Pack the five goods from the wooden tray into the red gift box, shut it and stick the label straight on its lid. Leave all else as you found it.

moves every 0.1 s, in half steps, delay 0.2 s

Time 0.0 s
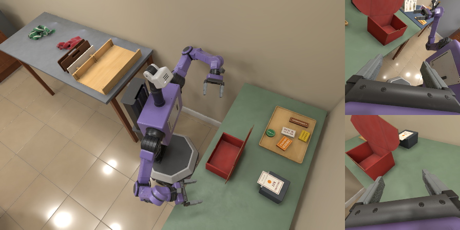C557 R499790319587546517522496403094e412835336 L529779460482543412404471505094e497790572

hold
B500500496
B500500485
B500500469
R497500499 B500500454
R496500498 L500500496 B500500443
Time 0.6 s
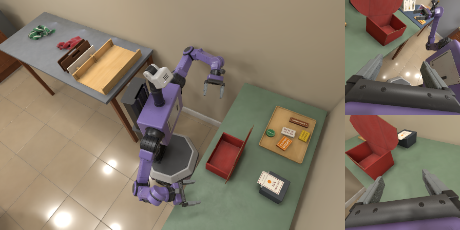C557 R495790318588546515519496402094e411835336 L530779458480543412405471508094e499790571

B500500434
B500500429
R497500499 B500500426
B500500427
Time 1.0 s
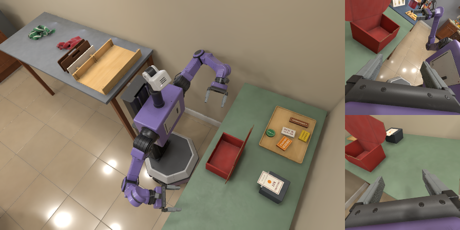C557 R471790310589546500502496400094e393835342 L529779441465543417407471524094e517790560

B500500431
R500500500 B500500440
B500500450
R503500501 B500500463
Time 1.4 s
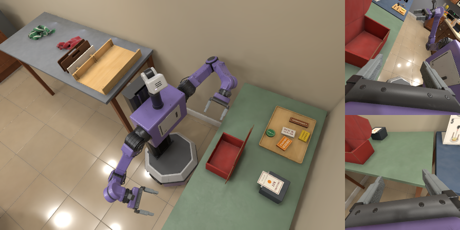C557 R440790305587546481481496402094e370835354 L525779421448543426414471543094e538790540

L501500502 B500500477
R503500501
R504498500 L502500503
hold
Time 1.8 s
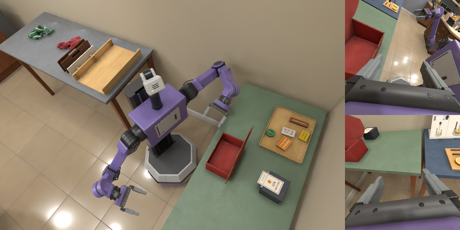C557 R426791305585546473471496404094e359835362 L522779413441543432419471551094e548790527

hold
R500500500
hold
hold
L529504498506490494500
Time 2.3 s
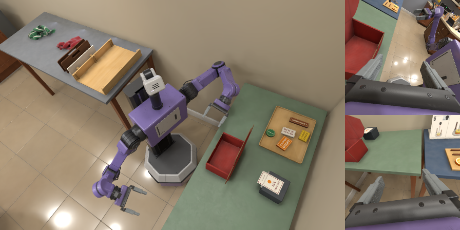C557 R427790305585546473472496404094e359835362 L522779413442543431419471551094e548790527

L559508495511480491500
L597512499519470485500
L620512506525466484500
L639514513531466485500
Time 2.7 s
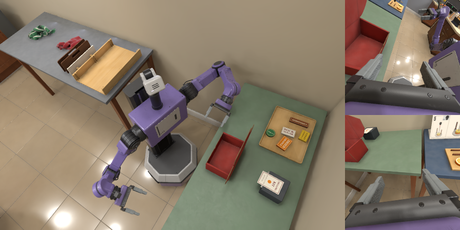C557 R427790305585546473472496404094e359835362 L527780413447547430415472545094e548790527

L646516516534466486500
L650518515536468489500
L652520514535466492500
L651522510533466493500
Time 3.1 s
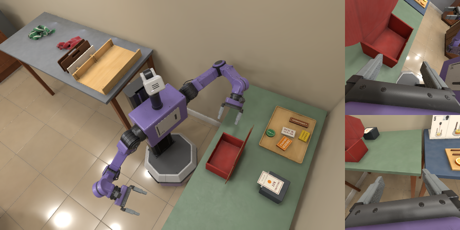C557 R427790305585546473472496404094e359835362 L549782414465562430407474524094e550787526

L651526505534464494500
L649528499532462494500
L649530492530460495500
L648534483527458494500
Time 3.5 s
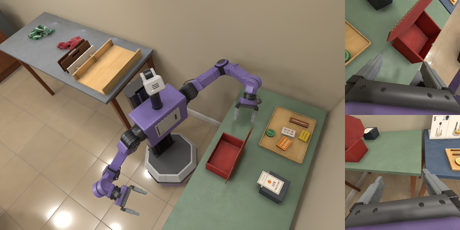C557 R427790306585546473472496404094e359835362 L573786416479576438403475502094e553780521

L646536475525456494500
L643540467521456491500
L639542458519454488500
L634546449517454486500
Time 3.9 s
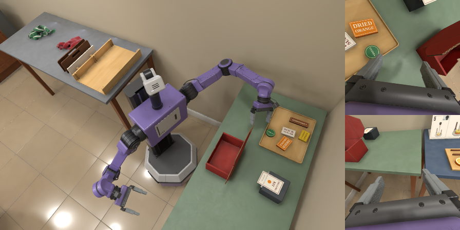C557 R427790305585546473472496404094e359835362 L596791413494584447405478476094e557771511

L629546441515452486500
L620552432514452484500
L614554426512454482500
L596560427512458482500
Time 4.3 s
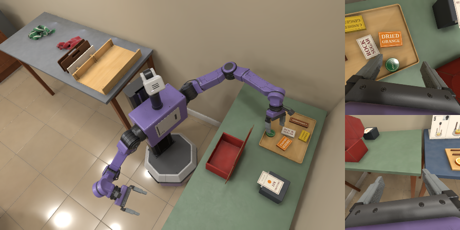C557 R427790305585546473472496404094e359835362 L618798405512589456413487452094e560765496

L575560432512464485500
L547544451507476488500
L524526470503486493500
hold
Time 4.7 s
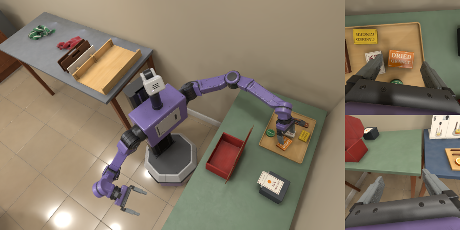C557 R427790305585546473472496404094e359835362 L632807394527590467426498433094e562764477

hold
hold
L500500500
L502512499
L505530497
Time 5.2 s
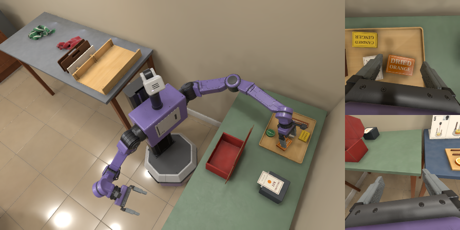C557 R427790305585546473472496404094e359835362 L634809391531590469429500430094e562765471

L506546494500502500500
L506554494
L504552495
L501546497
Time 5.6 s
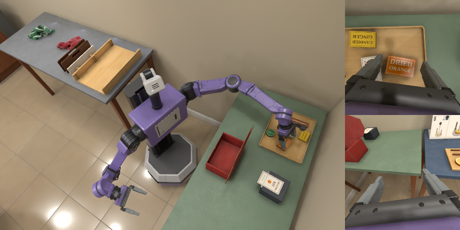C557 R427790305585546473472496404094e359835362 L635813391531590469428500430094e562766471

L499536498
hold
L500510500
hold
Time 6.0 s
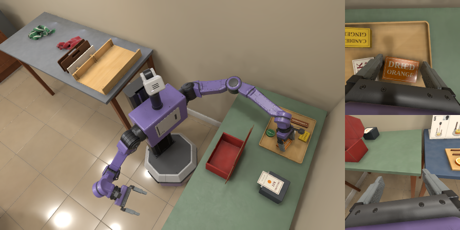C557 R427790305585546473472496404094e359835362 L635821390530590468428500431094e563769471

hold
L500500500500500500497
hold
L500500500500500500497
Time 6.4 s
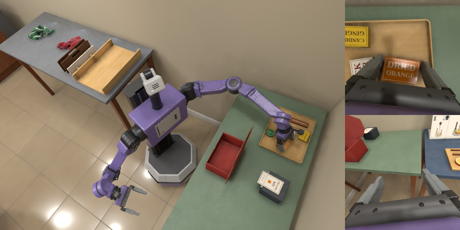C557 R427790305585546473472496404094e359835362 L635822390530590468428500431094e563770471

hold
L500500500500500500497
hold
L500500500500500500497
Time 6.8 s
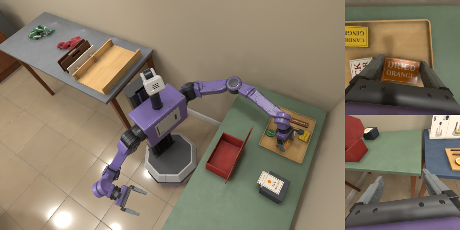C557 R427790305585546473472496404094e359835362 L635822390530590468428500431088e563770471

hold
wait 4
L496470505500502500500
L491440513500508500500
L473414532501518497500
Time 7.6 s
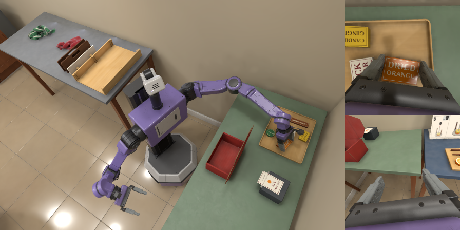C557 R427790305585546473472496404094e359835362 L635822390530590468428500431084e563770471

L450406551501530497500
L427412564501538497500
L410422570501544497500
L396432567501546497500
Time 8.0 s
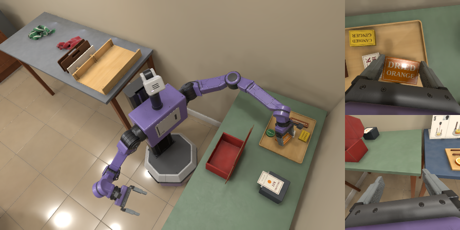C557 R427790305585546473472496404094e359835362 L630809395528590465421501439084e563765477

L387438561502546496500
L380442554501544497500
L374446548501544497500
L370452541501544497500
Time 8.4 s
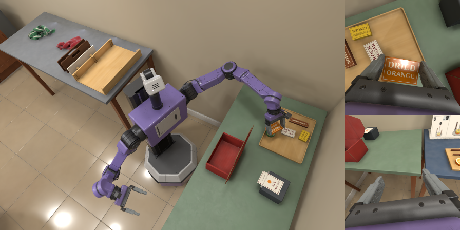C557 R427790305585546473472496404094e359835362 L615798406521589460409503459084e560763496

L364456533502544499500
L361460520502544499500
L359464510502544499500
L357470497501544502500
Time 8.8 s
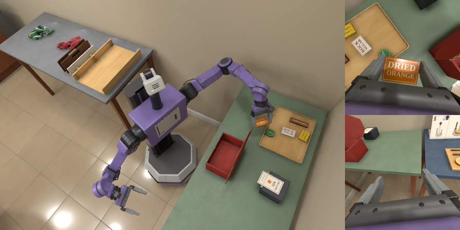C557 R427790306585546473472496404094e359835362 L594790412513589455402505482084e556767509

L356478483501542502500
L360488467502544503500
L364498447502544503500
L377510427503546505500
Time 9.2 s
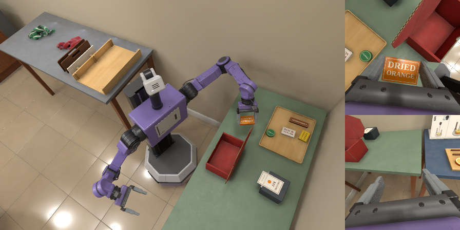C557 R427790306585546473472496404094e359835362 L572785412503589454400506505084e554768513

L390520411504546507500
L411530395504548507500e518454403
L429534386504546507500
L447534384502542506500
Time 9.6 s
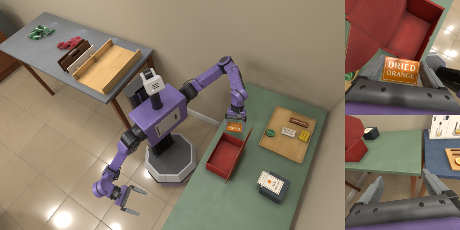C557 R427790306585546473472496404094e359835362 L552787401490590457405503530084e555761507

L461528395500534504500
L476520425499524503500
L487510458
hold
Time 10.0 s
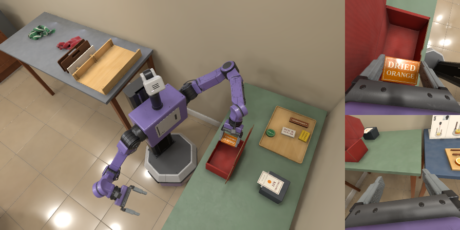C557 R427790305585546473472496404094e359835362 L544791383478590463413500550084e558755489

hold
L499500498
hold
L493516485
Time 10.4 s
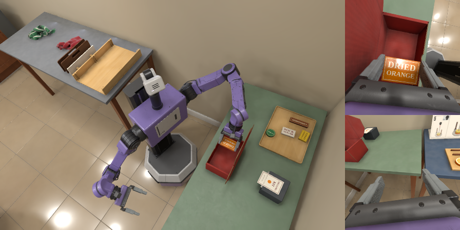C557 R427790306585546473472496404094e359835362 L543792380477590463415500553084e558754483

L482540464
L470568438
L461588421
L464602426
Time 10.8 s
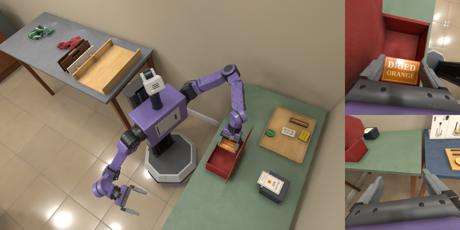C557 R427790306585546473472496404094e359835362 L541796377477590463415500553084e558755482

L473610446
L485606469
L492592488
L498566497
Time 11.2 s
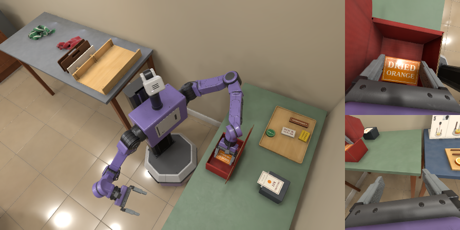C557 R427790305585546473472496404094e359835362 L536812366477590464416500553084e559758470

hold
L500516500
hold
L500502500500500500510
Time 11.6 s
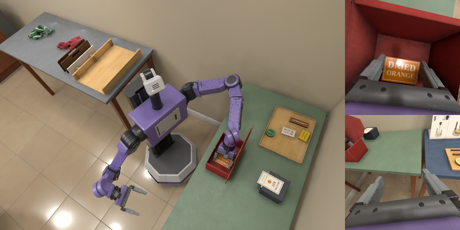C557 R427790305585546473472496404094e359835362 L535822365476590463415500553084e560762468

L500500500
hold
hold
hold
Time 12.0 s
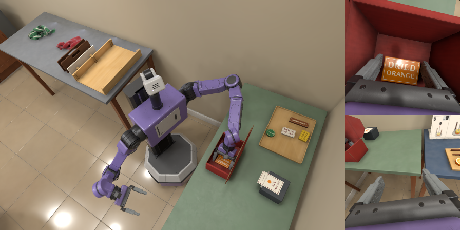C557 R427790305585546473472496404094e359835362 L535822365476590463415500553094e560762468

hold
L500466500
L502434503
L508402516
L516392535
L527392556
L536398574500498500500
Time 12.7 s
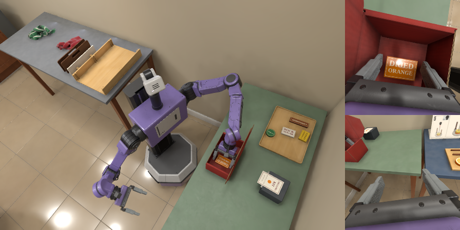C557 R427790305585546473472496404094e359835362 L536814366477590463415500553094e559759469

L542412592500494500500
L545428604500488500500
L548452615498478501500
L549472621496466500500
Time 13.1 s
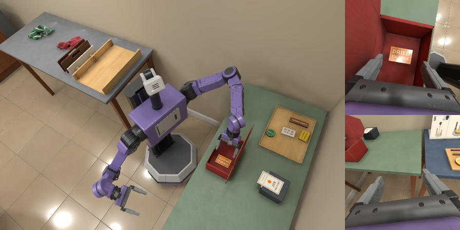C557 R427790305585546473472496404094e359835362 L541798376477590462415500552094e559756480

L552486618496458500500
L557492611496454500500
L563494598494452502500
L570498586494450502497
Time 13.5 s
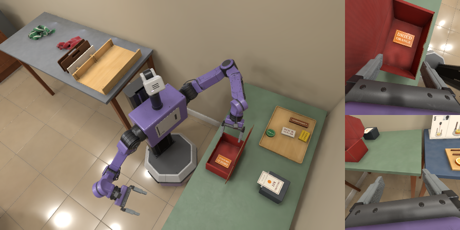C557 R427790305585546473472496404094e359835362 L549791394483589457408501538094e557760500

L578500573494450502500
L585502562494450502497
L593504552494450502500
L600504540494450499497
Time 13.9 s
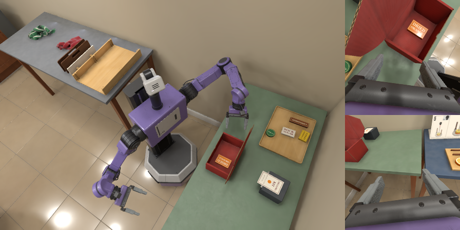C557 R427790305585546473472496404094e359835362 L560790409495587450401502513091e555771515

L609506532494450499500
L613508525493450497497
L621512515492450498500
L626514507491450497497
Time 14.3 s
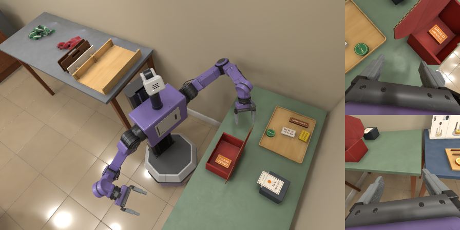C557 R427790305585546473472496404094e359835362 L575790416509585448401501486085e553777520

L633516500492450495500
L637520495492450495497
L640522488494450494500
L642528485493450493497
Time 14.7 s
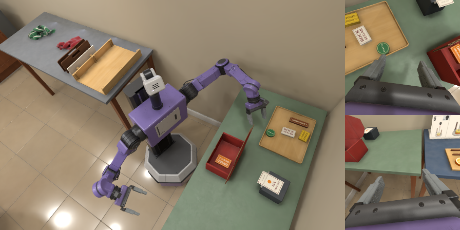C557 R427790306585546473472496404094e359835362 L595792418524582448409500459079e554778519

L643532482493450493500
L642536480493452493497
L637540481493452493500
L630544480495452492497
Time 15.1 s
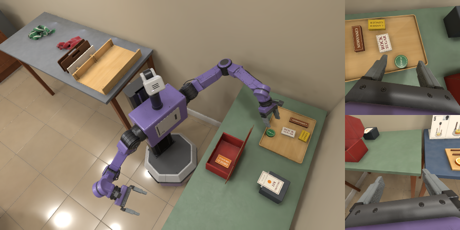C557 R427790305585546473472496404094e359835362 L617796415539580454423501436073e556772512

L613552484495454492500
L591554487496458493497
L558542491497472495500
L530524495498484497497
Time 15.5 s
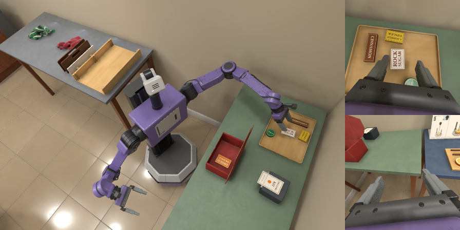C557 R427790305585546473472496404094e359835362 L638803412552577464443500418067e560768500

L512510497
hold
hold
hold
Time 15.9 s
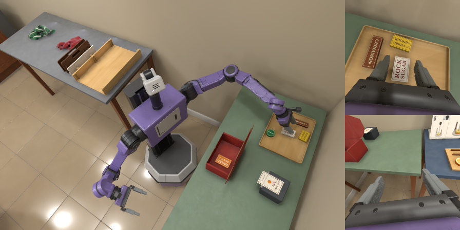C557 R427790305585546473472496404094e359835362 L646808411558576469453500412061e562768494

hold
L496528498
L495556496
L495574496
L498570497
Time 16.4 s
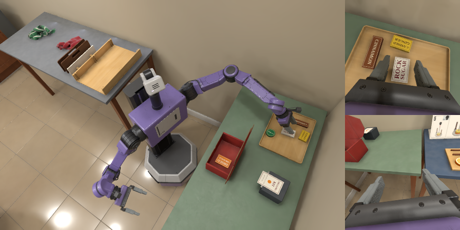C557 R427790305585546473472496404094e359835362 L646809411558575469453500412061e562768494

L499548498
hold
hold
hold
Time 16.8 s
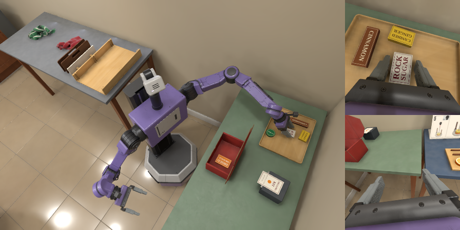C557 R427790305585546473472496404094e359835362 L645820410558576470453500411061e563771494

hold
L500500500500500500497
hold
L500500500500500500497
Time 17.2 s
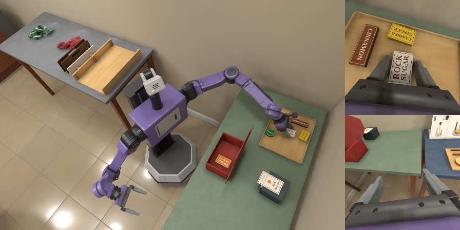C557 R427790305585546473472496404094e359835362 L645821410558575470453500412061e563772494

hold
L500500500500500500497
hold
L498498501500500500497
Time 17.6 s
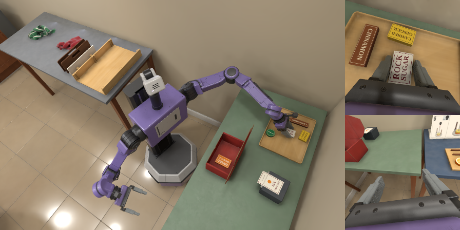C557 R427790305585546473472496404094e359835362 L645821410558575470453500412052e563772494

hold
L500498500500500500497
L500500500
hold
hold
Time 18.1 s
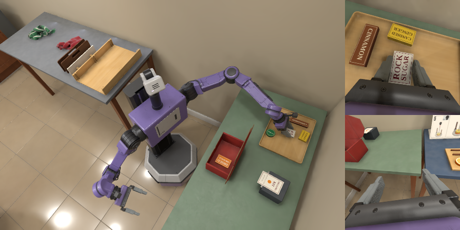C557 R427790305585546473472496404094e359835362 L645821410558576470453500411049e563772494

L494470502500504500500
L483440506500510500500
L455422519501522502500
L422424534504534502500
L396434541506544501500
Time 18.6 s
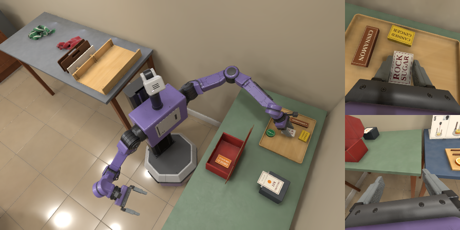C557 R427790305585546473472496404094e359835362 L644818410558575469452500412049e562771495

L379444542507548503500
L372454537507550503500
L366462529508550502500
L364466521507550500500
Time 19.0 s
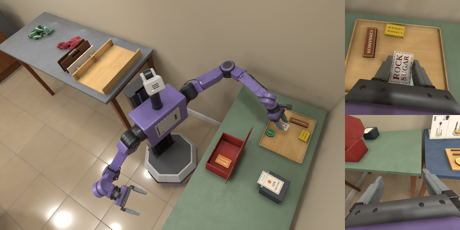C557 R427790306585546473472496404094e359835362 L630806416550577459435502424049e558773509

L364470514506550501500
L365472504504552502500
L366476496503552501500
L370478486503552501500
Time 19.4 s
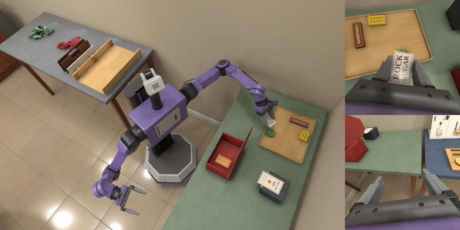C557 R427790305585546473472496404094e359835362 L609800421537578450417504444049e553781520

L373480477503552501500
L378482469501550502500
L382484461498550501500
L388486451497550502500
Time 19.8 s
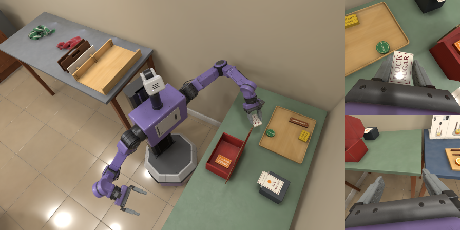C557 R427790305585546473472496404094e359835362 L589796419522579443405505470049e551785524

L395486444497552502500
L401488435498552504500
L407490429496552505500
L414490422496550505500
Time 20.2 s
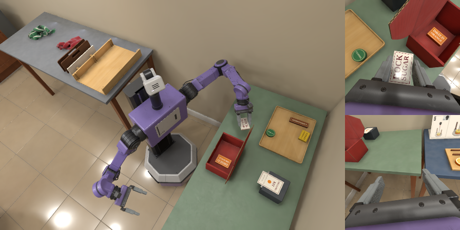C557 R427790306585546473472496404094e359835362 L571794412506579438400505496049e552782522

L420492416494550506500
L428492406495550508500e528436418
L433496400495548508500
L438498397496544505500
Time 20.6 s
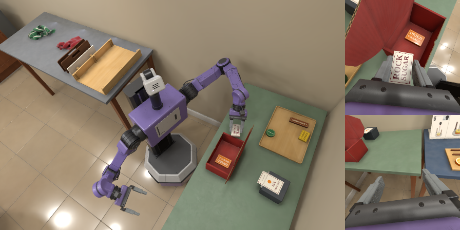C557 R427790305585546473472496404094e359835362 L556792401487578438403503524049e555772515

L446500404496538505500
L460500431498526504500
hold
hold
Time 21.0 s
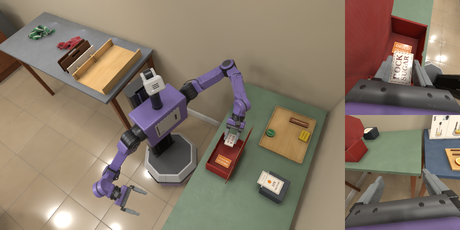C557 R427790305585546473472496404094e359835362 L546792386469576443412500548049e559763500

hold
hold
hold
L490524478
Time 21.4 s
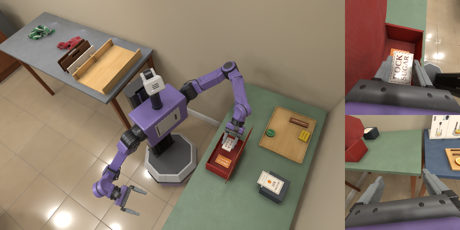C557 R427790305585546473472496404094e359835362 L544791381465576444415500553049e559761494

L480550458
L471576436
L466588429
L471594440
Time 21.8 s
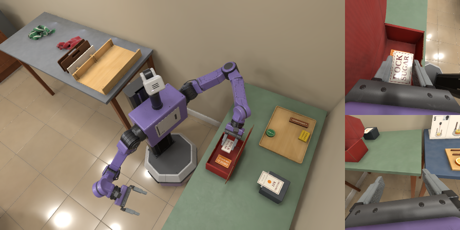C557 R427790306585546473472496404094e359835362 L542794378465575444415500553049e560761492

L478594459
L489584479
L495568492
L498544497
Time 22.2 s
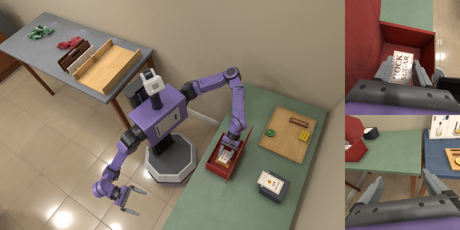C557 R427790305585546473472496404094e359835362 L537809368465576445415499553049e562763483

hold
hold
L500502500500500500510
hold
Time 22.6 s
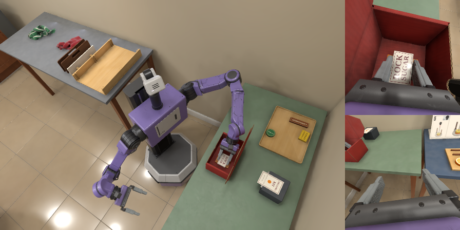C557 R427790305585546473472496404094e359835362 L537818367465575444415500553049e563766481

hold
hold
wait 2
L500468504
L504434509
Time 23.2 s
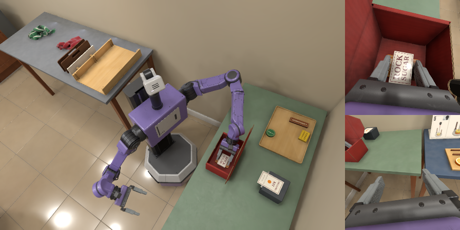C557 R427790305585546473472496404094e359835362 L537818367465575444415500553059e563766481

L513404527
L523392547
L533392569
L539398582500498500500
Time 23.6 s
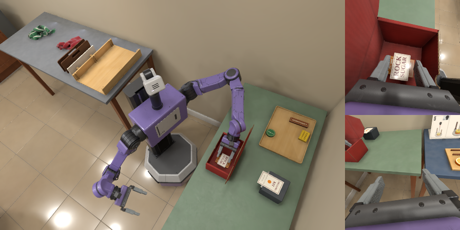C557 R427790305585546473472496404094e359835362 L538808369465575444415500553059e562764483

L544428598500488500500
L550462611500476500500
L553492616500464500500
L558508612499456503500
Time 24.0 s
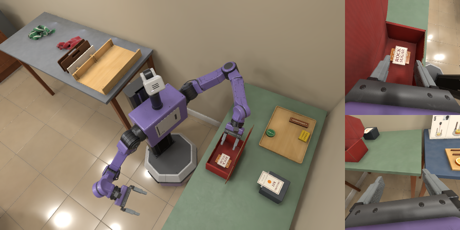C557 R427790305585546473472496404094e359835362 L544793382467575443413500550059e560763495

L564518604499452503500
L573522591499450503500
L581522578498450501500
L588522567500450500503
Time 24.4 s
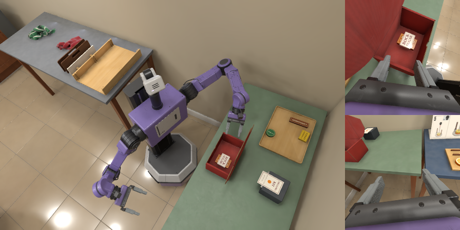C557 R427790306585546473472496404094e359835362 L554794400481574436404500528059e556773514

L595522555500450500500
L600520545500448500500
L605520534498448501500
L607518526497448499500
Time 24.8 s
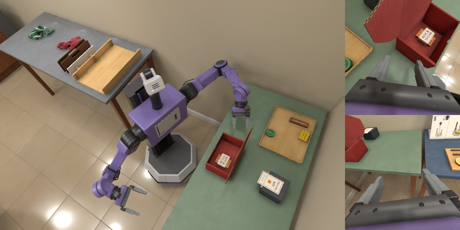C557 R427790306585546473472496404094e359835362 L568797410499574432400499501062e551785524

L606518517499450498500
L605516511499450498500
L603514505498450497500
L603514501498448497500
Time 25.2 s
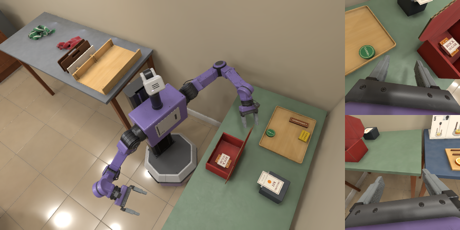C557 R427790306585546473472496404094e359835362 L585800414517573434404499473062e550788526

L599514496498448497500
L597516492498450497500
L592518488500450496500
L588520486498450497500
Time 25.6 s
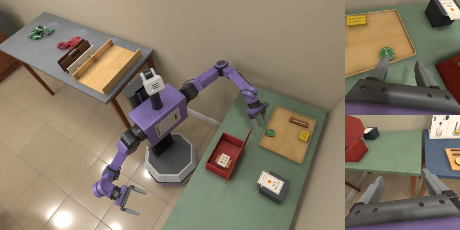C557 R427790306585546473472496404094e359835362 L601802414536572441415499448062e551785523

L577526486498454497500
L563532488499458498500
L541526490499472498500
hold
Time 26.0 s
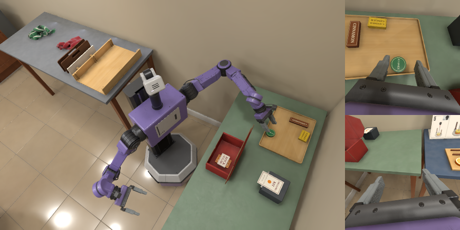C557 R427790305585546473472496404094e359835362 L615806412551571452431500427062e555779517

hold
hold
hold
hold
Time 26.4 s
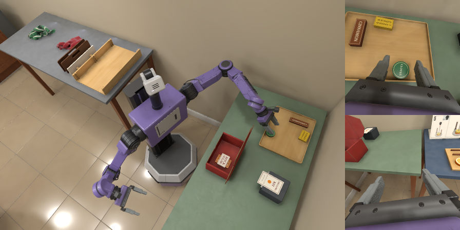C557 R427790305585546473472496404094e359835362 L619808411556571456439500421062e557776513

L498530497
L497556495
L495574496
L498568497
L497548499
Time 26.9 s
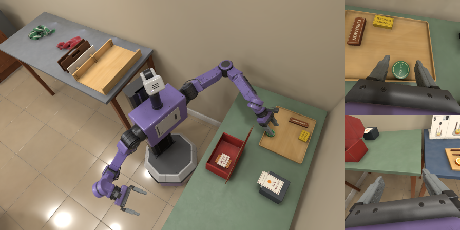C557 R427790305585546473472496404094e359835362 L618812411556571456439500421062e557777513

hold
hold
hold
hold
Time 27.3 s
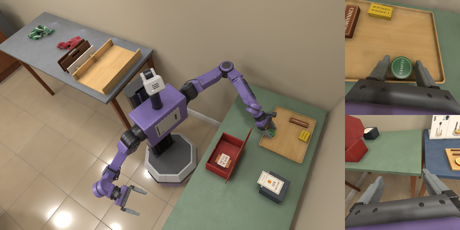C557 R427790305585546473472496404094e359835362 L618820410556571456438500421062e557778513

L501500502500498500497
hold
L500500500
hold
hold
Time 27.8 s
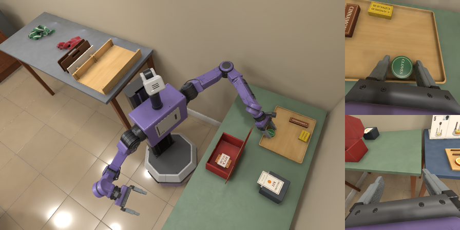C557 R427790305585546473472496404094e359835362 L618821411556571457439500421062e557778513

L500500500500500500497
hold
L500500500500500500497
hold
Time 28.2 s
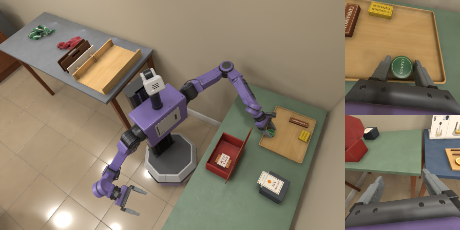C557 R427790305585546473472496404094e359835362 L618821411556571457439500421056e557778513

L500500500500500500497
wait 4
L496470500500504500500
L486442504501510502500
L459428507501522502500
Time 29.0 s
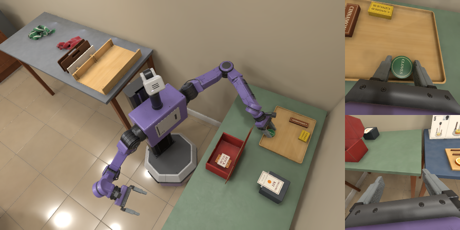C557 R427790305585546473472496404094e359835362 L618821411556571457439500421053e557778513

L432434513504534502500
L410448515505542504500
L401458516506546506500
L397464514504548507500
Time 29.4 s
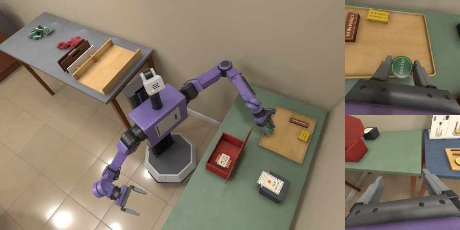C557 R427790305585546473472496404094e359835362 L613812412551571452432500427053e555779516

L395466510503550505500
L397468507505550504500
L398466501504550502500
L400468496504550502500
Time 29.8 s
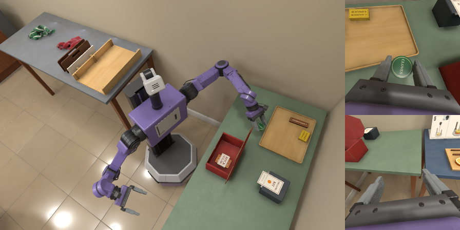C557 R427790305585546473472496404094e359835362 L597805414536574443416499446053e552785523

L403466489502550503500
L405468482501550502500
L409468477501550502500
L413470468500550500500
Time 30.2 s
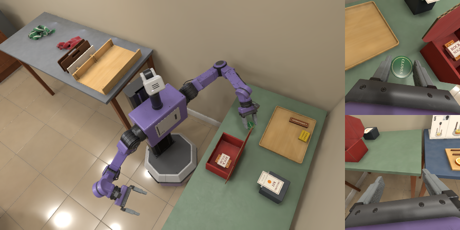C557 R427790305585546473472496404094e359835362 L581800414519575437404500471053e550787525

L416472461497550499500
L422474453496550500500
L425476446494550502500
L430480436494550502500
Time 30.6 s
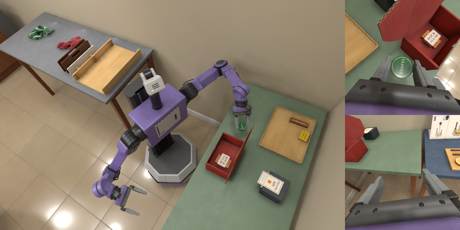C557 R427790305585546473472496404094e359835362 L567795410501576434400500498053e552783523

L434486426494548502500
L435490414494548502500
L439494406492548503500
L442500402492542503500
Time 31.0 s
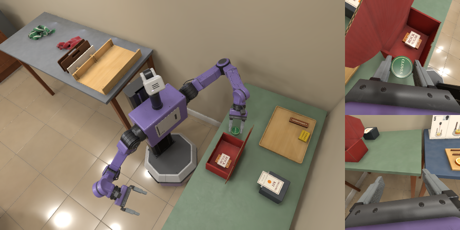C557 R427790306585546473472496404094e359835362 L556792400482574435403499525053e555774516

L449502407494536502500
L464504433496524500500
L481502463
L493502485498504501500
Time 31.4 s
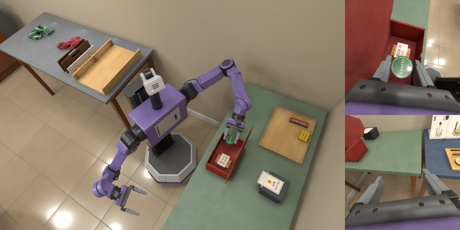C557 R427790305585546473472496404094e359835362 L546791385466572439412500548053e558764502

hold
hold
hold
L490520480
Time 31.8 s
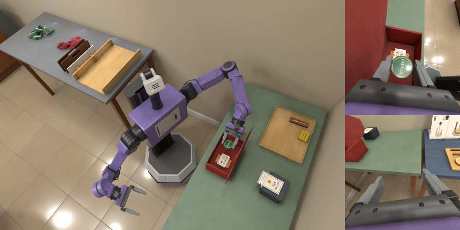C557 R427790305585546473472496404094e359835362 L543792381463571440415500553053e559763497

L482542461
L473566444
L471578436
L472582442
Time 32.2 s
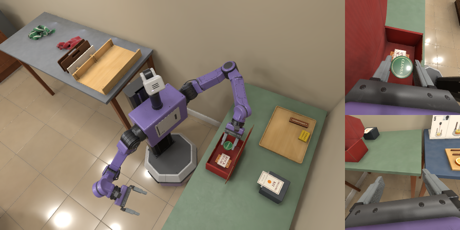C557 R427790306585546473472496404094e359835362 L542794378463571440415500553053e560762495

L478580455
L485572474
L493560485
L497540495
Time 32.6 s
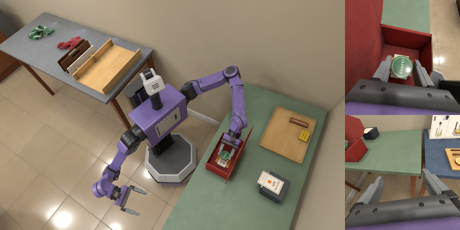C557 R427790305585546473472496404094e359835362 L538806369462571440415500553053e561763486

hold
hold
L500502500500500500510
hold
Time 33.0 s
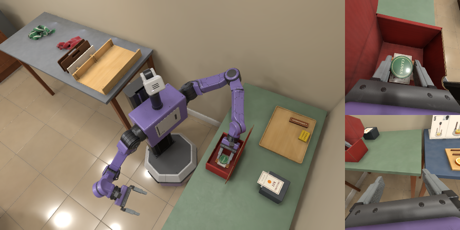C557 R427790305585546473472496404094e359835362 L537814367462571440415500553053e562765483

hold
hold
hold
hold
L504466509
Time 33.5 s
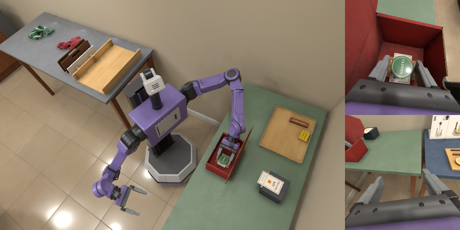C557 R427790305585546473472496404094e359835362 L537815367462571440415500553063e562765483

L509434521
L519404540
L528396563
L538402580500498500500
L542414594500494500500
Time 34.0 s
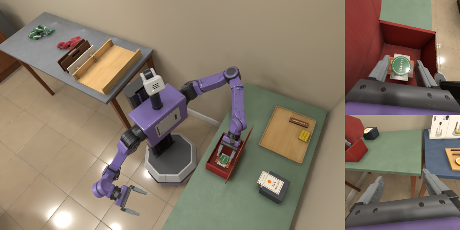C557 R427790305585546473472496404094e359835362 L538807370463571440415500553063e562764487

L547438610500486500500
L550460622502478499500
L560478626504470500500
L572488623504464500500
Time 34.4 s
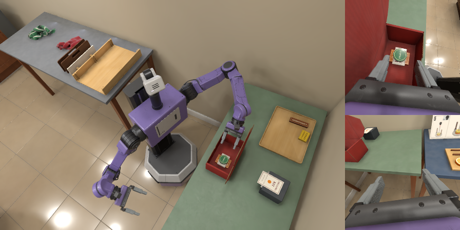C557 R427790305585546473472496404094e359835362 L545792384465571439413500550063e559765501

L588496610506458501500
L603500598506454501503
L617506579506450501500
L628510563504450500506
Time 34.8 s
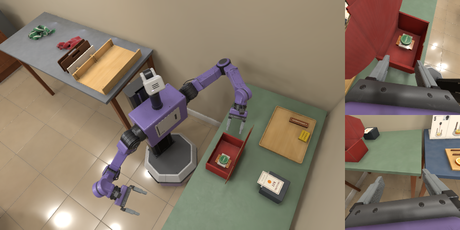C557 R427790306585546473472496404094e359835362 L556789403477571434406500533063e554776518

L638516544503450501500
L645518530502450499503
L651520517500450500500
L654522506499450498500
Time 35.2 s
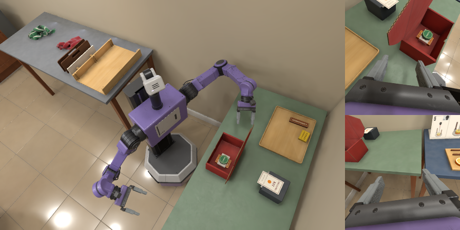C557 R427790306585546473472496404094e359835362 L575790414494572431400499507069e551784523

L653524497499452498500
L653526490499452498505
L651526484498454497500
L652526478498454497500
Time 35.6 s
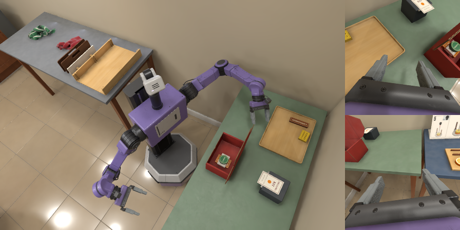C557 R427790305585546473472496404094e359835362 L599793415512572432402498481072e553782521

L650528475497456495500
L649526473497456495500
L648528471494456494500
L650528470495454492503
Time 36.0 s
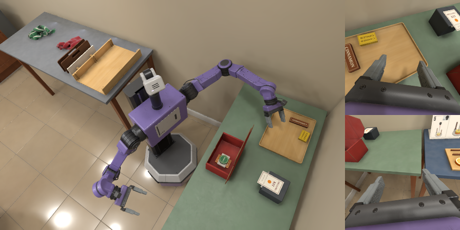C557 R427790305585546473472496404094e359835362 L623797412529571436409499458077e557774513

L649530469495454492500
L645532471495454492500
L630536473495456492500
L609540477496460493500
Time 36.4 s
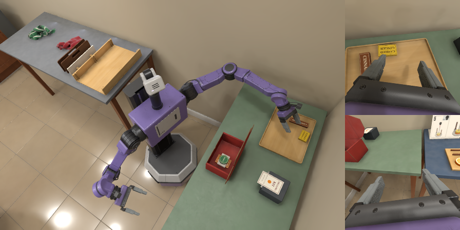C557 R427790306585546473472496404094e359835362 L646801408545569443422499437080e561769497

L573532484497470495500
hold
hold
L504502500501498497500
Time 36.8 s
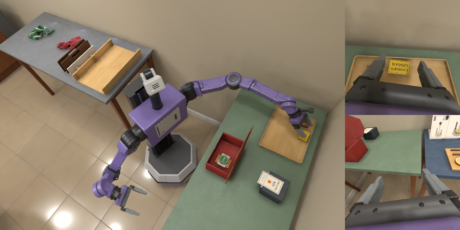C557 R427790305585546473472496404094e359835362 L664807404558567453437499422080e564771479

hold
hold
L497530495
L496556493
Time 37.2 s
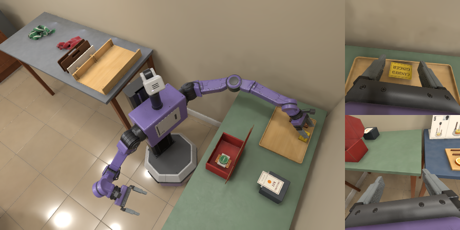C557 R427790305585546473472496404094e359835362 L666808403560566455440500420080e564772476

L494572494
L498568497
L499548498
hold
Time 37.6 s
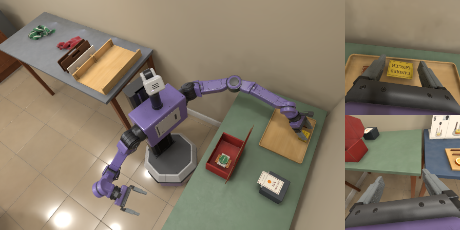C557 R427790305585546473472496404094e359835362 L666815402560566455440500420080e565774476

hold
hold
hold
L500500500500500500497
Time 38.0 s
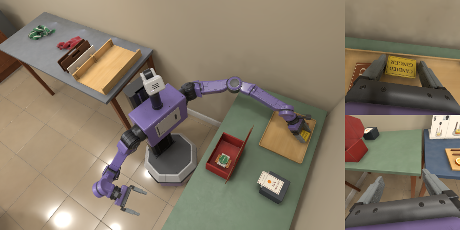C557 R427790305585546473472496404094e359835362 L666821402560566455440500420080e565776477

hold
L500500500500500500497
hold
L500500500500500500497
hold
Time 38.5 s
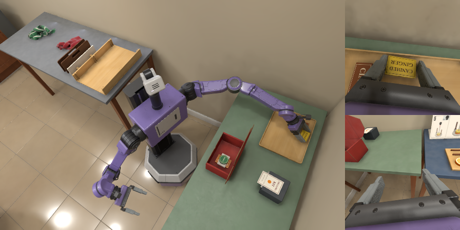C557 R427790305585546473472496404094e359835362 L666821402560566455440500420074e565776477

L500500500500500500497
hold
hold
L498500501500500500497
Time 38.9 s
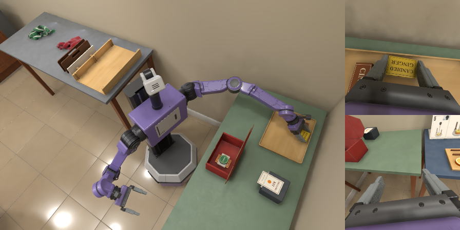C557 R427790305585546473472496404094e359835362 L666821402560566455440500420070e565776477

hold
hold
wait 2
L496468505500504500500
L487440513498508501500
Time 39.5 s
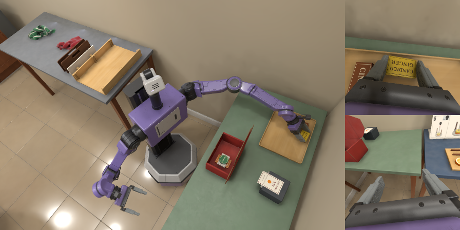C557 R427790305585546473472496404094e359835362 L665821402560566455440500420069e565776477

L460424533498520504500
L425430553497532507500
L396442564498540508500
L377452565497544509500
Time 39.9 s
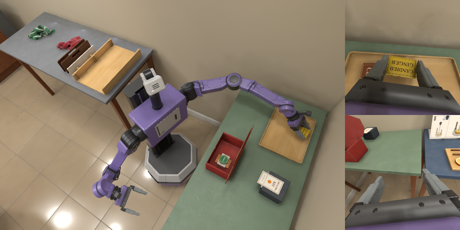C557 R427790305585546473472496404094e359835362 L662813405557566451435499424069e565773481

L366460558498546508500
L359464550498546508500
L352468540498546508500
L350470533500546507500
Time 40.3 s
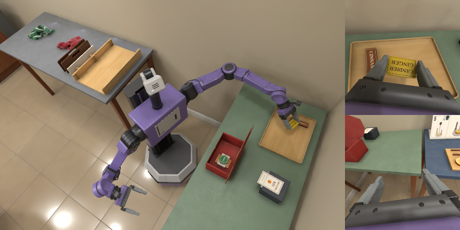C557 R427790306585546473472496404094e359835362 L644805416541567439420495441069e560773504

L346472523499548506500
L345472514500548504500
L343474504500548504500
L344474494501548502500
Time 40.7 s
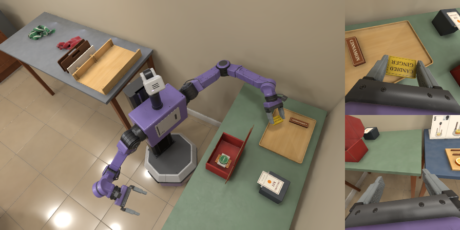C557 R427790305585546473472496404094e359835362 L620800421523568430408493462069e554781519

L346476483500550500500
L347478473500550500500
L351480460499550498500
L353482449499550498500
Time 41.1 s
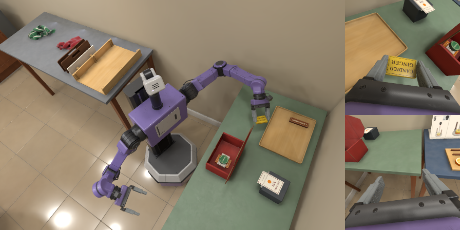C557 R427790305585546473472496404094e359835362 L596796420504568427401492487069e550788525

L359486436498550497500
L364488426497550495500
L373490413497548495500
L382492405495546496500
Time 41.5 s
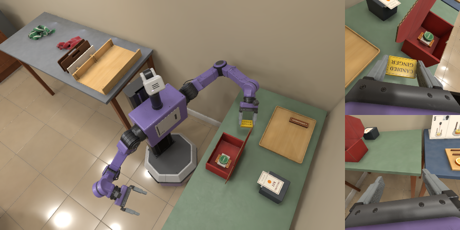C557 R427790305585546473472496404094e359835362 L573793412486568428401494514069e550787525

L393494393495544496500
L403496386493542497500e536426408
L420498387493536497500
L433498396494530499500
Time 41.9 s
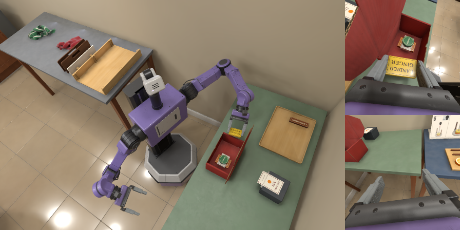C557 R427790305585546473472496404094e359835362 L554792397470567432408498538069e555776516

L457498426497520499500
L476500459
hold
hold
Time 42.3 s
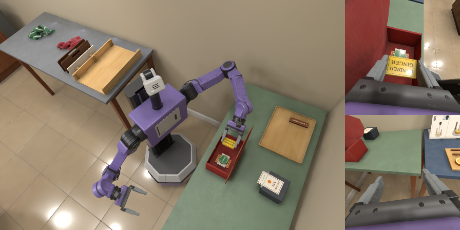C557 R427790305585546473472496404094e359835362 L544791382461566436415500552069e559766501

hold
hold
L490516480
L482534461
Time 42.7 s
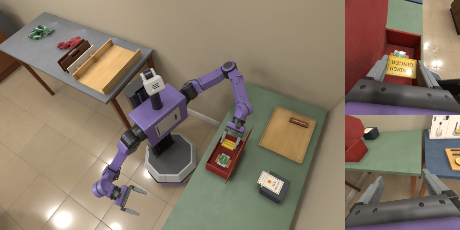C557 R427790305585546473472496404094e359835362 L544791381460566436415500553069e560766499

L472554442
L469564434
L472568442
L476566456
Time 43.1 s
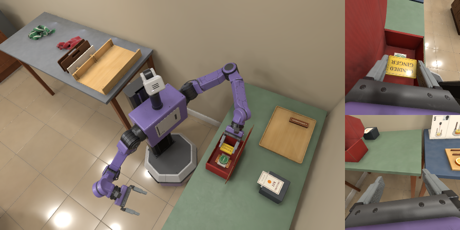C557 R427790305585546473472496404094e359835362 L541797375460566436415500553069e561765495

L485562474
L493554485
L498536494
L499518498
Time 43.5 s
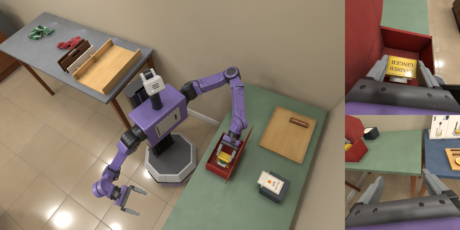C557 R427790305585546473472496404094e359835362 L537807368460566437415499553069e562766487

hold
L500502500499500498510
hold
hold
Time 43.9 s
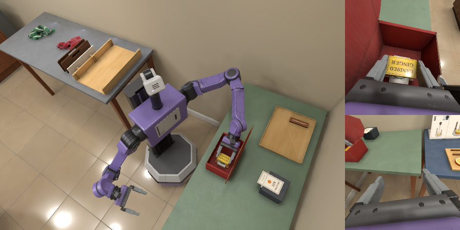C557 R427790305585546473472496404094e359835362 L537811367460566436415500553070e563767486

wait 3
L506466513
L513434527
L525408553
L533404574500498500500
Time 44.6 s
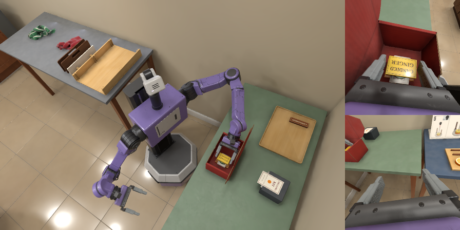C557 R427790305585546473472496404094e359835362 L537810368460566436415500553079e563767486

L543418596501494502500
L550440611504486502500
L557464622506474501500
L562484626508464502500
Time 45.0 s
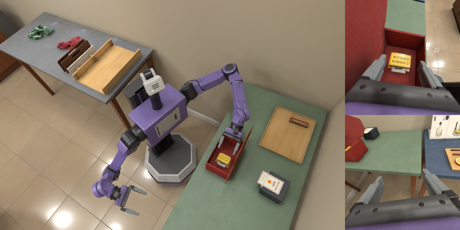C557 R427790305585546473472496404094e359835362 L542796378461566435415501552079e560766497

L570496624511458502500
L580502613512454504500
L591504596512452504500
L599504584511450502497
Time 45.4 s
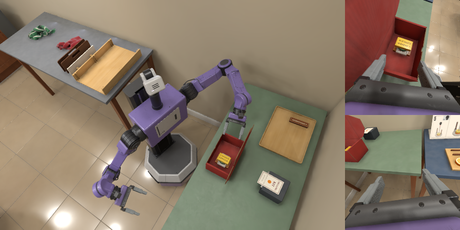C557 R427790306585546473472496404094e359835362 L552791397472567432407499537079e556775515

L608506571509448503500
L616506561509448503497
L623508551509448503500
L631508544508448502497
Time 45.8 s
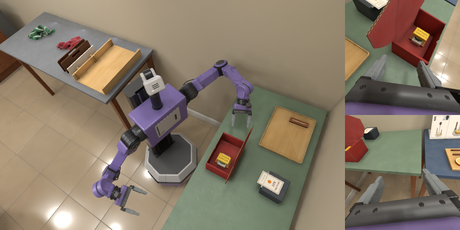C557 R427790305585546473472496404094e359835362 L567791411489571430401495511076e551785524

L637510536507448503500
L644510528506448501497
L650512522503448501500
L654514517502448499497
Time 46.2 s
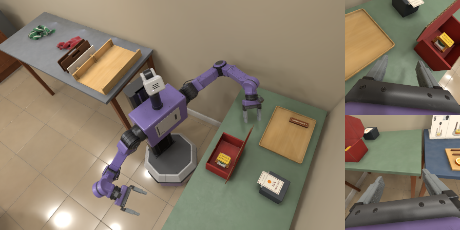C557 R427790305585546473472496404094e359835362 L587793419507574433402493483070e550787525

L655516515501448497500
L658518513502448496497
L657520511501448494500
L657522511500448493497
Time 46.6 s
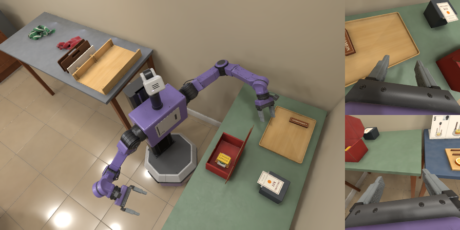C557 R427790305585546473472496404094e359835362 L611794422524574438410493456064e553782521

L655526512500448493500
L655528515501448490497
L649532518501448490500
L642538521502448489497
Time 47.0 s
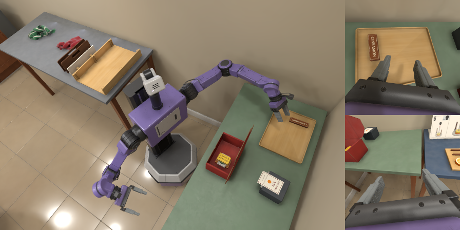C557 R427790305585546473472496404094e359835362 L636798423542574448426495433058e557775512

L624544523501450490500
L601548521502456492497
L566538514501470494500
L536522508501484494497
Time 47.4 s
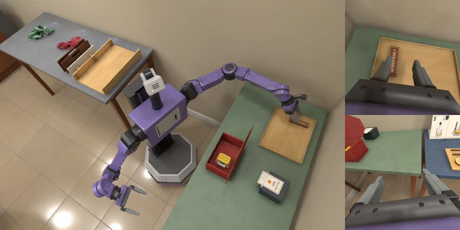C557 R427790305585546473472496404094e359835362 L658803426558572462447498415052e561771499

hold
L504502502501498497497
hold
hold
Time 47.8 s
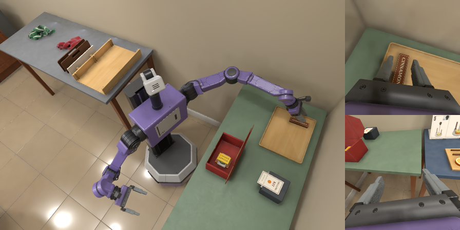C557 R427790305585546473472496404094e359835362 L667808428564571470458500409046e563771493

L499518498500508500500
L496534498500514500500
L494550499500516500500
L496554498500514500500
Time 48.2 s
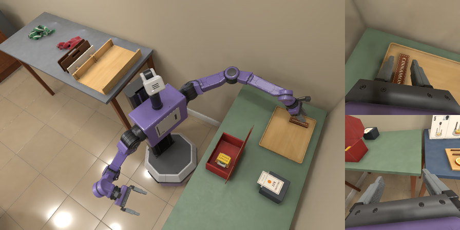C557 R427790305585546473472496404094e359835362 L667809428564571469457500410043e563771493

L497552499500510500500
L497546499
L499532498
hold
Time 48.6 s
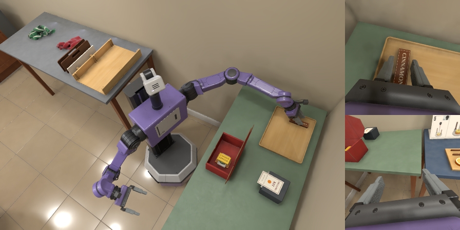C557 R427790305585546473472496404094e359835362 L666818427561571465450500413043e563775494

L500506500
hold
L498500501500500500497
hold
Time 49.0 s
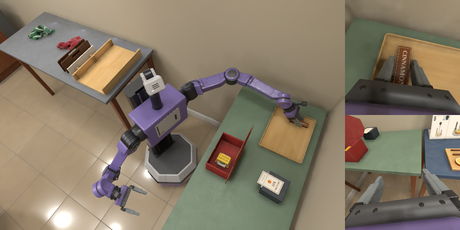C557 R427790305585546473472496404094e359835362 L666821427561571464450500414043e563776495

L500500500500500500497
hold
L500500500500500500497
hold
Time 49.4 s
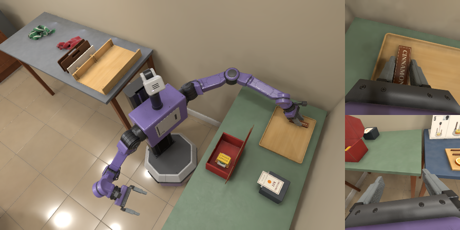C557 R427790305585546473472496404094e359835362 L666821427561571464450500414037e563776495

L500500500500500500497
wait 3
L493468500500504500500
L481438503501510502500
L447420513504522502500
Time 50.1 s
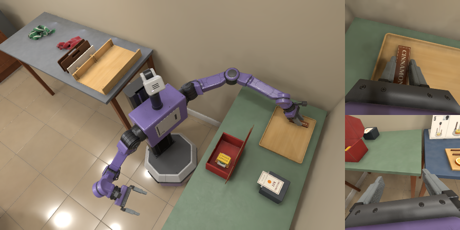C557 R427790305585546473472496404094e359835362 L666821427561571464450500414033e563776495

L410424522507536503500
L379434526508544502500
L363446524508550502500
L355454519508550502500
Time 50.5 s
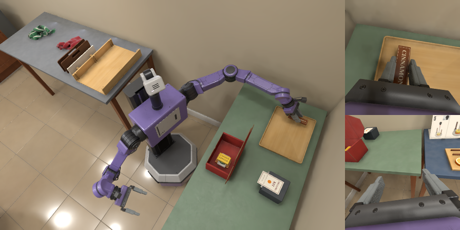C557 R427790305585546473472496404094e359835362 L659811429557572460442501419033e561774502

L351460513509552503500
L348464505508552502500
L349466498508552502500
L349470490507552500500
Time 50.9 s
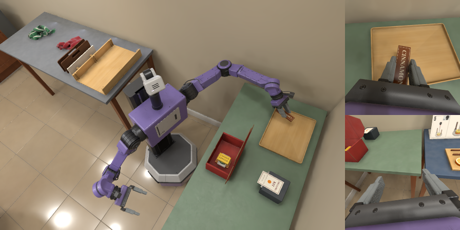C557 R427790305585546473472496404094e359835362 L637803433545574450422504437033e555780518

L349472483506552501500
L350476473504554500500
L350476463503554501500
L353480452501554502500
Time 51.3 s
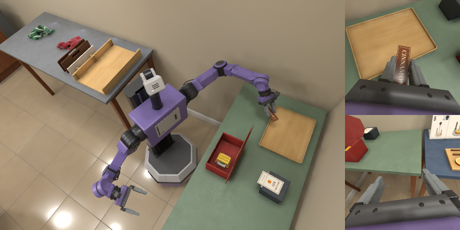C557 R427790305585546473472496404094e359835362 L613797432529576442408506462033e550788525

L354482444499552503500
L358484434498552504500
L361486425496552505500
L368488414494552506500
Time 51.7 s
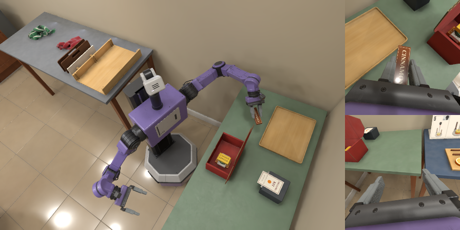C557 R427790305585546473472496404094e359835362 L590794425512577437401507489033e549790526

L375490405494550506500
L384494397493548507500
L391496389494546509500
L403498382494544509500e535420413
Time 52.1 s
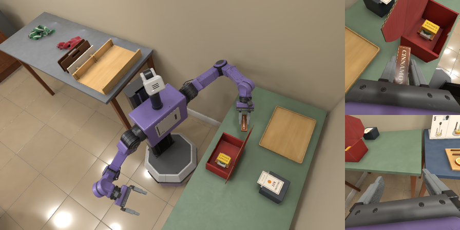C557 R427790306585546473472496404094e359835362 L569792413492575435402505517033e552783523

L409500378494542509500e535426399
L420502380494536509500
L432502391495530508500
L454502425496520505500
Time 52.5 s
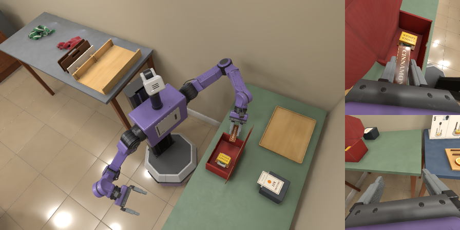C557 R427790305585546473472496404094e359835362 L553791395474573437409502541033e557770510

hold
hold
hold
L501500497
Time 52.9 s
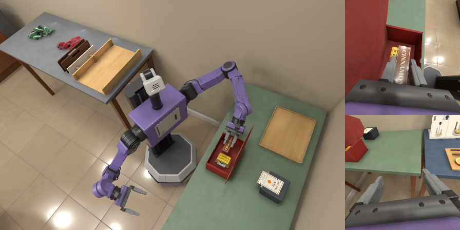C557 R427791305585546473472496404094e359835362 L544791381463571440415500553033e560764497

hold
hold
L487518473
L474536445
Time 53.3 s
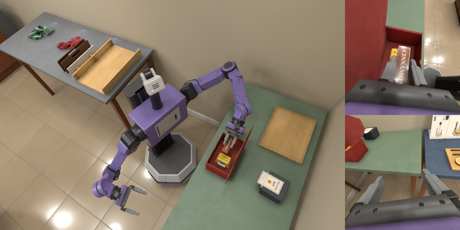C557 R427790305585546473472496404094e359835362 L544791381463571440415500553033e560764497

L465556427
L465568427
L473572446
L482566469
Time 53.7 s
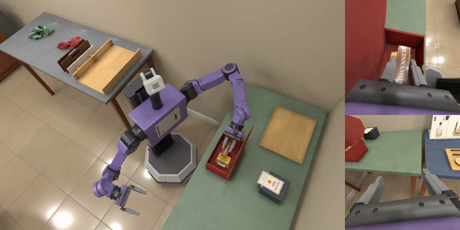C557 R427790306585546473472496404094e359835362 L541796374463571440415500553033e561762491

L491546487
hold
L499510498
L500504500500500500510
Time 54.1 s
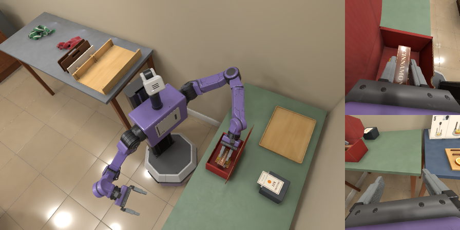C557 R427790305585546473472496404094e359835362 L537806367463571440415500553033e562764484

hold
hold
hold
hold
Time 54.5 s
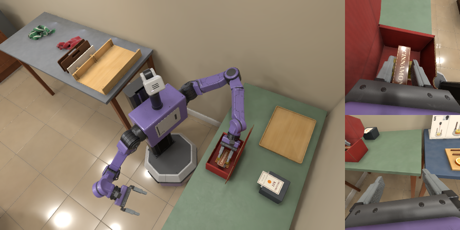C557 R427790305585546473472496404094e359835362 L537808367462571440415500553043e562764484

hold
L504474509
L510450520
L519430540
L528428558
L532434568
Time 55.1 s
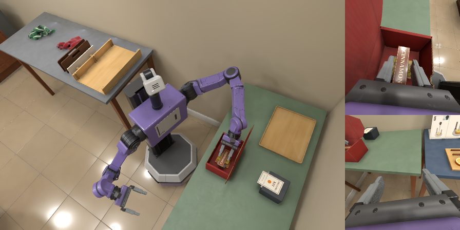C557 R427790305585546473472496404094e359835362 L538803369463571440415500553043e562764485

L529444564
L522462545
L511480524
hold
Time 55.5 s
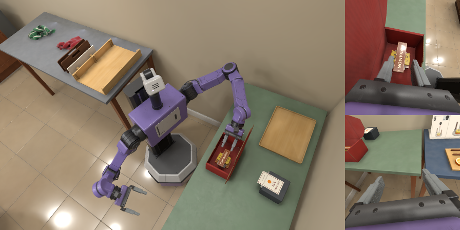C557 R427790306585546473472496404094e359835362 L543793379463571440415500553043e560764494

hold
hold
hold
B500500505
B500500519
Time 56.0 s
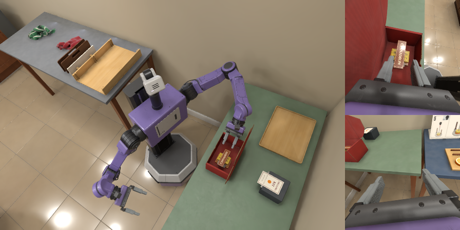C557 R427790305585546473472496404094e359835362 L544791381463571440415500553043e560764497

R502500499 L501500502 B500500538
B500500551
R506498501 L503500505 B500500552
B500500541
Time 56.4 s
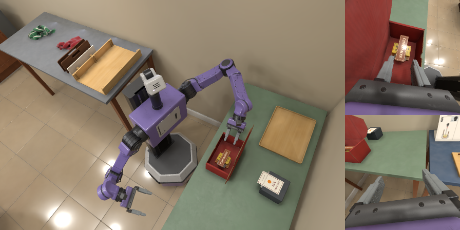C557 R437791305586546479479496402094e364835358 L548791388467571438412500547043e557764503

B500500523
R496500498 L498500497
R494500499
hold
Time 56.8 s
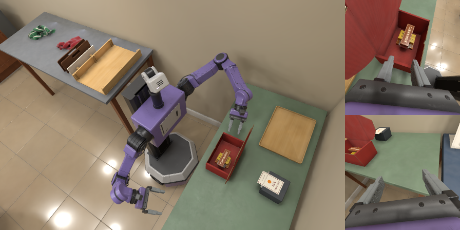C557 R453790306588546488489496401094e376835350 L554791401474571434407500537043e550764518

L500500500
hold
hold
hold
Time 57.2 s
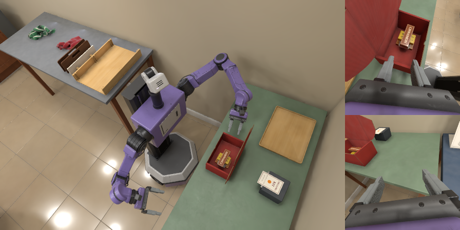C557 R452790306588546488489496401094e376835350 L554791400473571434407500538043e550764517

R499498498
R493492497497502499500
R485480495493504500500
R473466491488508500500
R461448487481512500500
R448430486477516501500
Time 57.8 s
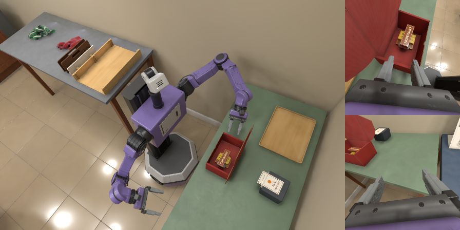C557 R451789306588546486488494401094e376835350 L554791400473571434407500538043e550764517

R435410487469518501500e476460482
R425392494464520499500e471450481
R417376504458522498500e470444479
R409360518453524497500e470438476
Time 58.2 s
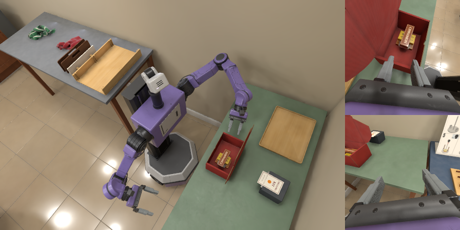C557 R444779304586544475480483403094e373830347 L554791400473571435407500538043e550764517

R406346535447526496500e472432475
R401336554444526494500e472426478
R399332577440526491500e474422479
R397332602436526489500e479420478
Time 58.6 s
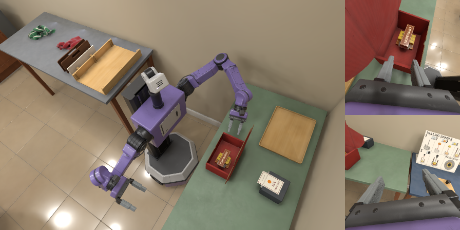C557 R430758305582534454468460414094e368821344 L554791400473571434407500538043e550764517

R399336627432524487500e481412481
R401346649430522483500e486408483
R404360669429518482500e489412483
R407380684427514478500e494412487
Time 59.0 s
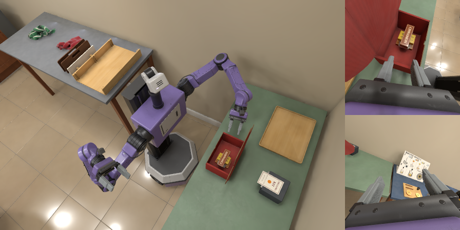C557 R413731320575511435455436438094e365808340 L554791400473571435407500538043e550764517

R409404694428510477500e497412488
R411430698429504474500
R412454697431500473500
R413478689432496472500e512422492
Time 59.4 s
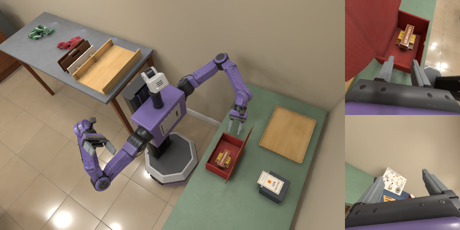C557 R398711348568476431443423471094e363793338 L554791400473571435407500538043e550764517

R412502678435494473500e514424496
R413520661438490473500e518430495
R414536641442486473500e523434495
R419546621445482474500e526438495
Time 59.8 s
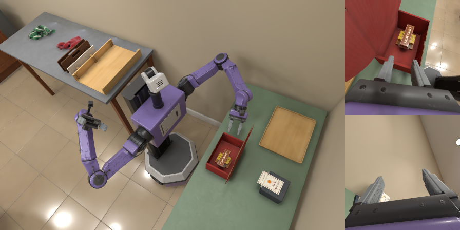C557 R385705378562443446432427499094e365779337 L554791400473571435407500538043e550764517

R423554599450482475500e527442497
R430558580457480478500e527446497
R437558562463482479500e526452500
R444554546468482483500e525458498
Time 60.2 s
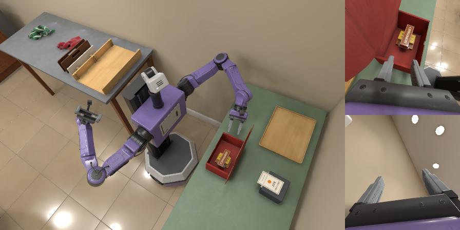C557 R372712399556422473422439515094e368769336 L554791400473571434407500538043e550764517

R452548533471484485500e523464499
R460540523478486488500e519470500
R469534515482488490500
R478524510487490491500
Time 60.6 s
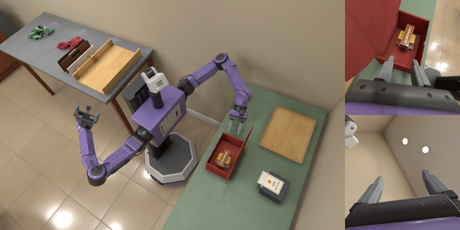C557 R362721408549413494415451517094e372762336 L554791400473571434407500538043e550764517

R486514504492494495500
hold
hold
R498502501
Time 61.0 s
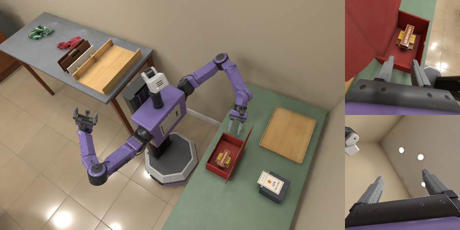C557 R358725410544411505411457516094e374759336 L554791400473571434407500538043e550764517

hold
hold
R501510494492504488500 L511474510503502498500
R501524487486508478500 L522448516505506497500
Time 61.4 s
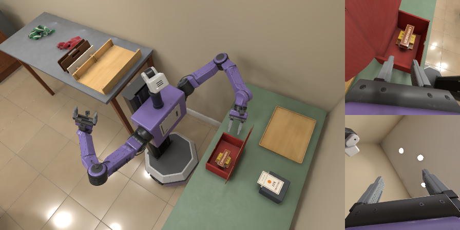C557 R358726410544411505411457516094e374759336 L554791400473571434407500538043e550764517

R498554478478512469500 L531418523507508496500
R490584470472516468500 L536404522507510496497
R482612464469518470500 L541394516510512494500
R479630464465518475500 L550396504515514493500
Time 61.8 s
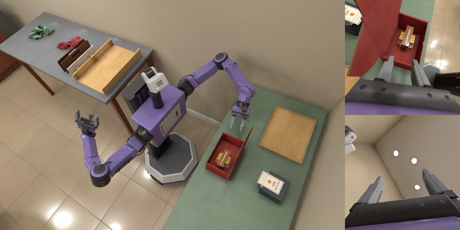C557 R357731408534407511408469523094e379758334 L558783403473573437409501540043e550762516

R482638464464520478500e519524478 L564416485521514491500
R489640464463522479500e511530484 L577444467526516488500
R496636464463524479500e513532480 L576482459526514488500
R503630465462526477500e512524485 L564510459523512488500
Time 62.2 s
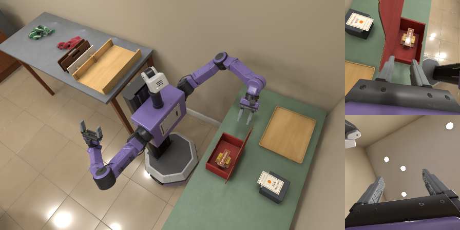C557 R354751403522406527408488537094e384759330 L566768403471579446412501547040e549753507

R511620469462528474500e512516490 L541520471
R519610471464528473500e515512490
R525600472467528471500e515506493
R529590472469528470494e513500494 L503502501
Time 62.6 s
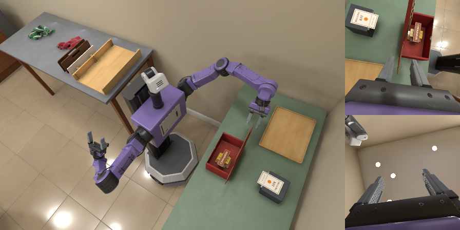C557 R355772397515411543414510550094e386763328 L576768397473586457415500553040e548747489

R535582470471528469500e519498493
R541574471472528468497e522494493
R545566471473528465500e521490499
R549562473473528465496e521486499
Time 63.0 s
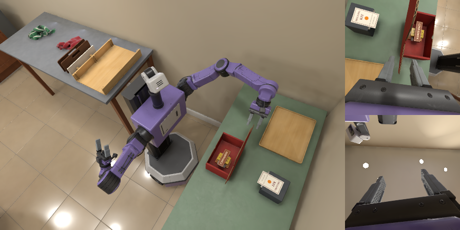C557 R359787392509418557426533559085e389764327 L576768397474586457415500553040e548747488

R551556472475528464500e525484498
R555550471476526463497e531486497
R558546472478526462500e528482499
R561540473477524460497e522478505
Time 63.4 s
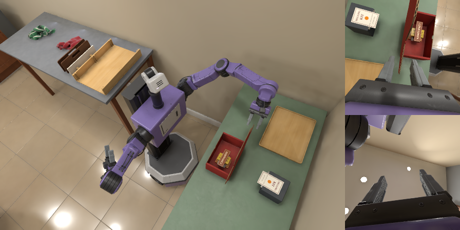C557 R367797388502426568444555562078e392762326 L576768397474586457415500553040e548747488

R564536473478524459500
R565532472478522459497
R570530472480522458500
R571526471480522458497
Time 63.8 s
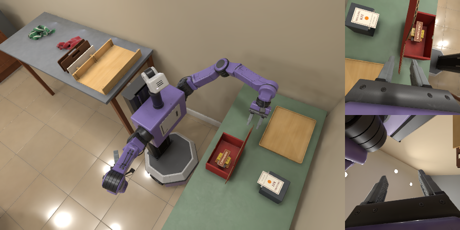C557 R377804383496436576467573560072e396759326 L576768397474586457415500553040e548747488

R573524470480522458500e495474515
R576520470479520456497e491474515
R579516471479518456500e489476516
R580514470479518456497e476480518
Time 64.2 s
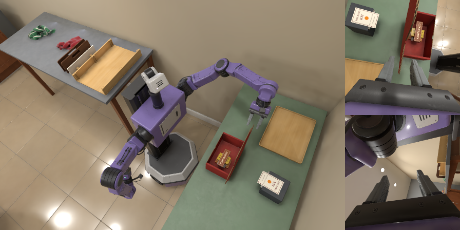C557 R388808378492446584493584553066e396754329 L576768397474586457415500553040e548747488

R582510469479516456500e471486518
R585508469479516456497e453496519
R588506467478516455500e432512520
R591504468476514456496e416532518
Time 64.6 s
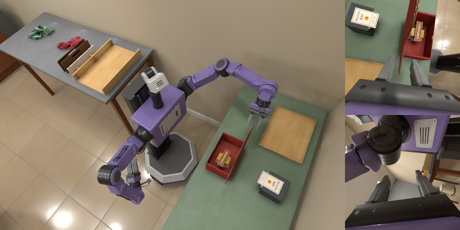C557 R401810373488459591519589542060e393751332 L576768397474586457415500553040e548747488

R593500467476514456500e413550513
R594498465475514457497e420564509
R598494463475514457500e430580502
R600494464473512458497e445594495
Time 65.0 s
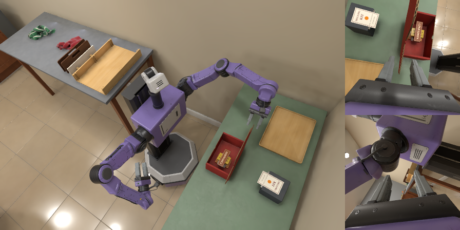C557 R416811368486475596544585528053e382754334 L576768397474586457415500553040e548747488

R604490462473512458500e464600488
R607488462471512459496e479608482
R610482460471514459500e499614477
R614480460470514460497e518616472
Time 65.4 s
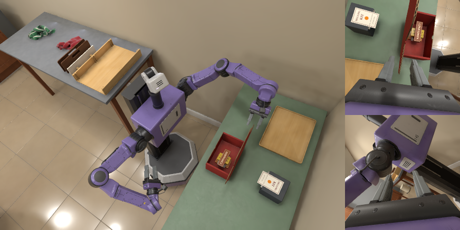C557 R432810362488493599565575513046e372768334 L576768397474586457415500553040e548747488

R618476458469514463500e538612466
R621474455467514464500e560596464
R627470454466514465500e578572462
R632466451464514466497e591544460
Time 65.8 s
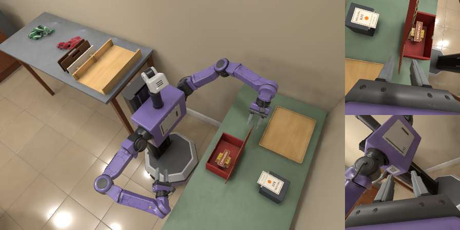C557 R449807355495512599580560496043e373786330 L576768397474586457415500553040e548747488

R637462450462516467500e597518462
R638458449461516468500e603502465
R639454446462518470500e606492470
R639452446462518474500
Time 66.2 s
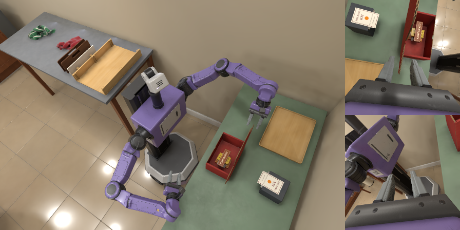C557 R470801346507531595589541480040e386796324 L576768397474586457415500553040e548747488

R638448445463518476500
R638446445464518481500
R637442443466518484500
R635440444468520487500
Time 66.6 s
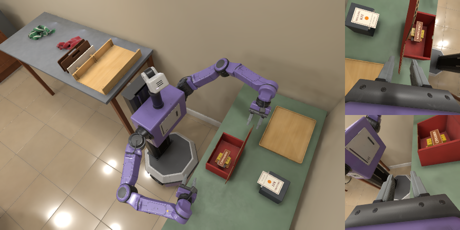C557 R491793337520547586592522466040e404795319 L576768397474586457415500553040e548747488

R633436445469520489500
R632436446471520492500
R624440453472518494500
R612448464476516496500
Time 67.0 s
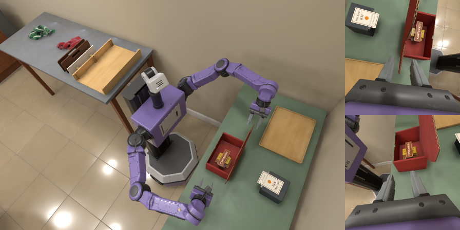C557 R512783328532559574589508455040e423787319 L576768397474586457415500553040e548747488

R579466478482512497500
hold
R517496494
hold
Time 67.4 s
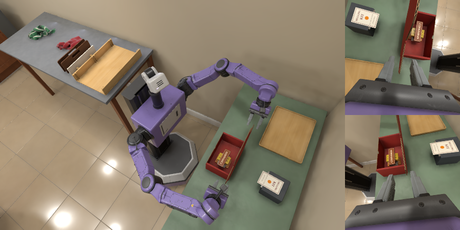C557 R529775323538566565586501448040e441774325 L576769397474586457415500553040e548747488

hold
hold
R511516517 L496514493
R518532531 L493528485
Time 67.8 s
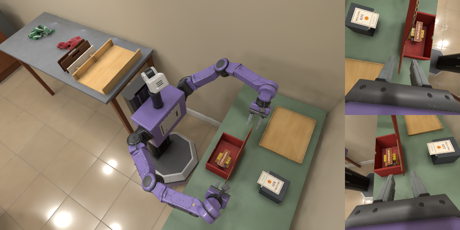C557 R530775322539567563585500447040e443773327 L576768397474586457415500553040e548747488

R525546543 L490538480
R529548545 L490540480
R527544542 L489538483
R521536536 L490530485
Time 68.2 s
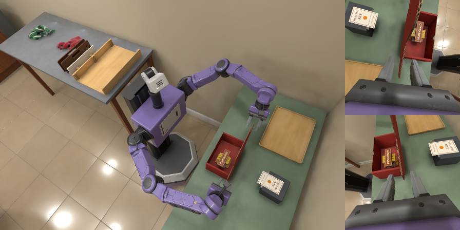C557 R533780327539567563585500447040e442776326 L575773395474586457415500553040e549748488

R512524523 L492520491
hold
hold
hold
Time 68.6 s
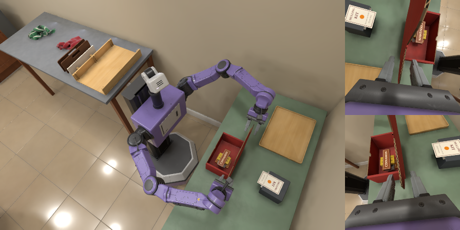C557 R536786332539567563585500447040e442781325 L574777393474586457415500553040e550750488

L500500500
R500500500500500500460 L500500500500500500460
hold
hold
hold
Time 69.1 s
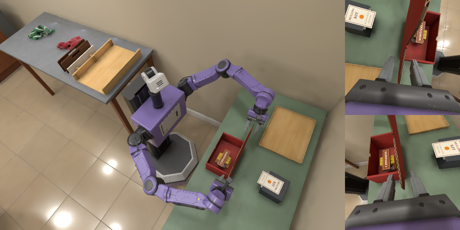C557 R536786332539567563585500447026e442782325 L574778392474586457415500553040e550750488

hold
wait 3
R495500503500512500500 L496500500500490500500
R490500506499524498500e462536482 L494500502500478500500
R486500511499534498500e444546476 L489500505499466498500
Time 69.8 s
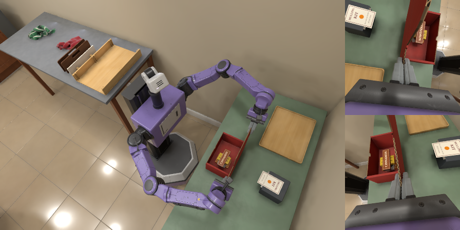C557 R536786332539567563585500447007e442782325 L574778392474586457415500553005e550750488

R483500514498540497500e437544476 L487500506499458498500e498498534
R484500515501546497500e429532479 L486500504498454497500e491490549
R483500518501548497500e426522481 L486500504496452498500
R484500520501548497500e431514485 L485500503496452498500
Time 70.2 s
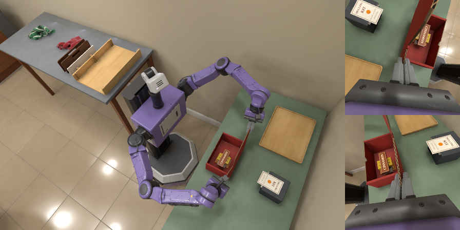C557 R534786334551567554573498432007e435787322 L572778393482586453407501536005e549750493

R485500521501548497500 L485500503496450498500
R485502521500548496500 L484500501496450498500
R486502523500548496500e444492494 L482500502496450498500
R489502524500548496500 L481502500495452496500
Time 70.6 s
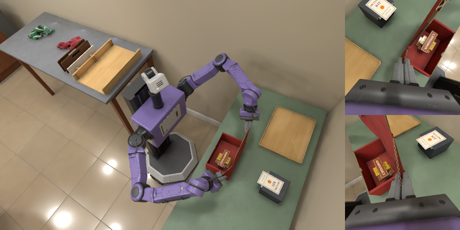C557 R532786336565565538552497415007e424791319 L570778394497586449401503510005e548749500

R491504523498548494500 L483506499495452496500
R492504524498548494500 L483506499495452496500
R492504524498548494500 L484506498493450497500
R495504525501548494500 L484506498494452499500
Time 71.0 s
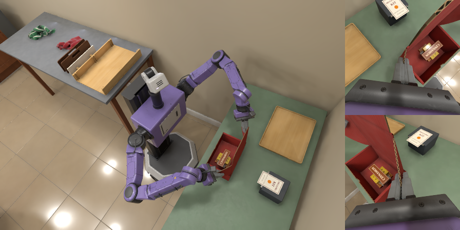C557 R530786340575563518527495404007e415790319 L567777394514584448402505483002e545746504

R496504524501548494500 L486506497494452499500
R499504524501548494500 L485506495492452498500
R501506523500548493500 L485506495492452498500
R502506522500548493500 L485506495491452497500
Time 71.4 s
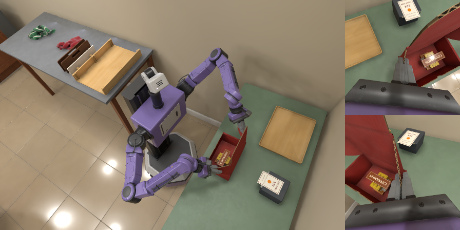C557 R528787344580560497500495400007e413789318 L565778394529582450410505457002e542742505

R502506522501548490500 L485506495491452497500
R505506523501548490500 L485508495491452497500
R505508523501548487500e560482509 L485508495488454496500e469462470
R504508521500546486500 L485508495487456494500e467464471
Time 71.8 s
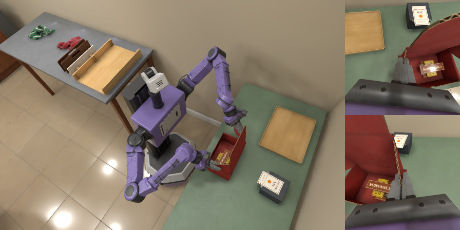C557 R528788348580555476474496404007e417786319 L562778394543579456425504434002e538737502

R503510519499542484500 L483510496485460491500e470470472
R502512518497534481500 L481512500482466488500e483484480
R500514514492524477500 L482514505482476483500e496496491
R495518510488514474500 L479518509481486479500e507506500
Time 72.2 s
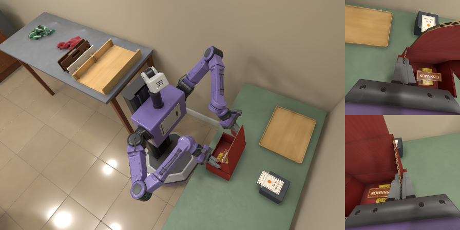C557 R529789351576548456451499413006e426783320 L560779393557573462444501417002e532731498

R493518507485508474500 L479520511482494476500e513510506
R490520506485502474500 L479520511484498475500e509508506
R492520505485500476500 L480520510485502476518
R493514504489498483500 L487516509489502483500
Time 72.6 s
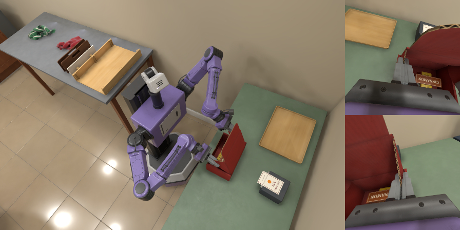C557 R528792353578533447444502417006e429784320 L556782394568561460450498413002e532731497

R497508502
hold
hold
hold
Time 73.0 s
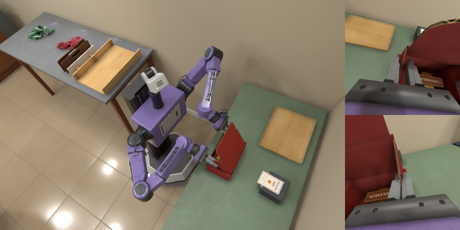C557 R527794353581523446444502417006e427786320 L554784396573552456450498414020e533731498

L476482515502500499500e503504515
L455460529502504499500e507514533
L450434537506516494500e520530556
L463420531509530492500e528546570
L478414517512542490500e532552568
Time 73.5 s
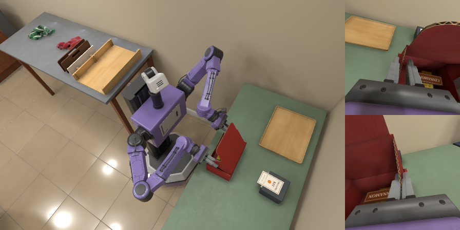C557 R527794353581523446445502417006e427786320 L552782397573552456449498414020e533732500

L488414503514546489500e532554553
L489416490514548489500
L491420482514548489508
L490426473514548489500
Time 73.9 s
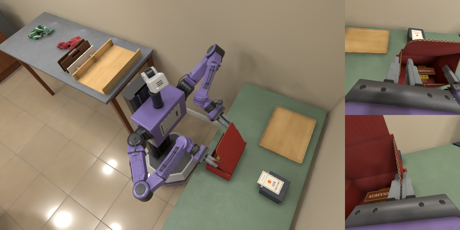C557 R527794354581523446445502417006e427786320 L546769401566551445434506425020e538739510

L489430469515550490511
L489436464515550490500
L490440459515548490511
L489446453516548487500
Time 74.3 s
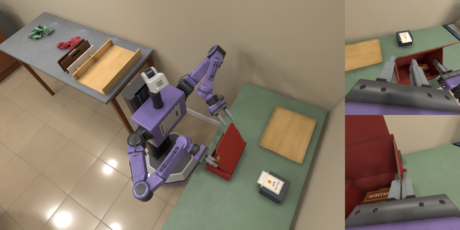C557 R527794354581523446445502417006e427786320 L545757397553553434417516446039e539743513

L490452447516548487512
L489456443516548487500
L490462437516548487512
L492468432517548486500
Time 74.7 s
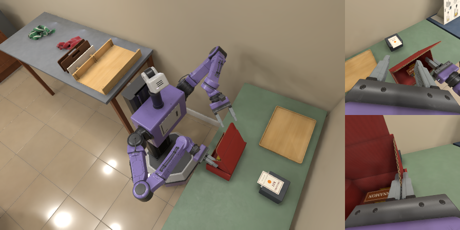C557 R527794354581523446445502417006e427786320 L543748390537557427407525472062e541742508

L495474425518546484515
L495482418518546484500
L495490411517546482505
L496502405517546482500
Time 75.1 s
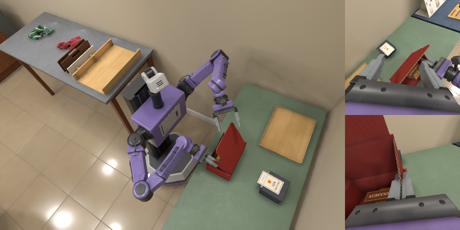C557 R527794354581523446445502417006e427786320 L541742380522562425406533500089e541740498

L496512401516544480500
L492528398515544479500
L484542408513542480500
L466550443509532485500
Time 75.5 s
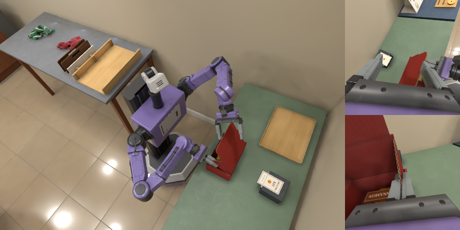C557 R527794354581523446445502417006e427786320 L541741365510568427413541527094e540738481

L450554485506520491500
L446560516507510503500
L452568526510504512500
L467582519515500524500
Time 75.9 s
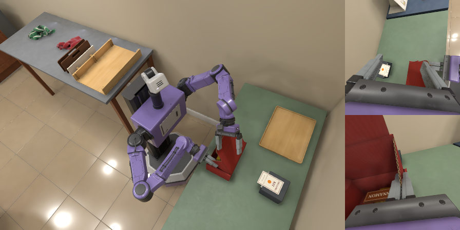C557 R527794354581523447445502417006e427786320 L536749354502572431424546546094e539740470

L481592512518500529500
L493598504519500530500
R502500499500500500500 L503598498519500530500
L515592490517500527500
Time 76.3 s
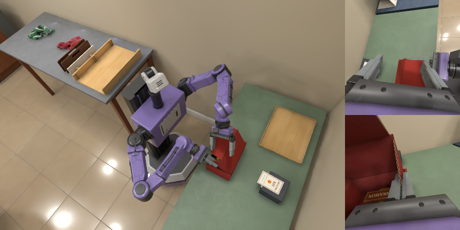C557 R527794354581522446445502417006e427786320 L530760357494576436420535549094e543744472

L520576487514500522500
L507542496506500510500
L490502506500500496500
L483466511493500485500
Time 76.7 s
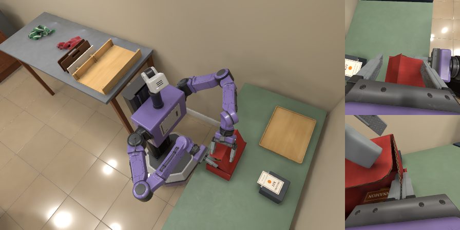C557 R527794354581522446445502417006e427786320 L531774356481580443416517552094e547750469

R498500501500500500514 L487448509490500480500
L495456503
R500500500
hold
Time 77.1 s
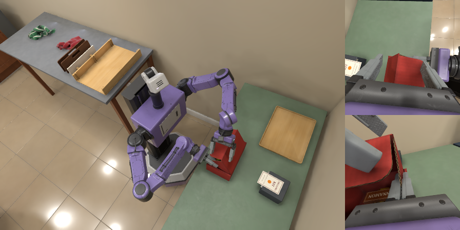C557 R527794354582522446445502417015e427786320 L529772357484580442417522552094e546749470

R502500499
L500500500
hold
hold
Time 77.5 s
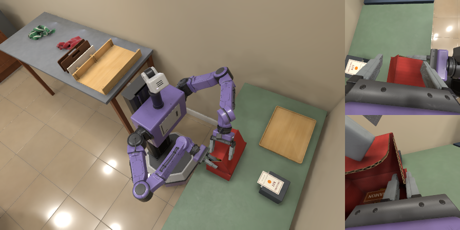C557 R527794354582522447445502417020e427786320 L529768357487579441418525552094e545747471

R483494511506500510500
R465490523514500522500
R446484535521500532500
R437484538525496539500
R438490521520490539500
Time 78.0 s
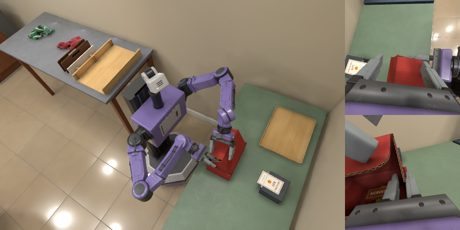C557 R524793355580530448445502417020e427785320 L529768357487579441418525552094e545747471

R441498497517482537500
R452510466512472533500
R467518445508466531500
R483524433505462530500
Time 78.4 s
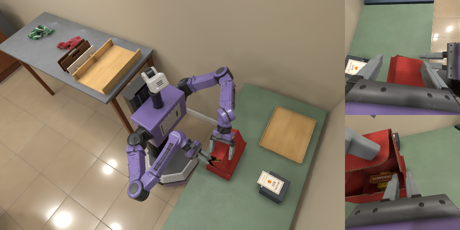C557 R515792358574551457449500414020e423781320 L529768358487579440418525551094e545747471

R496528431502460529500
R506530432500460529500
R514532434498460527500
R524530434497458525500
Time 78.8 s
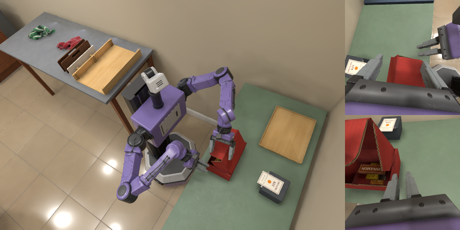C557 R512796348572564473469495405020e407786319 L529768358487579441418525552094e545747471

R534532438496458524500
R543532441494456520500e529512498
R552532448495454518500e546514497
R559532455494452513500
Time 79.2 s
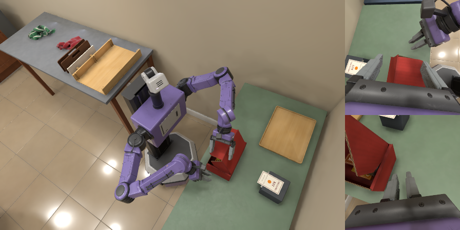C557 R516801338566574488492491401020e404787319 L529768358487579441418525552094e545747471

R566530462497452509500
R571528471498452504500
R574526478500452500500
R575524490502450496500
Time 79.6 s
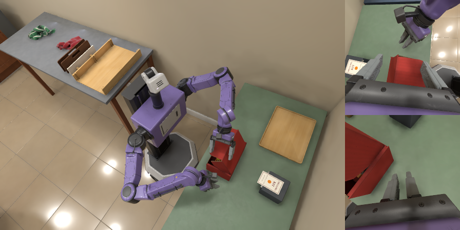C557 R525806330561579503519489402020e411789318 L529768358487579441418525552094e545747471

R574522497506450494500
R574518507509452492500
R571514514512454492500
R567512523513454491500
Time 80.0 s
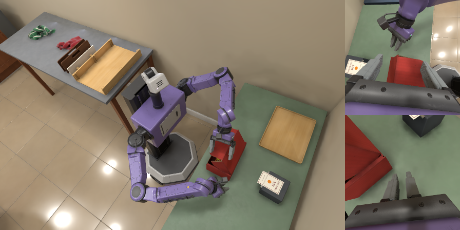C557 R537809328558578522545491411020e423791319 L529768358487579441418525551094e545747471

R564510530513454491500
R560510538516454492500
R553508545517454494500
R542508554516456495500
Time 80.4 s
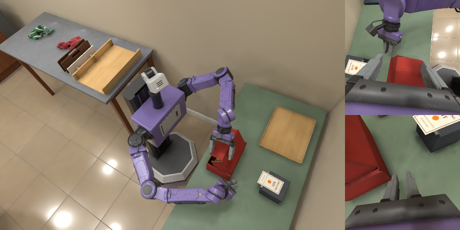C557 R548812332553574542566495425020e437792323 L529768358487579441418525551094e545747471

R529510560514460496500 L500504500500500500493
R509510554509470499500 L499522503502498503500
R492508543506482498500 L498542504504498507490
R486504526 L498558501506498510500
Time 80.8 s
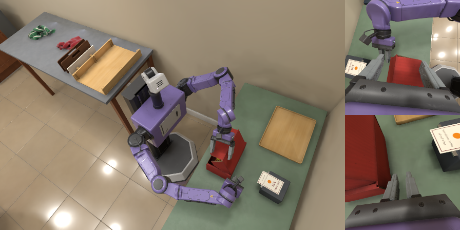C557 R554813340543568560582499443020e450791329 L529769358487579441418525551087e545747471

L502564499506500510492
R495500503500498500500 L502562499503500505500
L498558501500500500496
L492550505496500493500
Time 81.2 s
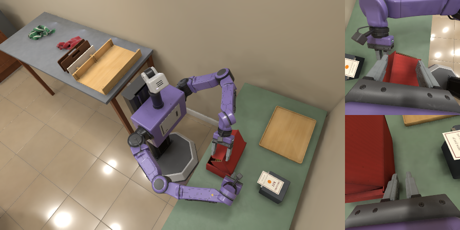C557 R553814345540567563585499447020e451792330 L529777358483580443416519551070e547751471

L485542510492500488496
L480538510492500484500
L479536511492500484496
L480538510491500482500
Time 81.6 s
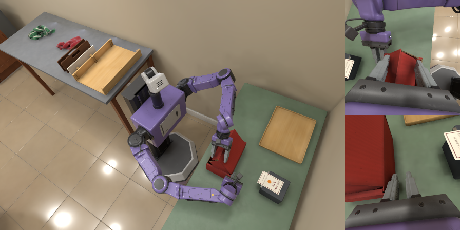C557 R553814345539567564585500448020e451792330 L528784359486579441417524551063e549753473

L482538509492500484495e500492519
L484542508492500488500e500494514
L485540507495500492500e502498511
L492532505
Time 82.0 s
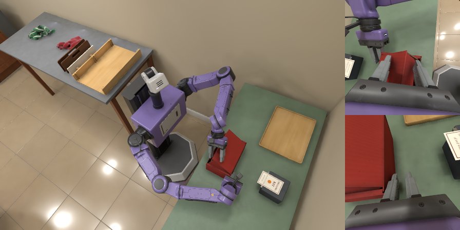C557 R553814345539567563585500448020e451792330 L525789360494577436420535549056e550753476

R502500499 L497520502
hold
hold
hold
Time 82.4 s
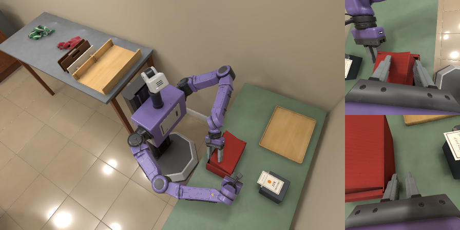C557 R553814345539567563585500448020e451792330 L523793361496575434421538548056e550752478

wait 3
R502500499
hold
hold
R502502499
hold
hold
L495506503508500512517
L487508506514500522523
L482514509519500530500
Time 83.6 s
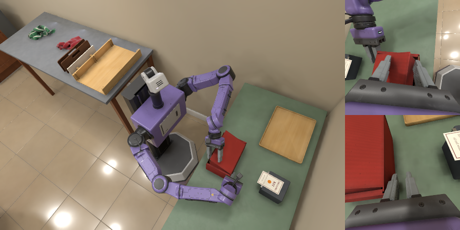C557 R553814345539567563585499448020e451792330 L523793361496575434421538548056e550752478

L480516510521500532500
L480530510517500527500
L487538509512500519500
L492542505
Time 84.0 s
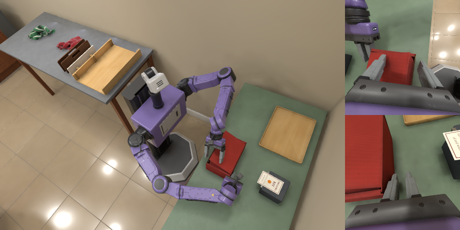C557 R553814345539567563585500448020e451792330 L521795363486579441417523551079e551755476

L495538503
L497528502
hold
L498508501501500502500
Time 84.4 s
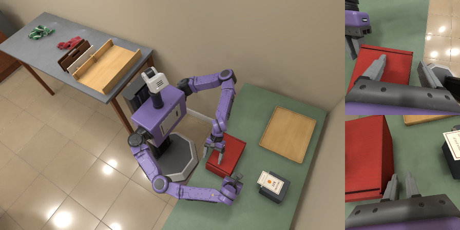C557 R553814345539567563585500448020e451792330 L520801364480581445416515552079e552758475

hold
hold
R499484479 L498476501
R497466459 L502446499503500501500
R495446437495506496500 L523420492500496488500
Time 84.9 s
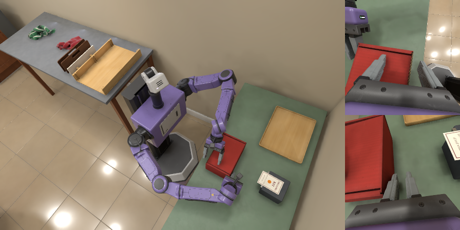C557 R553814345539567563585500448020e451792330 L520802364480581444416515552079e553758475

R485436429491510494500 L549416487500494474500
R457438437490510492500 L574428481498490463500
R430446454 L590446473498488456493
R416458480498498501500 L599464469499488453500
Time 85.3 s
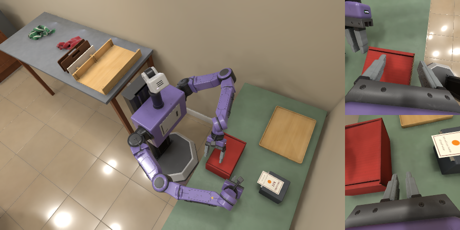C557 R552807337541567561584497446020e452787330 L523793363485582444416519550079e550754475

R417464501504492507500 L603474467497488452493
R440476510 L604484469499486451500
R468486509503494505500 L604492469496486450493
L602498470496486450500
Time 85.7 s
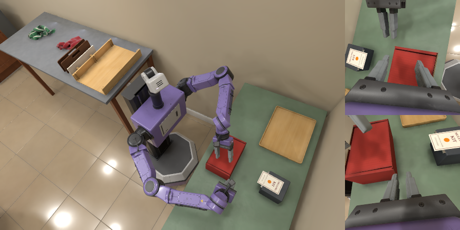C557 R541799331543568559583495445020e441785324 L537785358508582443420539545065e546747472

L598506468496486450494
L592514469497486452500
L586522471497484452500
L580532472497484452500
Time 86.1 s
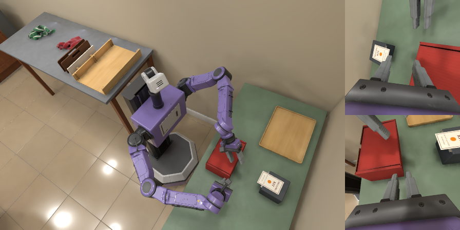C557 R536798332540568561585498447020e438785323 L554785353534575444430560539052e542744468

L575540473497486452500
L568550473497486454500
L559554474497488459500
L540542481499492472500
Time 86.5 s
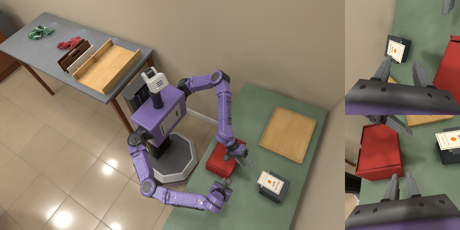C557 R536798332540568561585498447020e438785323 L567789348557563447445577533052e538744461

L520526490499496484500
hold
R499500503
hold
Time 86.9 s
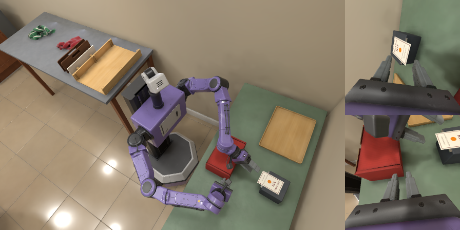C557 R537798332540568561585498447020e438785323 L575796345570551450458586529052e536746454

hold
L500500500
hold
R498498501
hold
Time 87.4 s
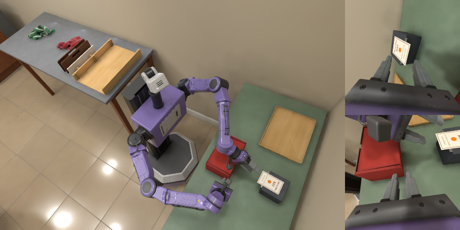C557 R536798333540568561585498447020e438785323 L575796345571550450459587529052e536747453

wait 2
L517512489
L533522477500498500500
L544532469
L547534465
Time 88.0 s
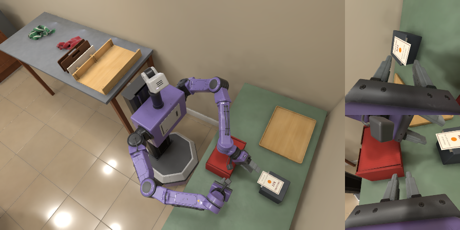C557 R536797333540568561585498447020e438785323 L576797344571550450459587529052e536747453

L543530470
L534524476
L522514486
hold
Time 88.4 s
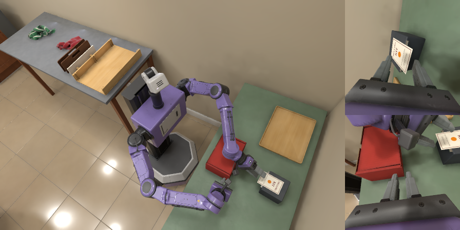C557 R536798333540568561585498447020e438785323 L583802339571550451459586529052e537754448

L503502498
hold
hold
L500500500500500500460
L500500500500500500460
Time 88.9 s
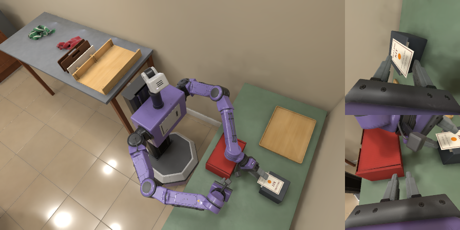C557 R536798333540568561585498447020e438785323 L585804337571550451459586529052e537756446

L500500500500500500466
hold
hold
hold
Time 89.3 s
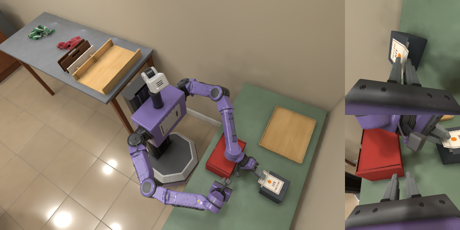C557 R536798333540568561585498447020e438785323 L585804337571550451459586529007e537756446

hold
hold
R500486526498500501500e500504500 L500484500
R499472553497500499493 L505466497
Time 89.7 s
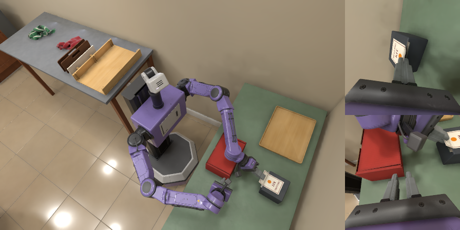C557 R536798333540568561585498447020e438785323 L585803337571550450459587529000e537756446

R496456583496500500500 L512440492
R494450594 L518424491
R494450594496500500500 L516410495
R496456583 L505402508
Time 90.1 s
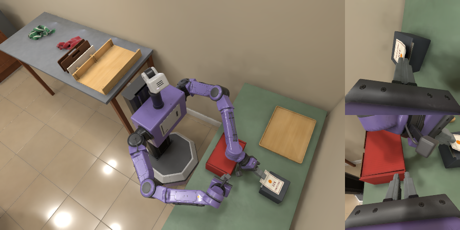C557 R536794339540569560585497447013e437785323 L586799337571550451459586529000e536756446

R497468559497500499500 L483420544
L460446583498502501500
L438472607498504501500
L422488615
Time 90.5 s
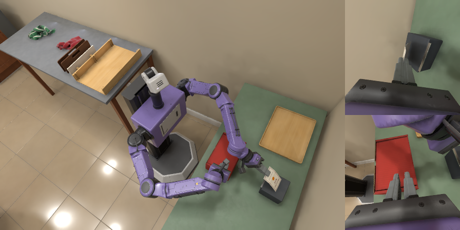C557 R536787352540570559585496447013e438783323 L587785338571550451459586529000e535751448

L406496608
L393496600
L383494587502498503500
L375490576504496502500
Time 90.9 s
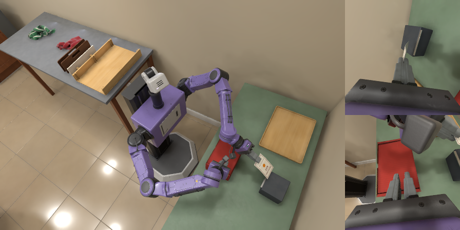C557 R536786354540571559585496447013e438783323 L576781355570550449459587529000e537740466

L370486564505492504500
L369486558505490504500
L379494552505490504500
L398504544504492502500e449466506
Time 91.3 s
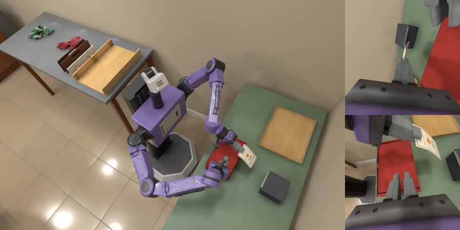C557 R536786354540571559585496447013e438783323 L557780368570551450458586529000e532732476

L432508532
L463508517
hold
hold
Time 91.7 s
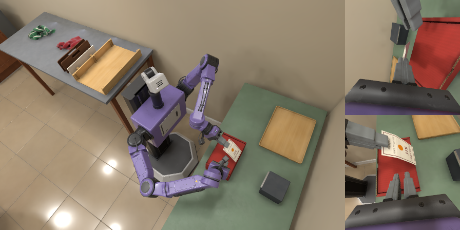C557 R536786354540571559585496447013e438783323 L540779375571553454456585528000e524726477

hold
hold
L498516501
L497530499
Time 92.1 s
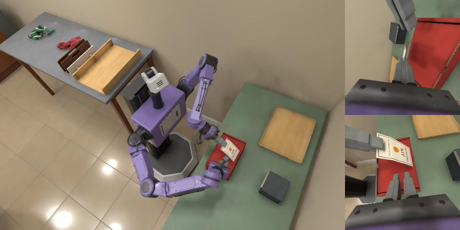C557 R536786354540571559585496447013e438783323 L538779376572553455455585528000e523725477

L494540502
R502502503 L491540504
R515504524 L485538507
R529510548500502500500 L481540512
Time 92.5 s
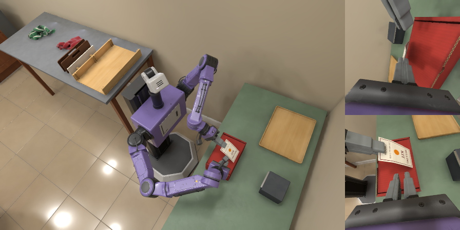C557 R536786354540571559585496447013e438783323 L538783376572553455455585529000e523726476

R541516567 L481542512
R546522575 L484544513
R544530572 L485546510
R538538563 L487544509
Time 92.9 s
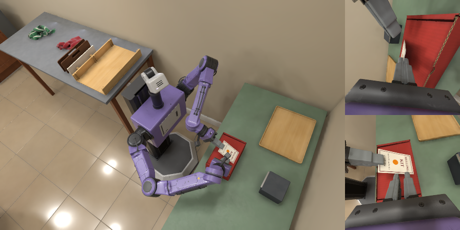C557 R539788360540571558584496447013e441784324 L535789377572553455455585528000e523726474

R530544550 L492532505
R521544536 L495518503
R513540520
R506534510
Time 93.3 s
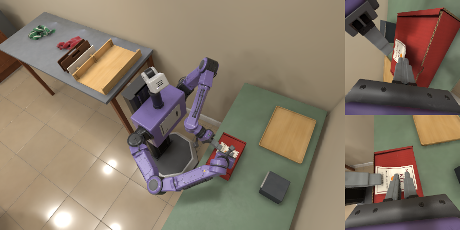C557 R546793370540571558584496446013e447786327 L533796379572553455455585528000e523727471

R502522503
hold
hold
hold
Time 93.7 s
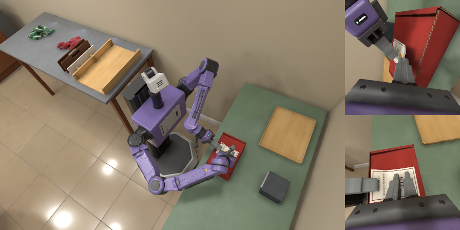C557 R548799373540571558584496446013e448789328 L533797379572553455455585528000e523727471

L503494498500500500516
L505488497
L505488497
L500490500
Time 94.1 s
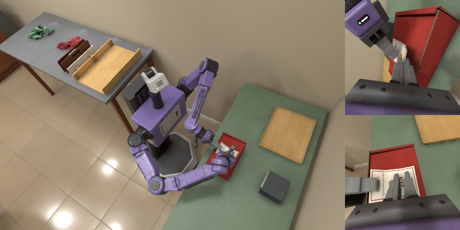C557 R547799373540570558584496446014e447789327 L533797379572553455455585529016e523727471

L487486509
L473476517
L472456523501502502500
R497496502 L484438527502502503517
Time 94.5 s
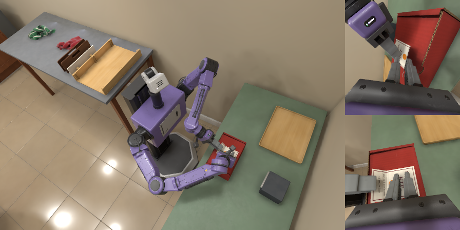C557 R548799373540571558584496446013e447789327 L533795379572553455455585529016e523727472

R490484506 L514428534504506507500
R480472513e492498495 L541424542507508507540e545516592
R461472525 L557426549507506507535e550526596
R448482534 L560430552503504505531e544528591
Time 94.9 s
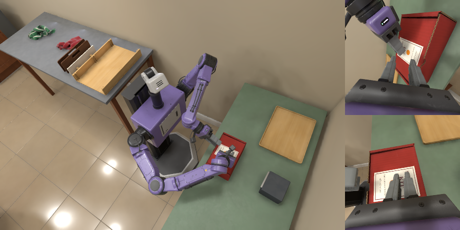C557 R547799373540570558584496446013e447789327 L531787383570555454454584530033e523725479

R450498532 L560424552499500498500e535530580
R459512524 L559416550496494493500e534532571
R475524516 L561416546495492492500e528532558
R488530508 L561424539494492494500e519526547
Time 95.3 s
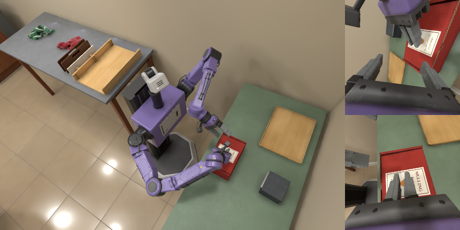C557 R540795377541571558584496446013e443790325 L540775390567558453453582534094e530729494

L545448526495494496500
R498512501 L524470515
hold
L501496502
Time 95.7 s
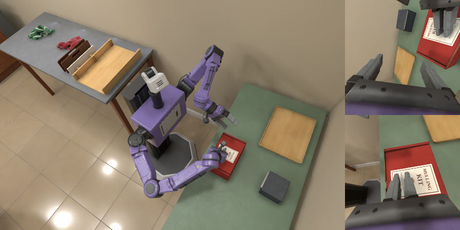C557 R537799379541571558584496446013e441793324 L549763397570554454454584529094e534734503

hold
hold
R498470497
R492438488500500500516
R483412473
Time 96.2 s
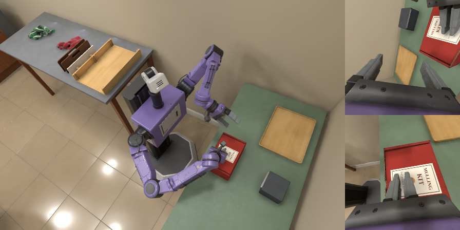C557 R537800379540571558584496446013e441793324 L550762398571553454455585528094e534734504

R472404456500500500540
R465410446500500500535
R464418440500500500539
R460426438
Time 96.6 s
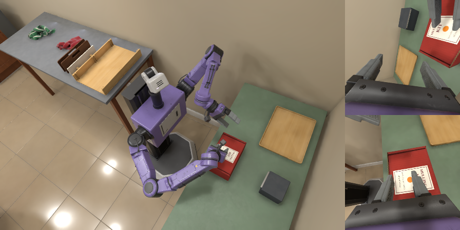C557 R535789376540571558584496446055e440787324 L550762398571553454455585528094e534734504

R459426436
R459428436
R462432441
R473452458
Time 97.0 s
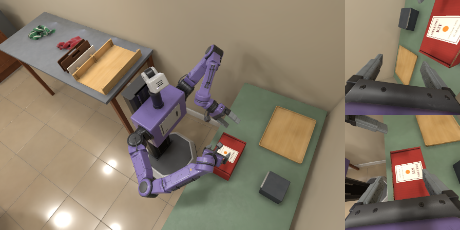C557 R529776366540571558584496446094e436781323 L550762398571553454455585528094e534734504

hold
R495490492
hold
hold
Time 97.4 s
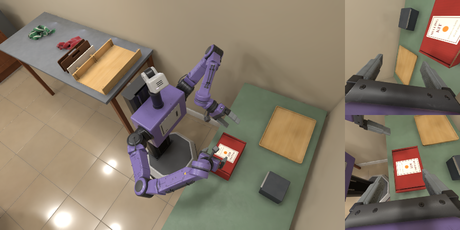C557 R524767358541571558584496446094e432776322 L550762398571553454455585528094e534734504

hold
hold
hold
hold
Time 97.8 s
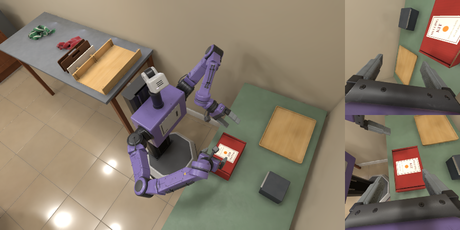C557 R524767358540571558584496446094e432776322 L550762398571553454455585528094e534734504

hold
hold
hold
hold
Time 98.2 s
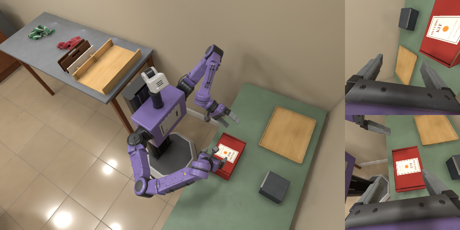C557 R524767358540571558584496446094e432776322 L550762398571553454455585528094e534734504

done
